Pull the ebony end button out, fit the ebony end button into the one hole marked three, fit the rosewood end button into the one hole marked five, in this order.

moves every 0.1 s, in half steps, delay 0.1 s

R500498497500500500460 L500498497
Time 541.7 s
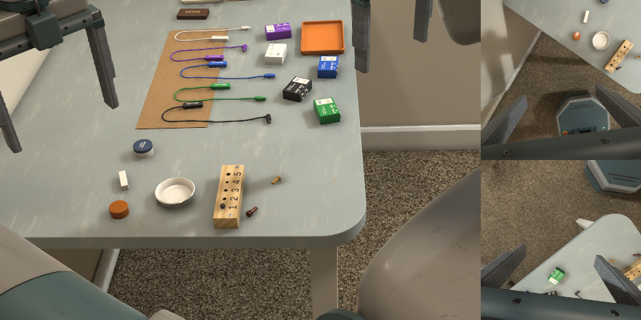C538 R551649503500600500419500441128e629592472 L430624434500600500581500559128e407569353

R488502491500506500460
R472510483502514499460
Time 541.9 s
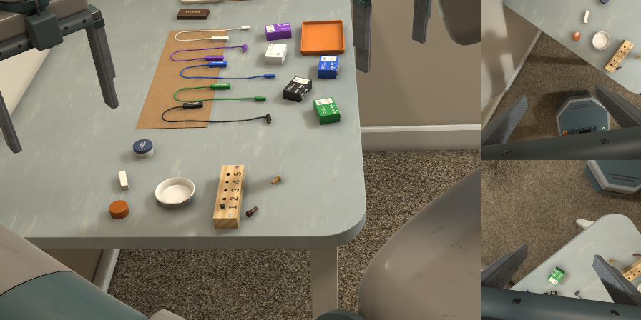C538 R550649503500600500419500442092e629592472 L430624434500600500581500559128e407569353

R448520471503526498460
R426530461504536499460
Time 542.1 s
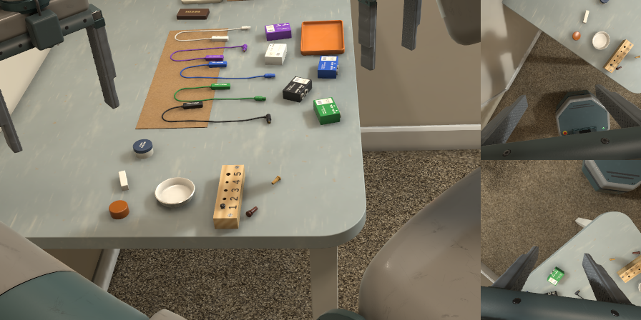C538 R547651502500600500415501447053e626593473 L431624434500600500581500559128e408569353

R406540451506546498465
R394544445506552498500
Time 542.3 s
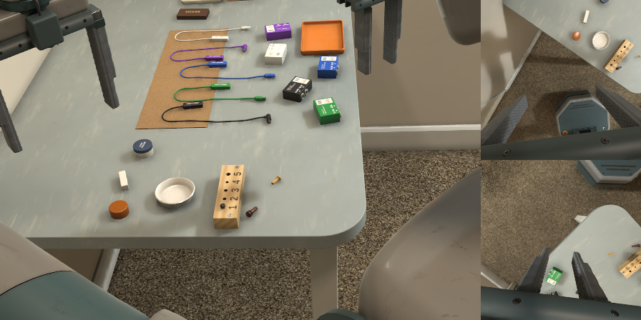C538 R540654498501600502410502457018e621593475 L430624434500600500581500559128e408569353

R389548441506556498500e397504522 L499498496
R385548439507558500500
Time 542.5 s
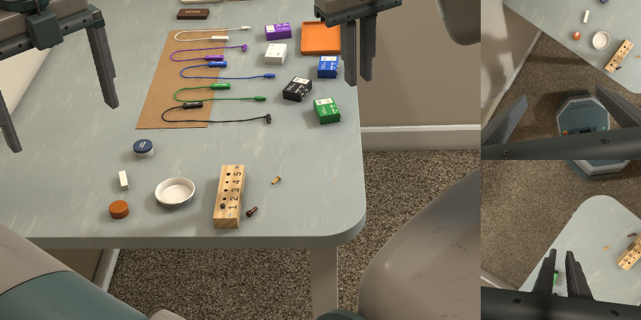C538 R531658494503600503404503472018e613594477 L430624434500600500581500559128e408569353

R385548439507558500500
R385548439506558501500
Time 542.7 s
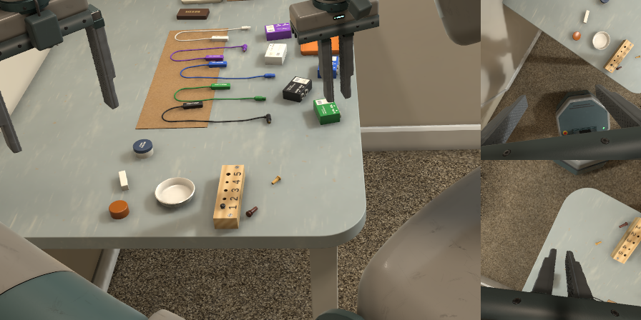C538 R522662489504600505401504488018e604594478 L430624434500600500581500559128e407569353

R386548440506558501500
R386550438507558502500
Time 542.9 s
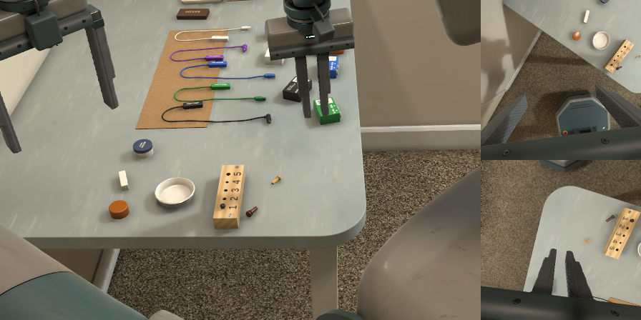C538 R512666485505600506400505504018e594596479 L430624434500600500581500559128e407569353

R385550439508558501500
R385550439510558503500
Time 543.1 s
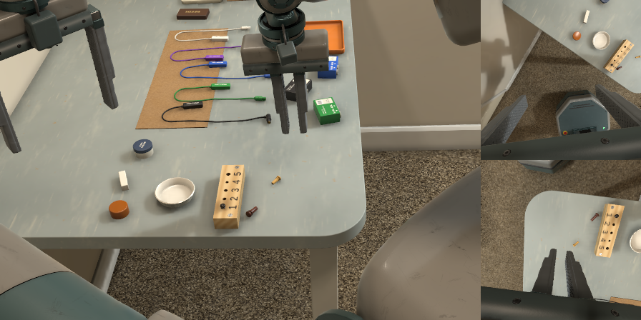C538 R503670480506600507402504521018e584598479 L430624434500600500581500559128e407569353

R386550440510556503500
R386548440510556503500e370526472
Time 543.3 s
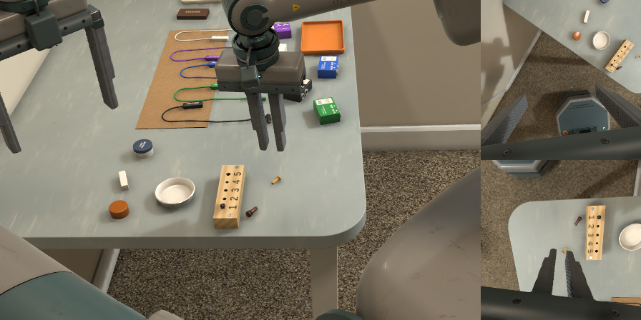C538 R493675475507599508407503537018e573600478 L430624434500600500581500559128e407569353

R397550445508552501500e379526468
R409550451508546501500
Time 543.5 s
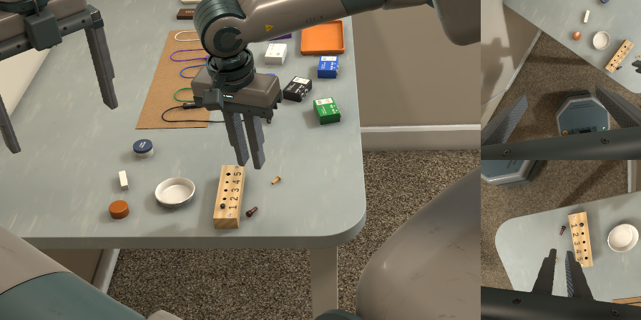C538 R484679471508599510414502551018e562601475 L430624434500600500581500559128e407569353

R436554465507534502500
R464552479
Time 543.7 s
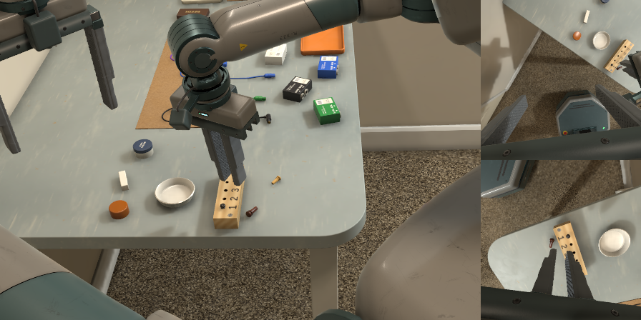C538 R477683468510599511420501560018e554604473 L430624434500600500581500559128e407569353

R486538491
R498522497
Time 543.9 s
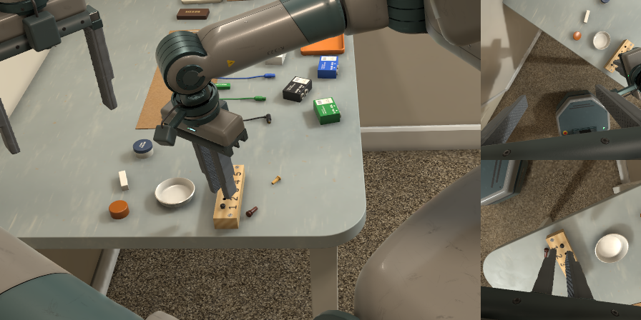C538 R475687467509599511422500563018e552606472 L430624434500600500581500559128e407569353

hold
hold
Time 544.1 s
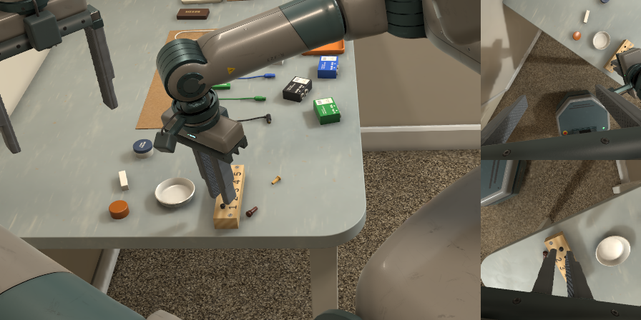C538 R475688467509599511422500563018e552607472 L430624434500600500581500559128e407569353

hold
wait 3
R503496498
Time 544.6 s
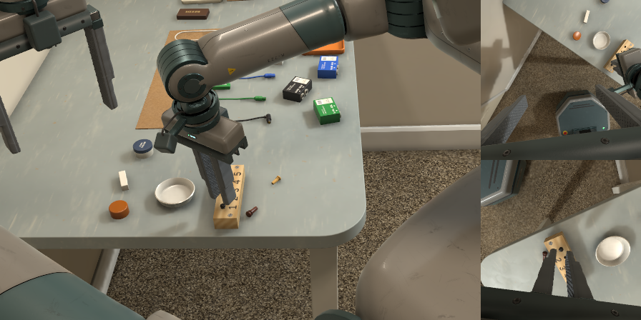C538 R475688467509599511422500563018e552607472 L430624434500600500581500559128e407569353

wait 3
R503500500
R504508502
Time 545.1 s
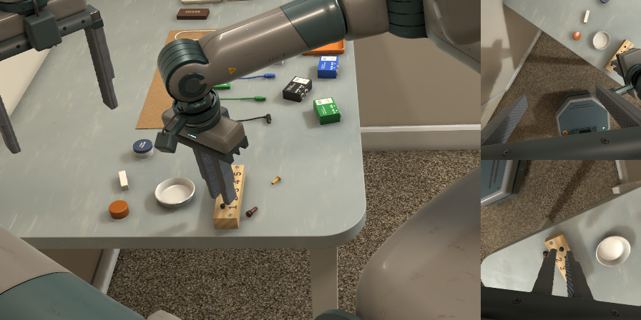C538 R475688467509599511422500563018e553607472 L430624434500600500581500559128e407569353

R505516504
R504520502
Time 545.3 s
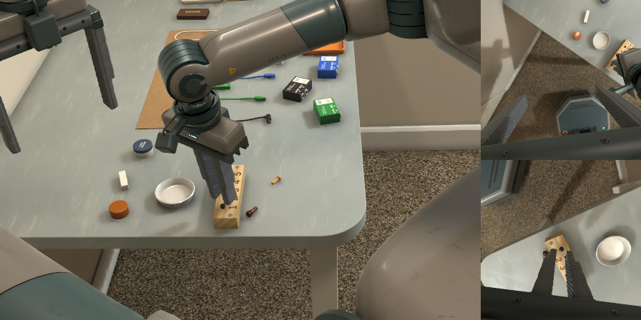C538 R476689467509599511422500563018e553608472 L430624434500600500581500559128e407569353

R503520500
R503516500
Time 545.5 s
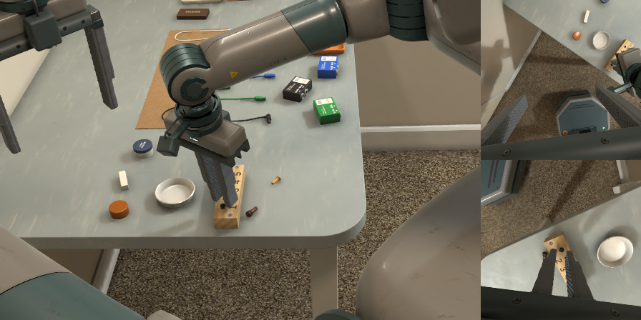C538 R476691467509599511422500563018e553609472 L430624434500600500581500559128e407569353

hold
R502504499
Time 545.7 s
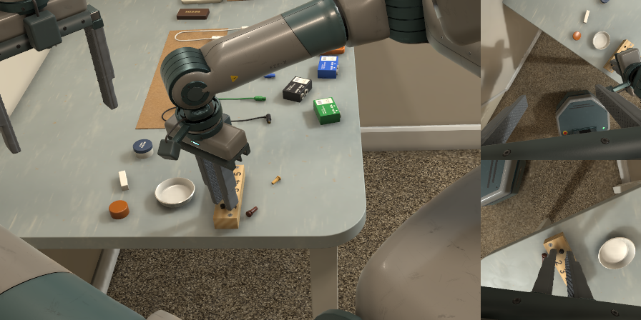C538 R476693467509599511422500563018e553609472 L430624434500600500581500559128e407569353

hold
R502498499500500500482
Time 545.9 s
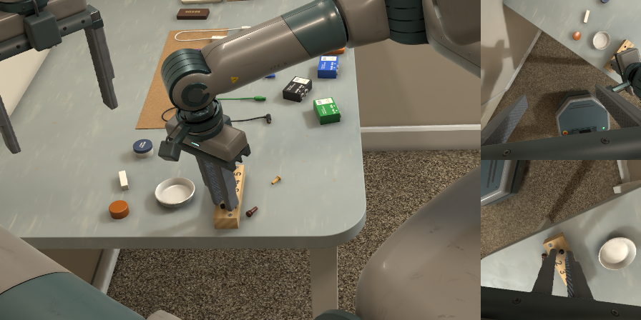C538 R476693467509599511422500563018e553610472 L430624434500600500581500559128e407569353

hold
hold
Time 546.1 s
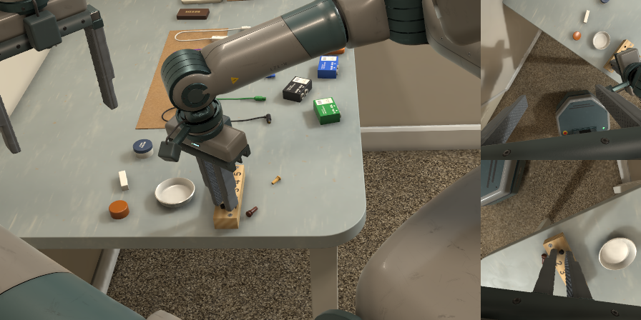C538 R476693467509599511422500563008e553610472 L430624434500600500581500559128e407569353

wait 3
R502486499
R502474499
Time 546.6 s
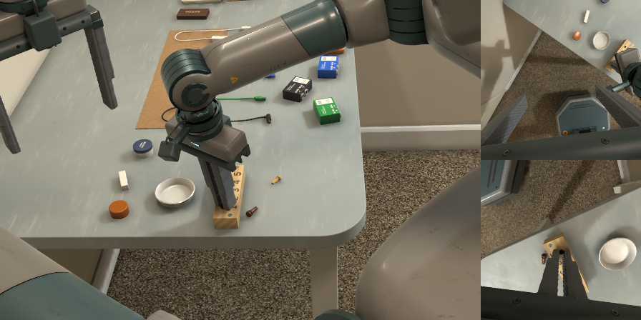C538 R476693467509599511422500563008e553610472 L430624434500600500581500559128e407569353

R502464503
R503458510
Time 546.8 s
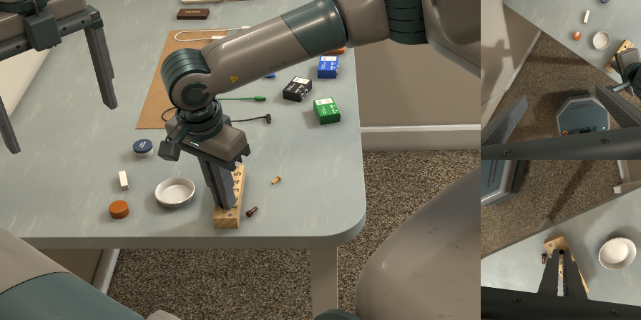C538 R476691467509599511422500563008e553608472 L430624434500600500581500559128e407569353

R505470534
R507488552
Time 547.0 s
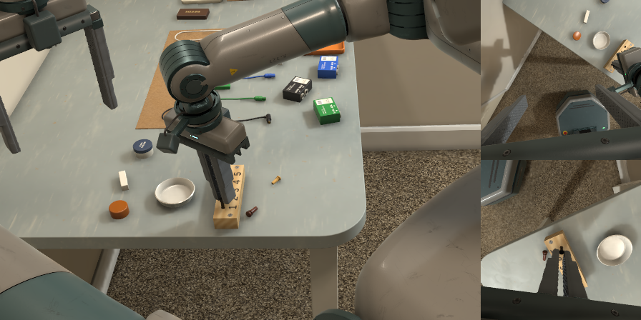C538 R476688468509599511422500563008e554607472 L430624434500600500581500559128e407569353

R506502558
R504508549
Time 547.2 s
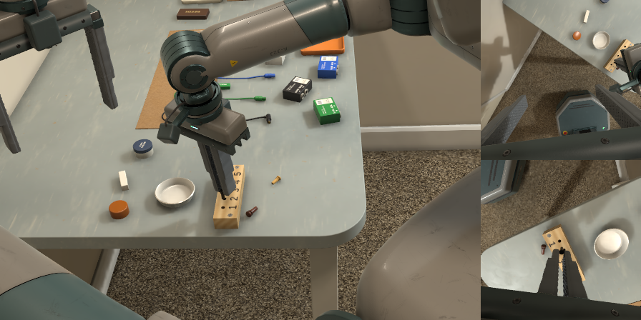C538 R477687473509599511422500563008e555607473 L430624434500600500581500559128e407569353

R504508529
hold
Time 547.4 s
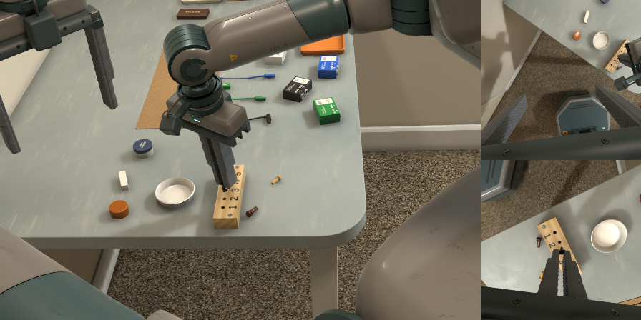C538 R477688477509599511422500563008e555607473 L430624434500600500581500559128e407569353

hold
hold
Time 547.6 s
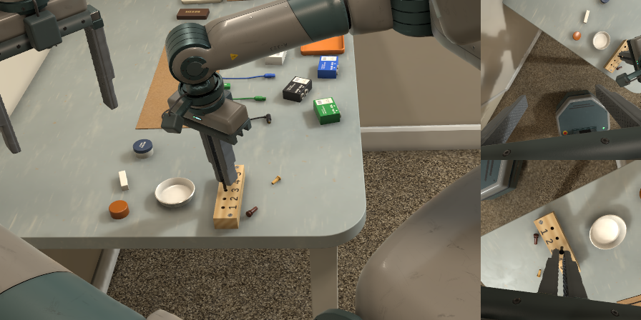C538 R477688478509599511422500563008e555607473 L430624434500600500581500559128e407569353

hold
R503500500
R503504500
R503506500
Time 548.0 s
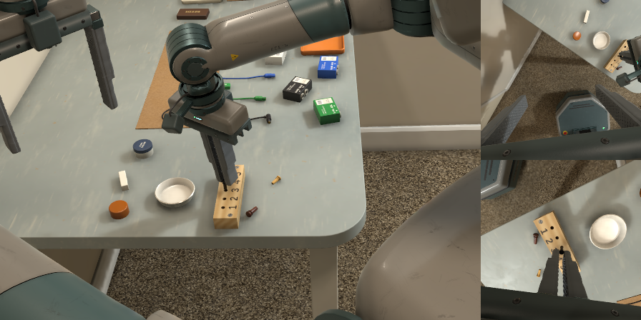C538 R477689478509599511422500563008e555607473 L430624434500600500581500559128e407569353

R502508499
R502508499
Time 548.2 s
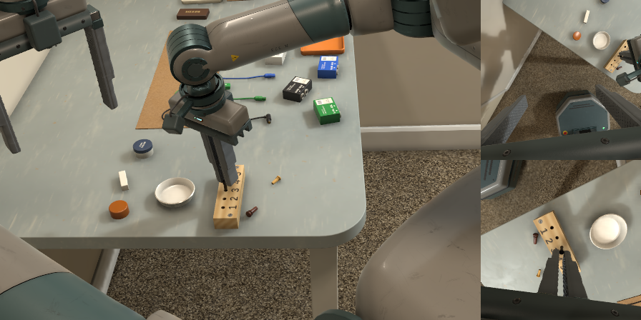C538 R477689478509599511422500563008e555608473 L430624434500600500581500559128e407569353

R500508497
hold
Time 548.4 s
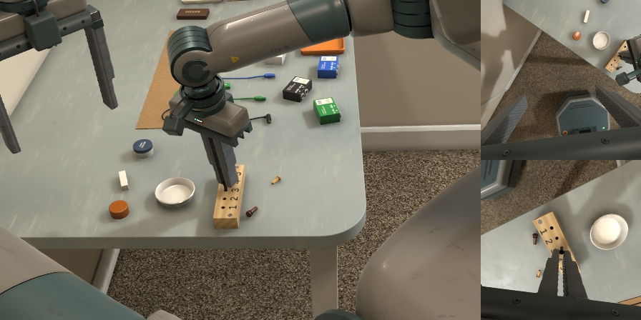C538 R477690478509599511422500563008e555608473 L430624434500600500581500559128e407569353

hold
hold
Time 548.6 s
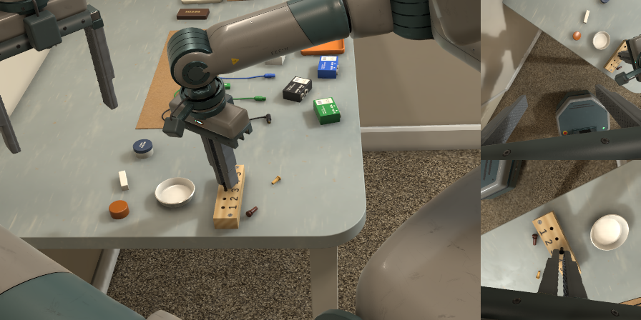C538 R477691478509599511422500563008e555609473 L430624434500600500581500559128e407569353

R502502499
R502506499
R502508499
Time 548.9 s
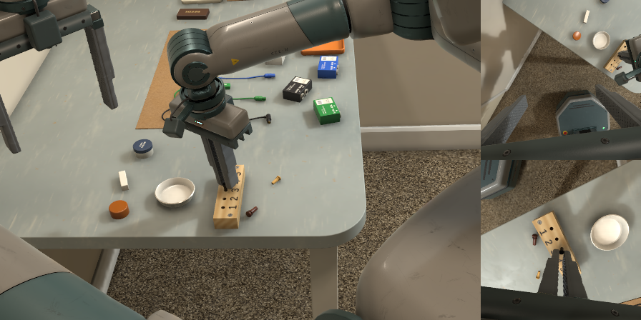C538 R477691478509599511422500563008e555609473 L430624434500600500581500559128e407569353

R502510499
R502510499
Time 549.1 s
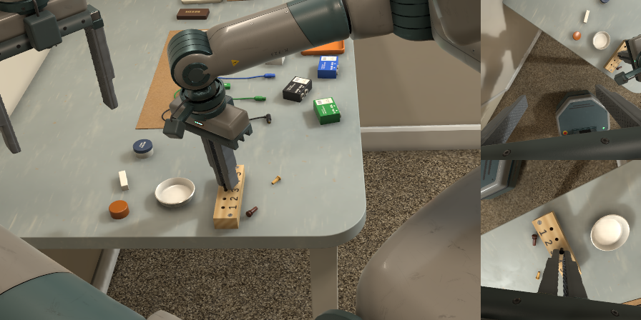C538 R477691478509599511422500563008e555609473 L430624434500600500581500559128e407569353

R502510499
R502512499
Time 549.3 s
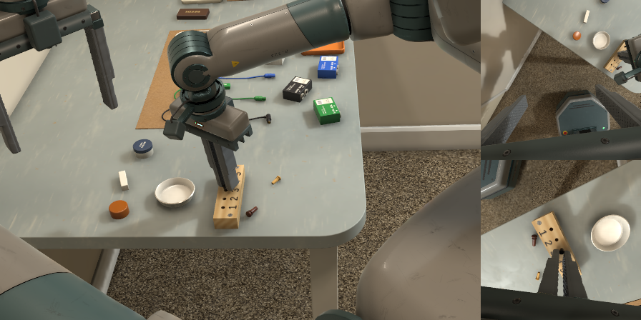C538 R477692478509599511422500563008e555609473 L430624434500600500581500559128e407569353

R502514499
R502516499
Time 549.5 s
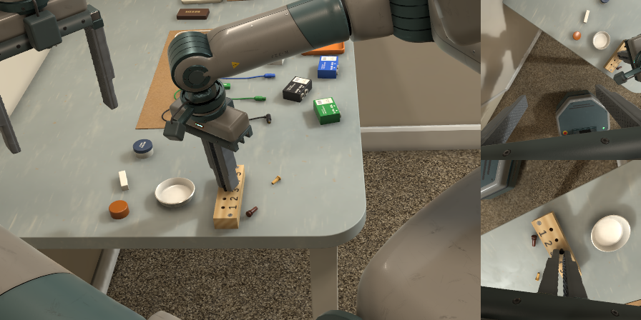C538 R477692478509599511422500563008e555610473 L430624434500600500581500559128e407569353

R502514499
R502512499
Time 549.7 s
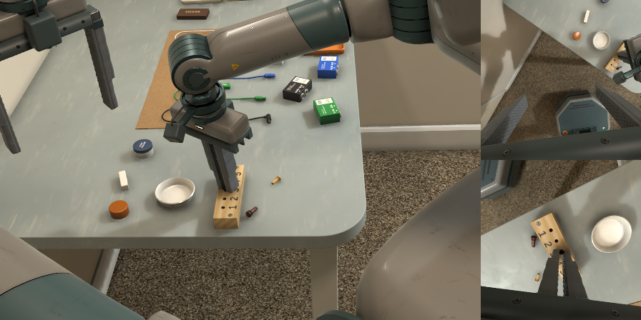C538 R477693478509599511422500563008e555610473 L430624434500600500581500559128e407569353

hold
R502504499
R502498499
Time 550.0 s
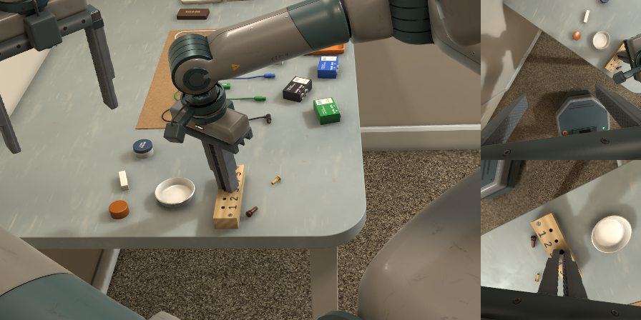C538 R477693478509599511422500563008e555610473 L430624433500600500581500559128e407569353

R502496499
L502498499
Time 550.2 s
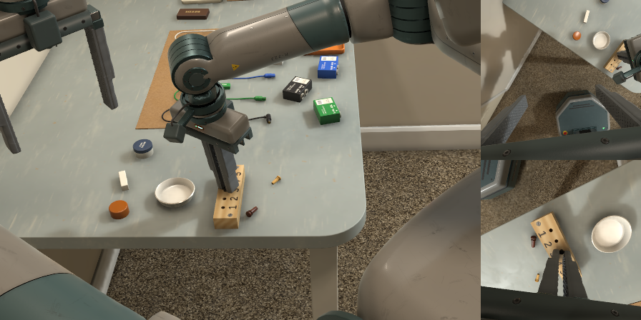C538 R477693478509599511422500563008e555610473 L430624434500600500581500559128e407569353

hold
hold
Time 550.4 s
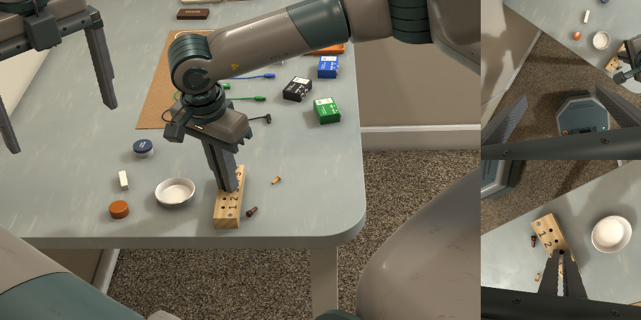C538 R477693478509599511422500563008e555610473 L430624434500600500581500559128e407569353

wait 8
R502498499500500500510
hold
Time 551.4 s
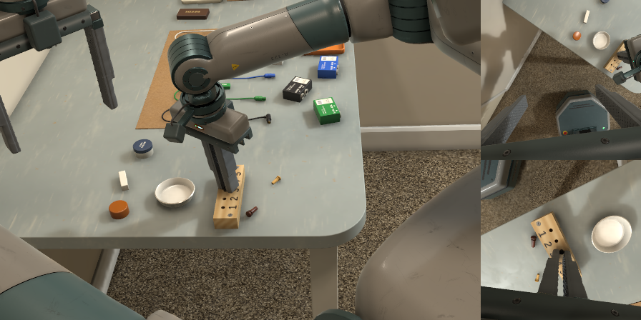C538 R477693478509599511422500563008e555610473 L430624434500600500581500559128e407569353

R502500499
R502500499
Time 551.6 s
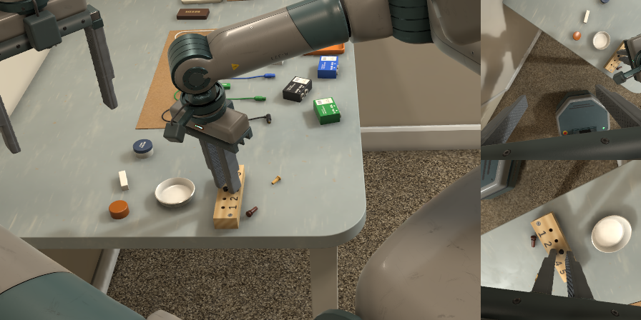C538 R477693478509599511422500563018e555610473 L430624434500600500581500559128e407569353

R502498499
R502480499
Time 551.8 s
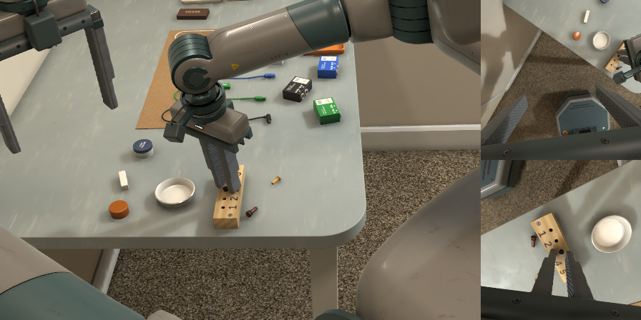C538 R477693478509599511422500563018e555610473 L430624434500600500581500559128e407569353

R506462495498500501500
R523454480494500505497
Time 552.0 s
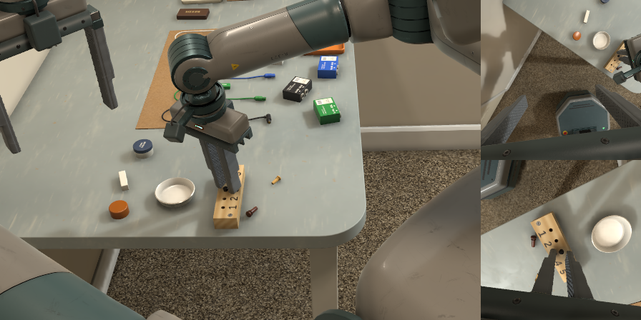C538 R477692478509599511422500563018e555609473 L430624434500600500581500559128e407569353

R545462464487500510500
R561484452482500513500
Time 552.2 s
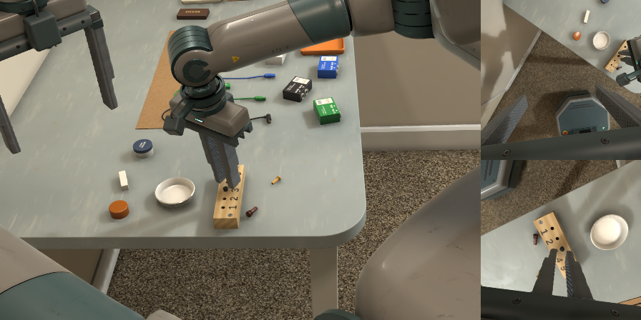C538 R479688477508599509422500563015e559607474 L430624434500600500581500559128e407569353

R565504449482500513500
R549522461486502511500
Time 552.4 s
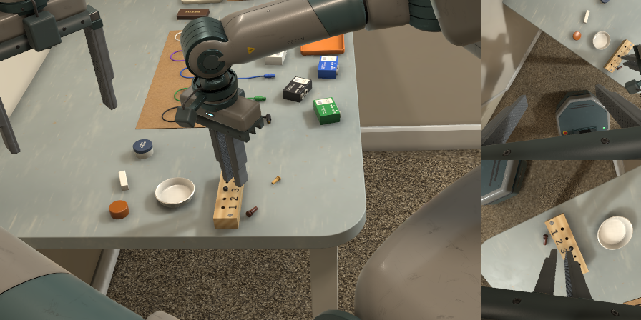C538 R484686473504600505422500563015e567608477 L430624434500600500581500559128e407569353

R526532475
R510526490
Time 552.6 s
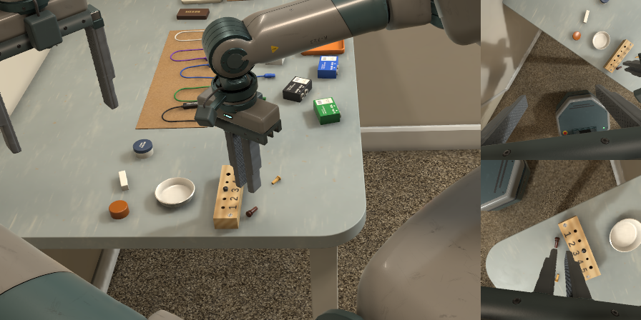C538 R488689470500600501422500563015e572610477 L430624434500600500581500559128e407569353

hold
hold
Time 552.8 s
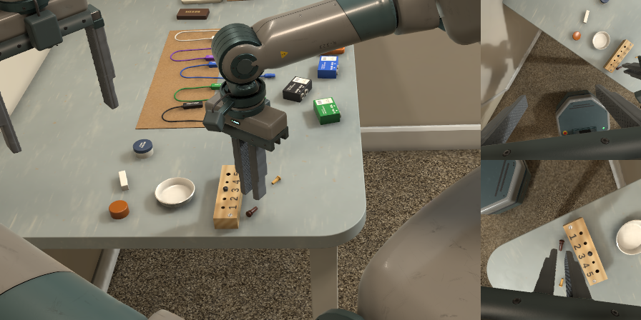C538 R488691469500600500423500563015e572611477 L430624434500600500581500559128e407569353

hold
hold
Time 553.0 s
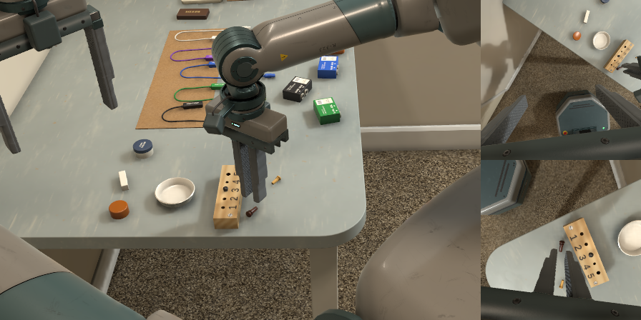C538 R488691469500600500423500563015e572612477 L430624434500600500581500559128e407569353

R502516499
R502532499
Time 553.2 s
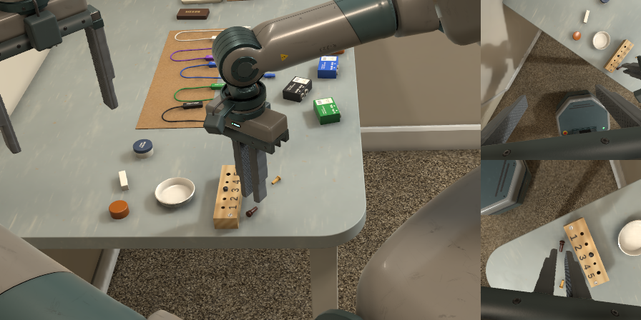C538 R488691469500600500423500563015e572612477 L430624434500600500581500559128e407569353

R500544497
R500540497
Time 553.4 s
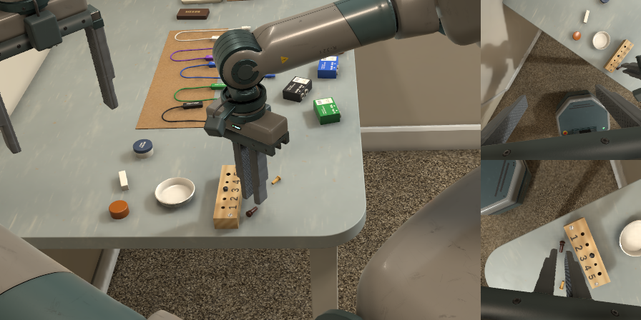C538 R488694469500600500423500563015e572614477 L430624434500600500581500559128e407569353

R500528497
hold
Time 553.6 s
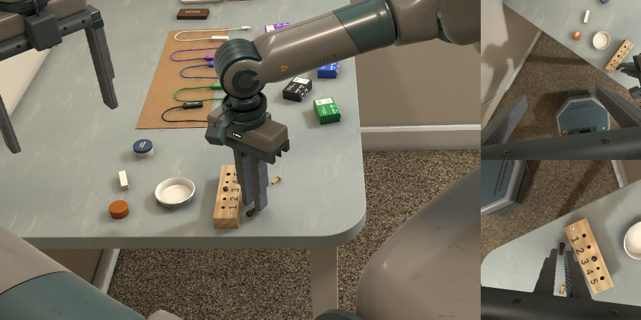C538 R488698469500600500423500563015e572616477 L430624434500600500581500559128e407569353

hold
hold
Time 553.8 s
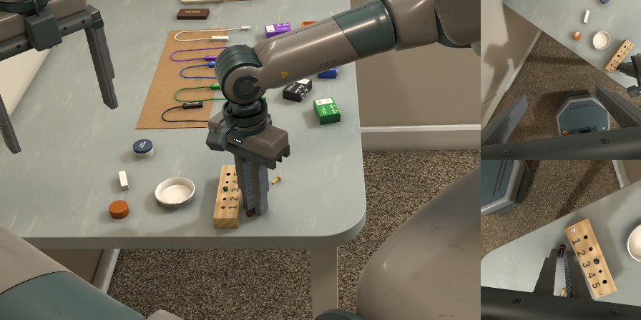C538 R488699469500600500423500563015e571616477 L430624434500600500581500559128e407569353

R502500499500498500485
hold
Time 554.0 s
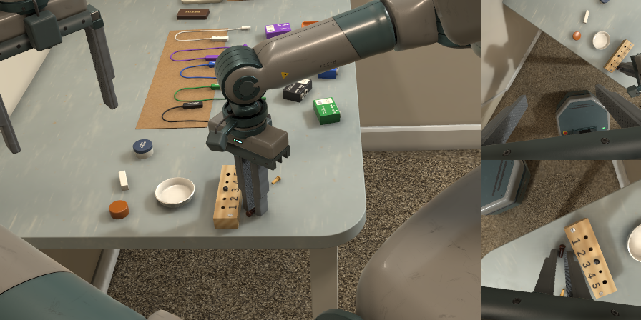C538 R488699469500600500423500563015e571616477 L430624434500600500581500559128e407569353

hold
hold
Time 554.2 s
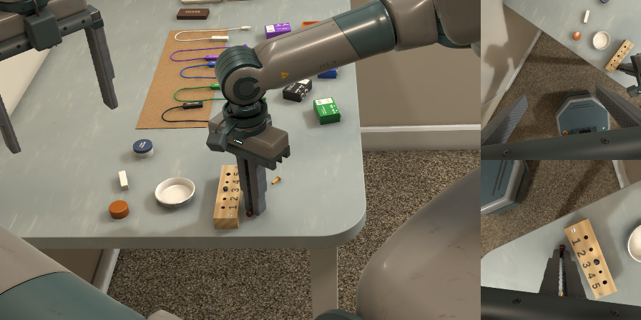C538 R488699469500600500422500563006e571616477 L430624434500600500581500559128e407569353

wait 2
R512490503
R523486510
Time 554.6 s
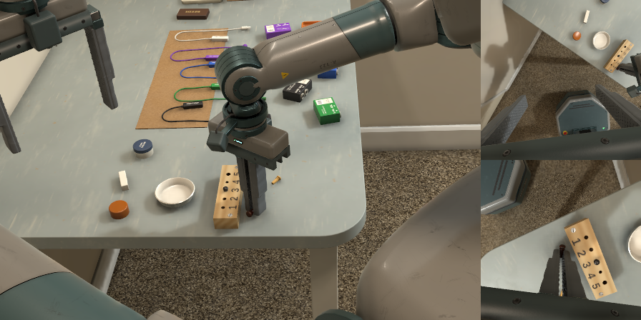C538 R488699469500600500422500563006e572616477 L430624434500600500581500559128e407569353

R531488514e528486507
R534496515e526494505
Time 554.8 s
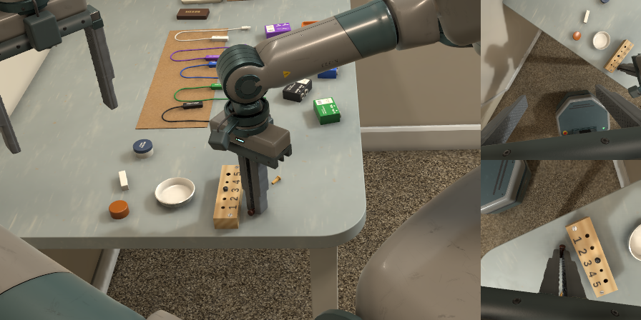C538 R490698470500600500422500563006e574615477 L430624434500600500581500559128e407569353

R524504509e517500502
R514506505500502500514
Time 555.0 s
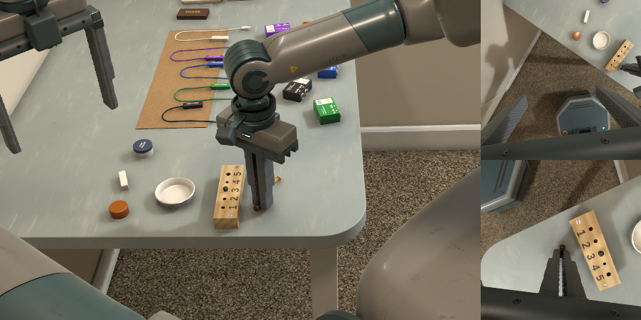C538 R493698471500600500422500563006e577614478 L430624434500600500581500559128e407569353

R504506499
hold
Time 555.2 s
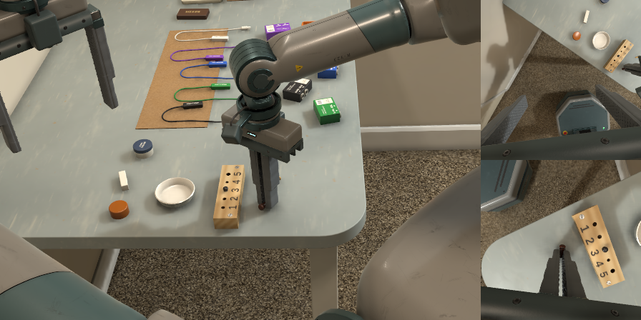C538 R494699472500600500422500563020e577615478 L430624434500600500581500559128e407569353

hold
hold
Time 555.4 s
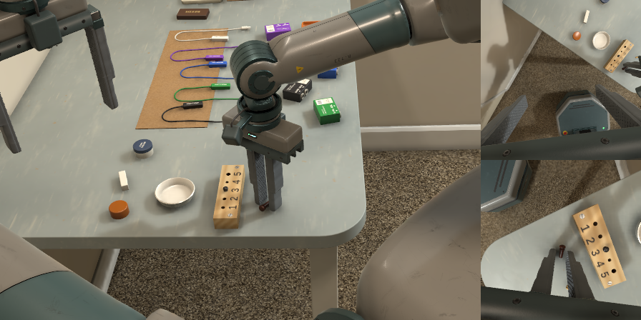C538 R494699472500600500423500563020e577615478 L430624434500600500581500559128e407569353

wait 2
R493492490503500498500
R487488482506500495500
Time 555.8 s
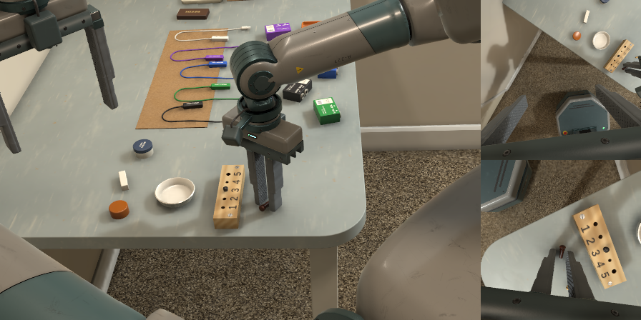C538 R494699472500600500423500563020e577615478 L430624434500600500581500559128e407569353

R481488474510500493500
R481492474513500490500
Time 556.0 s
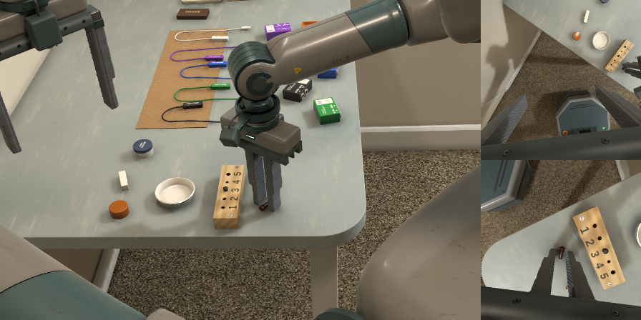C538 R492698470501600502423500563020e574614477 L430624434500600500581500559128e407569353

R483498478511500492500
R488502484510500493500
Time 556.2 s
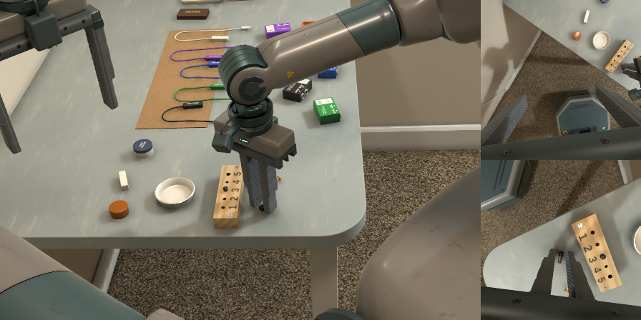C538 R491698468504600505423500563020e570613477 L430624434500600500581500559128e407569353

R494504489
R498504494
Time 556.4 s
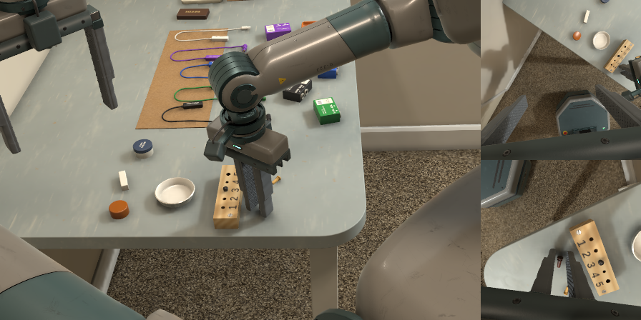C538 R490698467506600508423500563020e567613476 L430624434500600500581500559128e407569353

hold
hold
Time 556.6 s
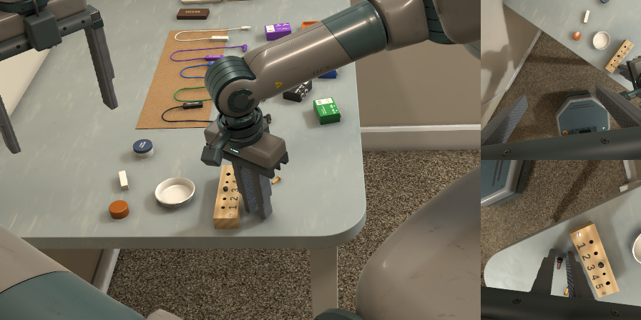C538 R489699467507599508423500563020e567613476 L430624434500600500581500559128e407569353

R502500499
R502498499500500500480
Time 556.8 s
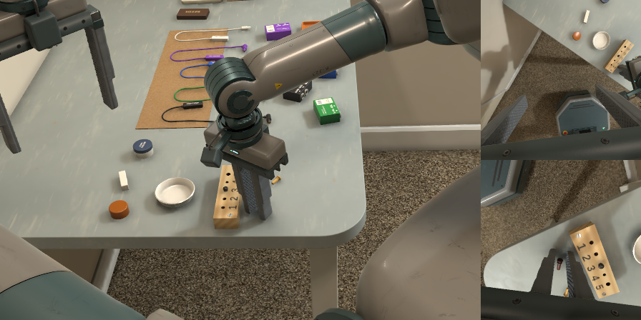C538 R489699467507599508423500563020e567614476 L430624434500600500581500559128e407569353

hold
R502498499
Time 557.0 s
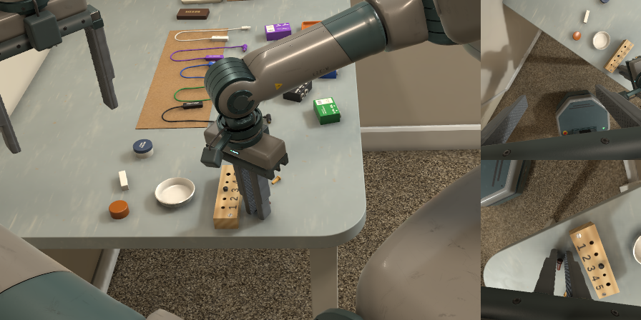C538 R489699467507599508423500563011e567614476 L430624434500600500581500559128e407569353

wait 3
R502478499
R502454499
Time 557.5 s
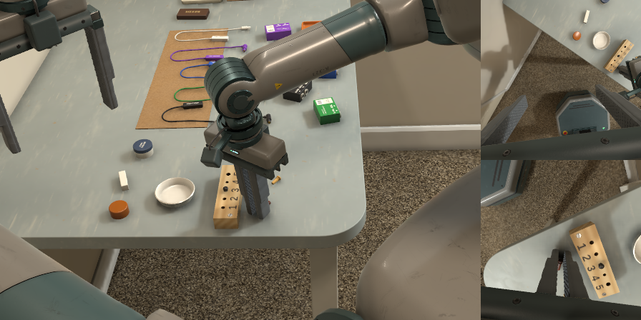C538 R489699467507599508423500563010e567613476 L430624434500600500581500559128e407569353

R500426500500502503500
R498414501496504508500
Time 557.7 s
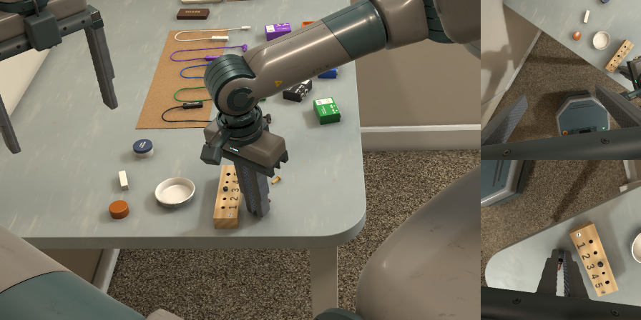C538 R489695467506599508423500563010e567611476 L430624434500600500581500559128e407569353

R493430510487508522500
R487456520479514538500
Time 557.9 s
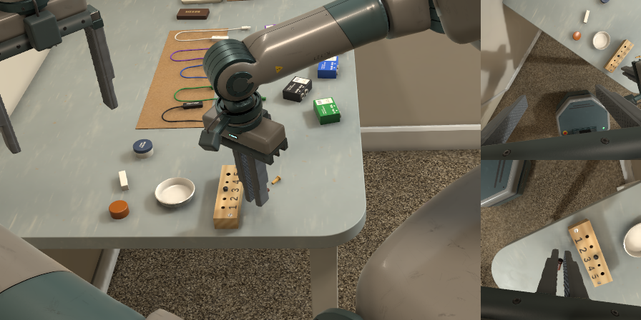C538 R489688467504600507423499564010e570608477 L430624434500600500581500559128e407569353

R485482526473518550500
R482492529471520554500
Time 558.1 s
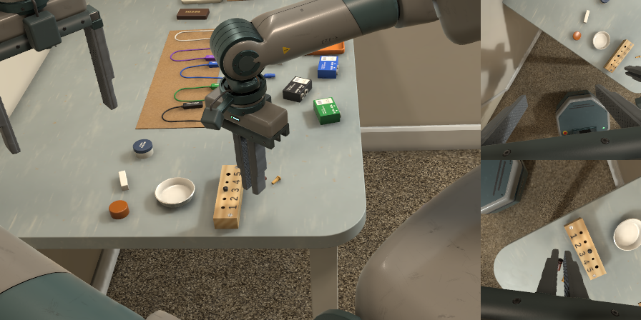C538 R488685469494600501426495567010e579610478 L430624434500600500581500559128e407569353

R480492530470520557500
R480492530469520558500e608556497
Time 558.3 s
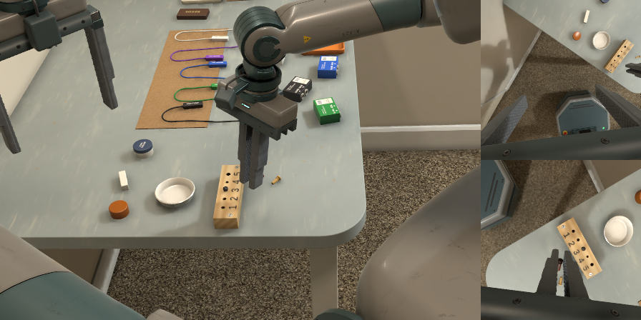C538 R486685471478597494432489572010e588614479 L430624434500600500581500559128e407569353

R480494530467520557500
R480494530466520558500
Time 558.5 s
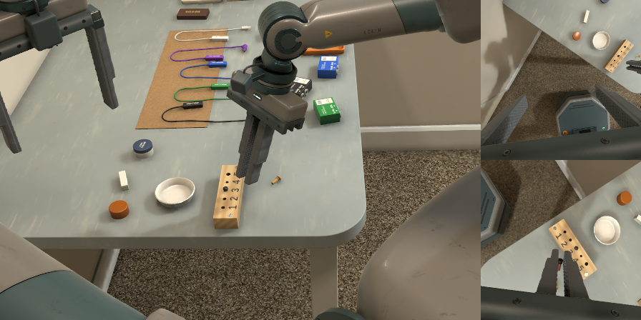C538 R485684474463592487438486577010e597618478 L430624434500600500581500559128e407569353

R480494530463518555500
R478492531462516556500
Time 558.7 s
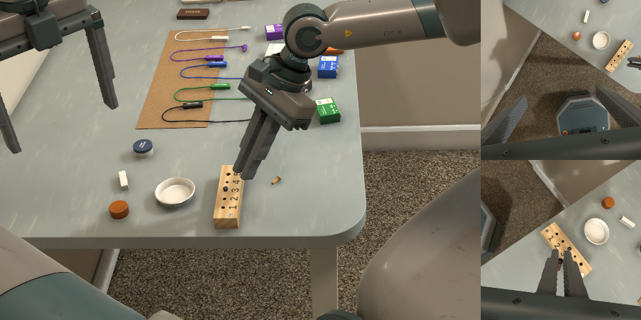C538 R483684476448583481444484582010e604624477 L430624434500600500581500559128e407569353

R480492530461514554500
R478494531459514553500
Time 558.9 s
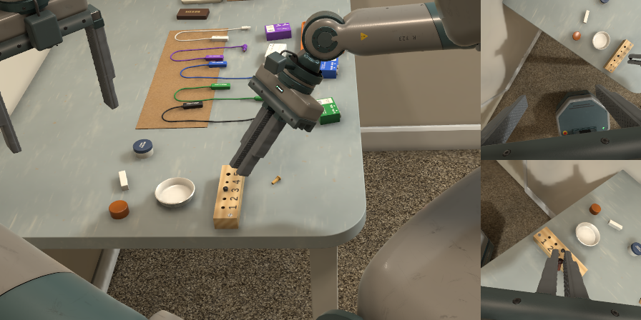C538 R481683479435572475450485585010e608631475 L430624434500600500581500559128e407569353

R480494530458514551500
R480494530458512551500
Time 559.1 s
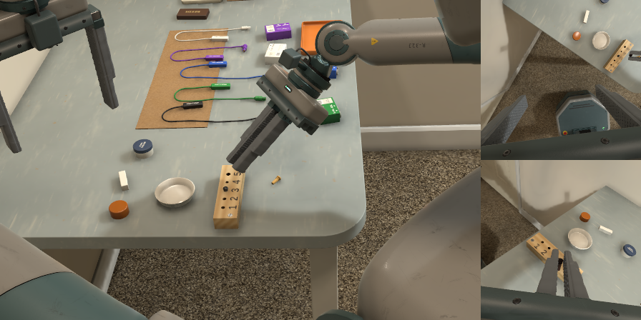C538 R480683481425559470455488589010e611638472 L430624434500600500581500559128e407569353

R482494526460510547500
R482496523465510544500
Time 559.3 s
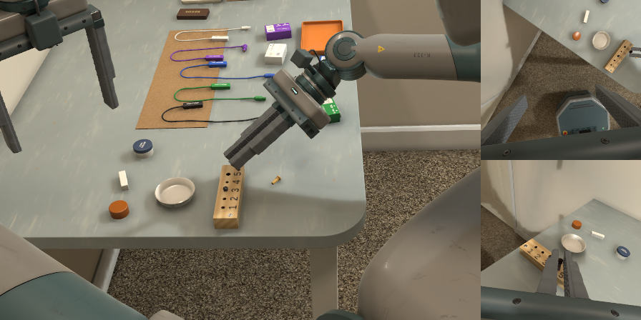C538 R478683484417544466460493591010e611647469 L430624434500600500581500559128e407569353

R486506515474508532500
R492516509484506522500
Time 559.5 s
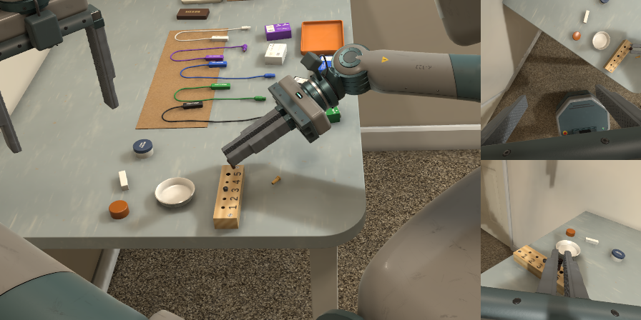C538 R477682486411530465462497593010e609654466 L430624434500600500581500559128e407569353

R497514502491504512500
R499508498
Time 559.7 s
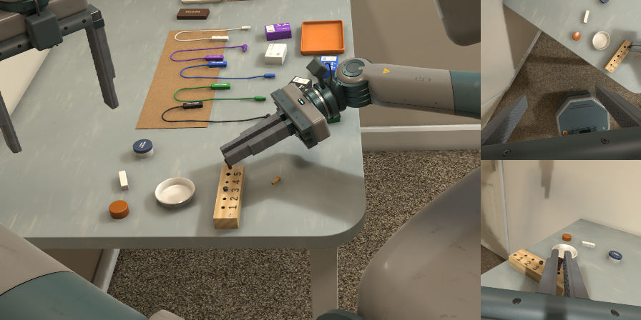C538 R476684487409523465464499593010e608658464 L430624434500600500581500559128e407569353

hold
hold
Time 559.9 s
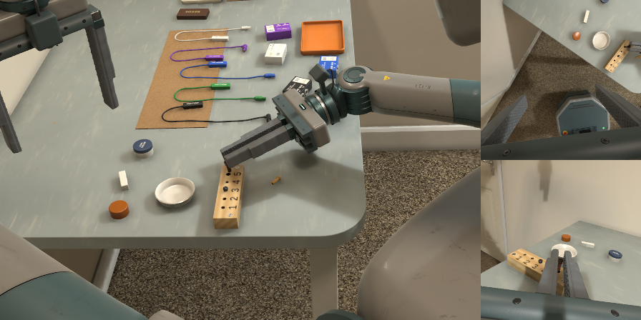C538 R476685487409522466465500594010e608658463 L430624434500600500581500559128e407569353

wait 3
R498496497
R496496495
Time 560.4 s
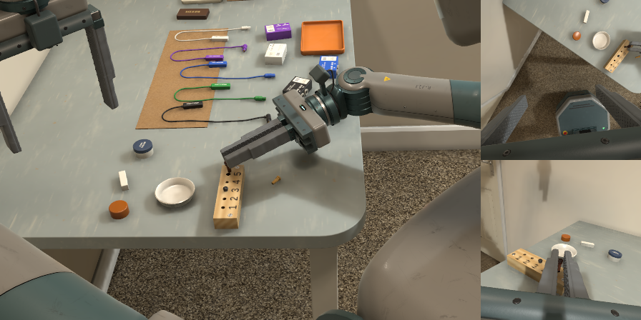C538 R476685487409522466465500594010e608658463 L430624434500600500581500559128e407569353

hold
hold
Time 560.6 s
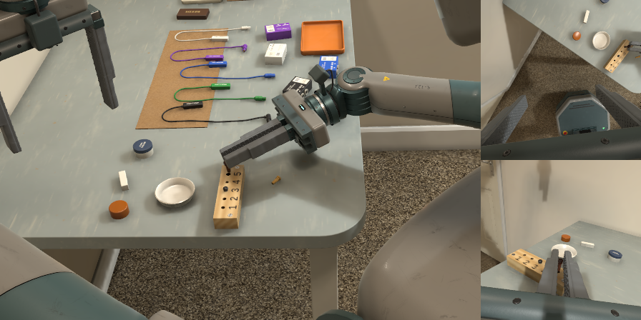C538 R476685487409522466465500594010e608658464 L430624434500600500581500559128e407569353

hold
R499502498
R497506500
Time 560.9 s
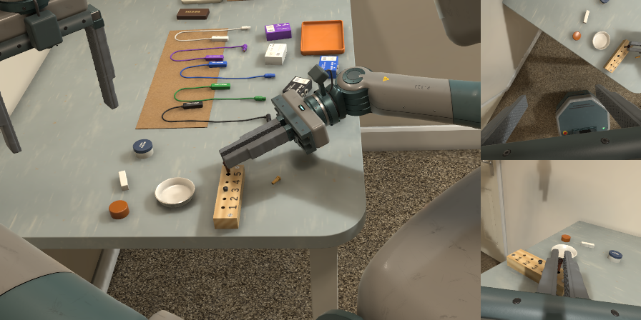C538 R475685487409522466465500594010e608658464 L430624434500600500581500559128e407569353

R497508500
R499508498
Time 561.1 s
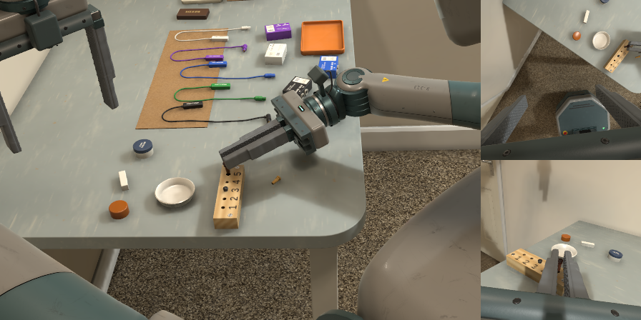C538 R475686487409522465465500594010e607659463 L430624434500600500581500559128e407569353

R503506498
R506506498
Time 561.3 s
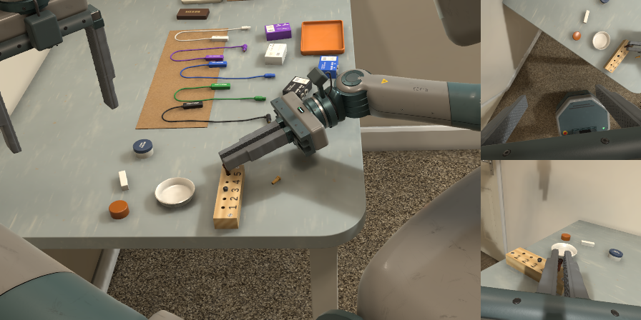C538 R475686487409522465465500594010e607659463 L430624434500600500581500559128e407569353

hold
hold
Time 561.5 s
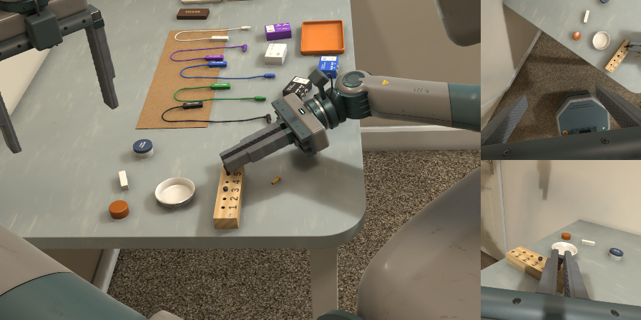C538 R476687487409522466465500594010e607660463 L430624434500600500581500559128e407569353

hold
hold
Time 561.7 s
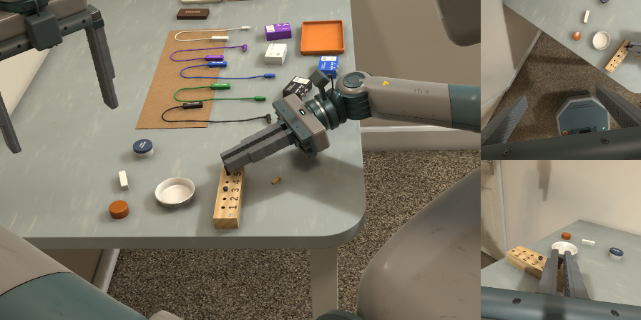C538 R476687487409521466465500594010e607660463 L430624434500600500581500559128e407569353

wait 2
R500504497
R500510497
R502514499
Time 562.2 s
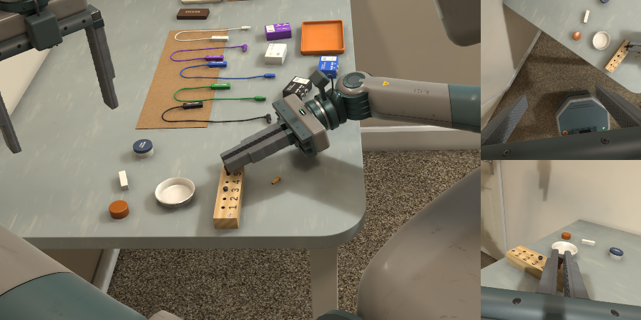C538 R476688487409521466465500594010e607660463 L430624434500600500581500559128e407569353

R502514499
R502512499
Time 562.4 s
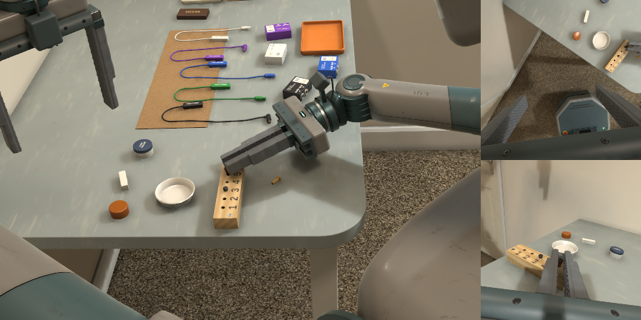C538 R476689487409521465465500594010e607661462 L430624434500600500581500559128e407569353

R500510497
R500512497
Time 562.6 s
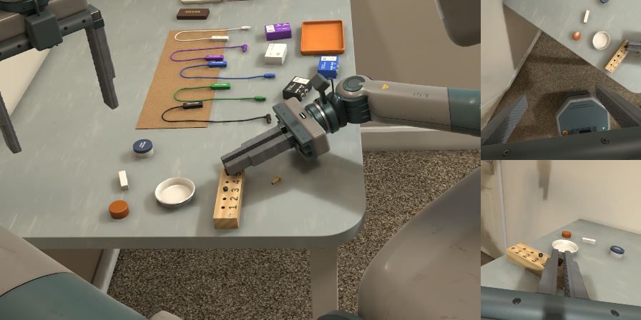C538 R476689487408521465465500594010e607661462 L430624434500600500581500559128e407569353

R500514497
R502516499
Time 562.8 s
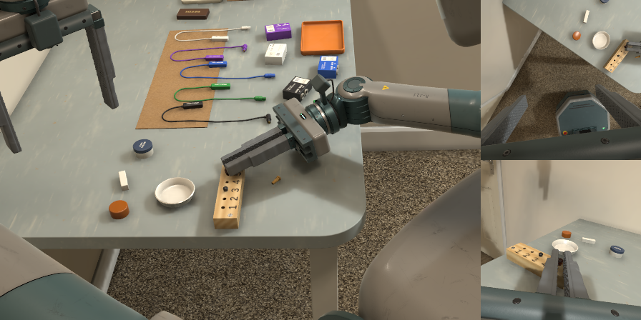C538 R476689487408521465465500594010e606661462 L430624434500600500581500559128e407569353

R502518499
R500514500500500497500
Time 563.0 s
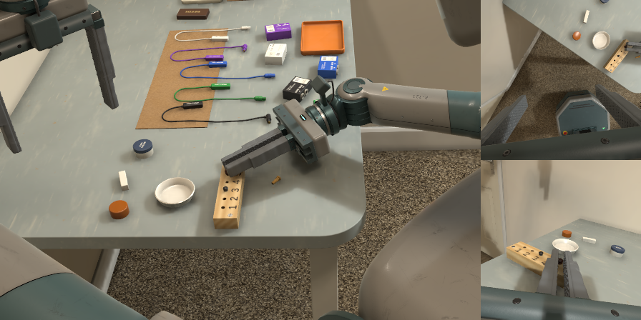C538 R476690487408520465464500593010e606662462 L430624434500600500581500559128e407569353

hold
R499504498
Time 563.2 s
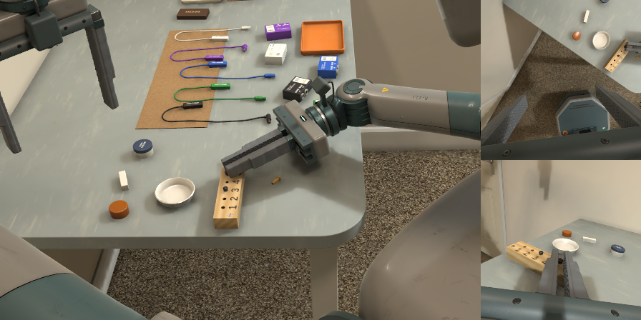C538 R476690487409520465464500593010e606662462 L430624434500600500581500559128e407569353

R499498498
hold
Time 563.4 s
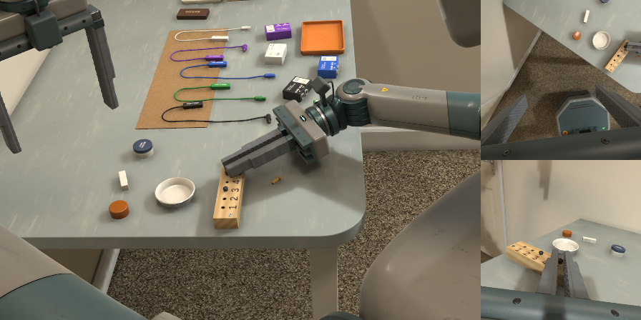C538 R476690487409521465464500593010e606662462 L430624434500600500581500559128e407569353

hold
R502496499
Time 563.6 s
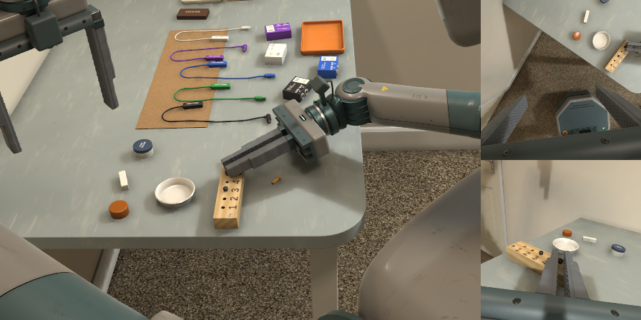C538 R476690487409521465464500593010e606661462 L430624434500600500581500559128e408569353

hold
hold
hold
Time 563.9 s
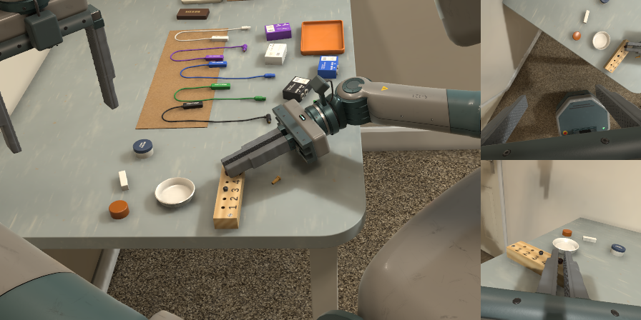C538 R476690487409522465464500593010e606661462 L430624434500600500581500559128e407569353

R499496498
hold
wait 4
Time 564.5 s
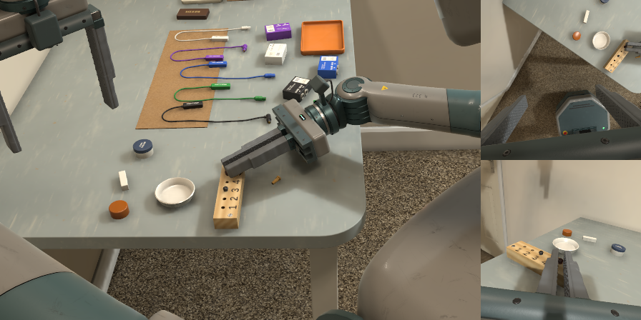C538 R476690487409522465464500593010e606661462 L430624434500600500581500559128e407569353

hold
R500494500
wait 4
R499496498
R499498498501500502510
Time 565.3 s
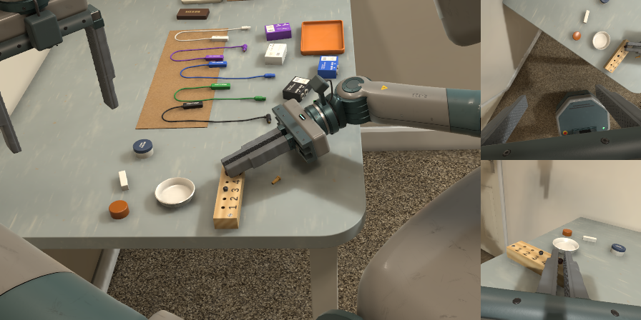C538 R476690487409522465464500593010e606661462 L430624434500600500581500559128e407569353

hold
R500500497
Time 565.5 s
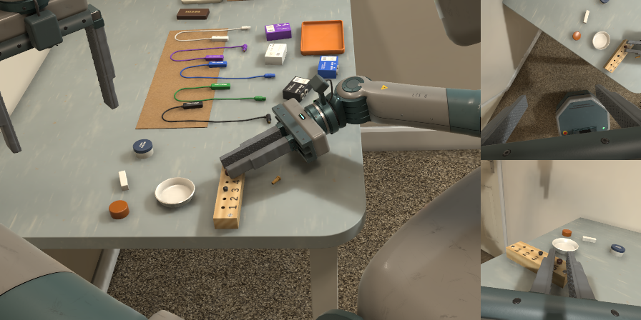C538 R476690487409522465464500593020e606661462 L430624434500600500581500559128e407569353

hold
R503496498
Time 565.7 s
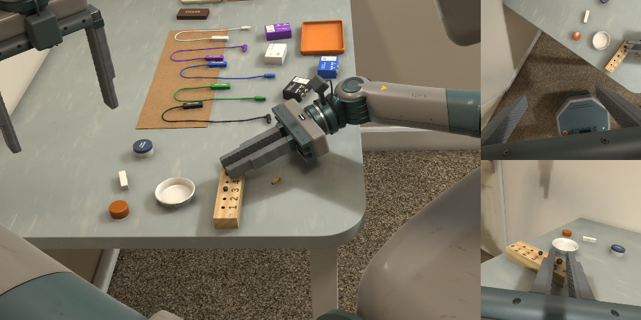C538 R476690487409522465464500593020e606661462 L430624434500600500581500559128e407569353

R503478498
R505458496500500500540
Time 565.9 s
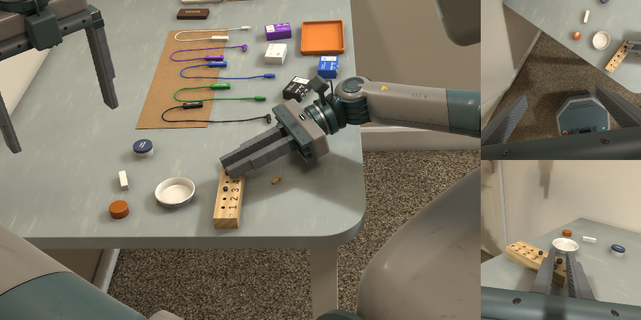C538 R476690487409521465464500593020e606661462 L430624434500600500581500559128e407569353

R518432494
R533418488e549454516
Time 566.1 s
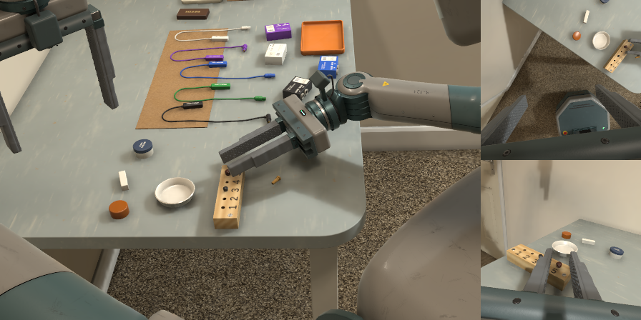C538 R476685487409522465464500593061e608659463 L430624434500600500581500559128e407569353

R549414486
R557420483500500500500
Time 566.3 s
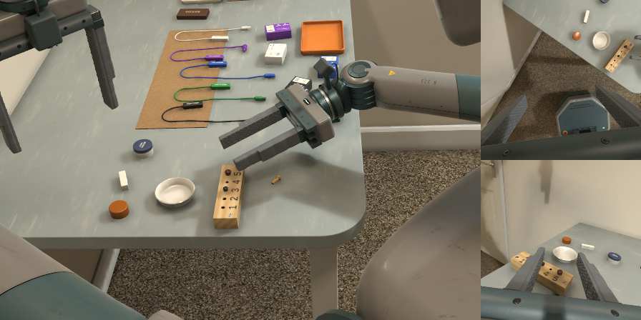C538 R480678486409522465464500593060e614654465 L430624434500600500581500559128e407569353

R551434485
R540448487
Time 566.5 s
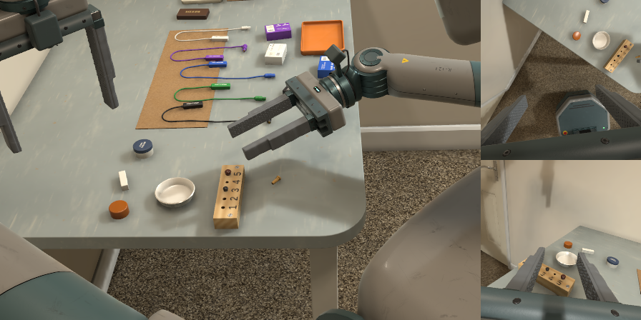C538 R485672485409522466465500594060e620651465 L430624434500600500581500559128e407569353

R524468492
hold
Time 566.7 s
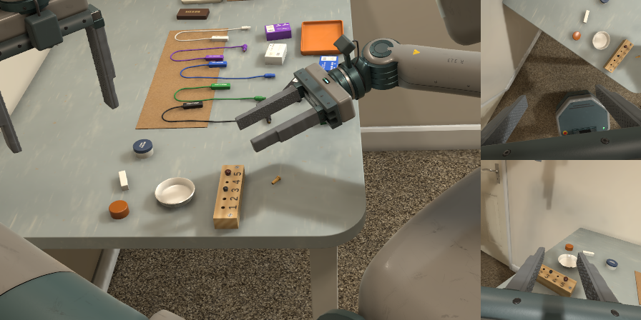C538 R487669484409522466465500594060e623649465 L430624434500600500581500559128e407569353

hold
hold
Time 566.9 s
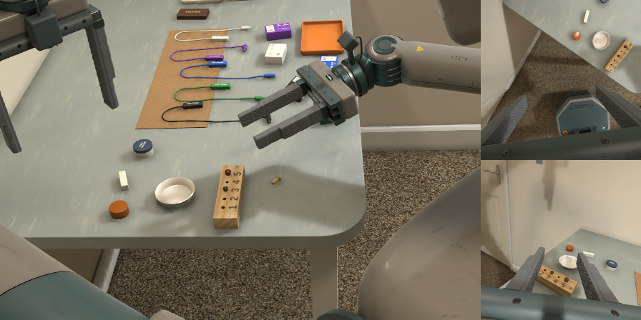C538 R488669484409522465464500593060e623649465 L430624434500600500581500559128e407569353

hold
hold
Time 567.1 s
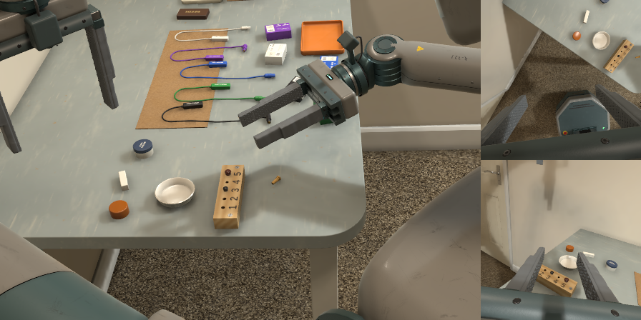C538 R488669484409522465464500593060e623649465 L430624434500600500581500559128e407569353

hold
hold
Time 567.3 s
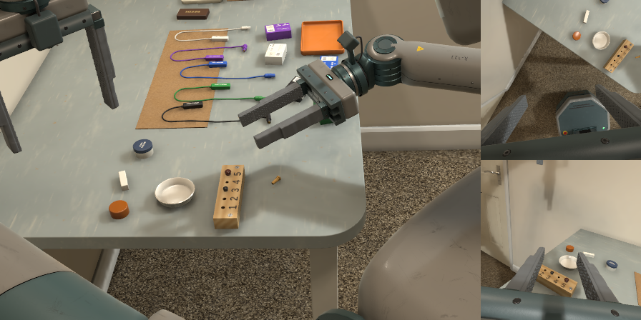C538 R488669484409522465464500593060e623649465 L430624434500600500581500559128e407569353

hold
hold
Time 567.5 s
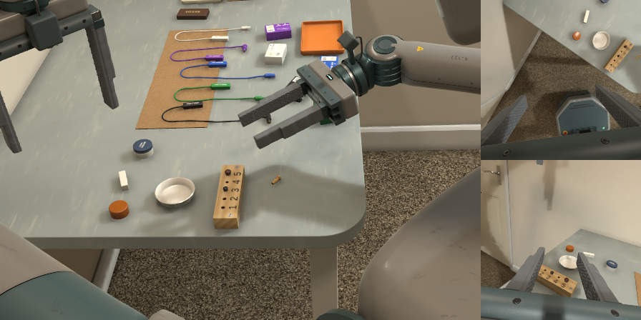C538 R488669484409522465464500593060e623649465 L430624434500600500581500559128e407569353

hold
hold
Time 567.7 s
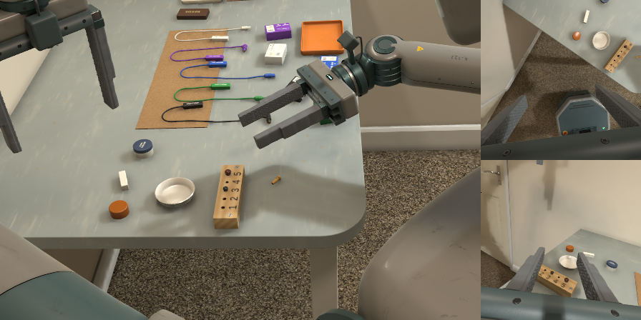C538 R488669484409522465464500593060e623649465 L430624434500600500581500559128e407569353

done
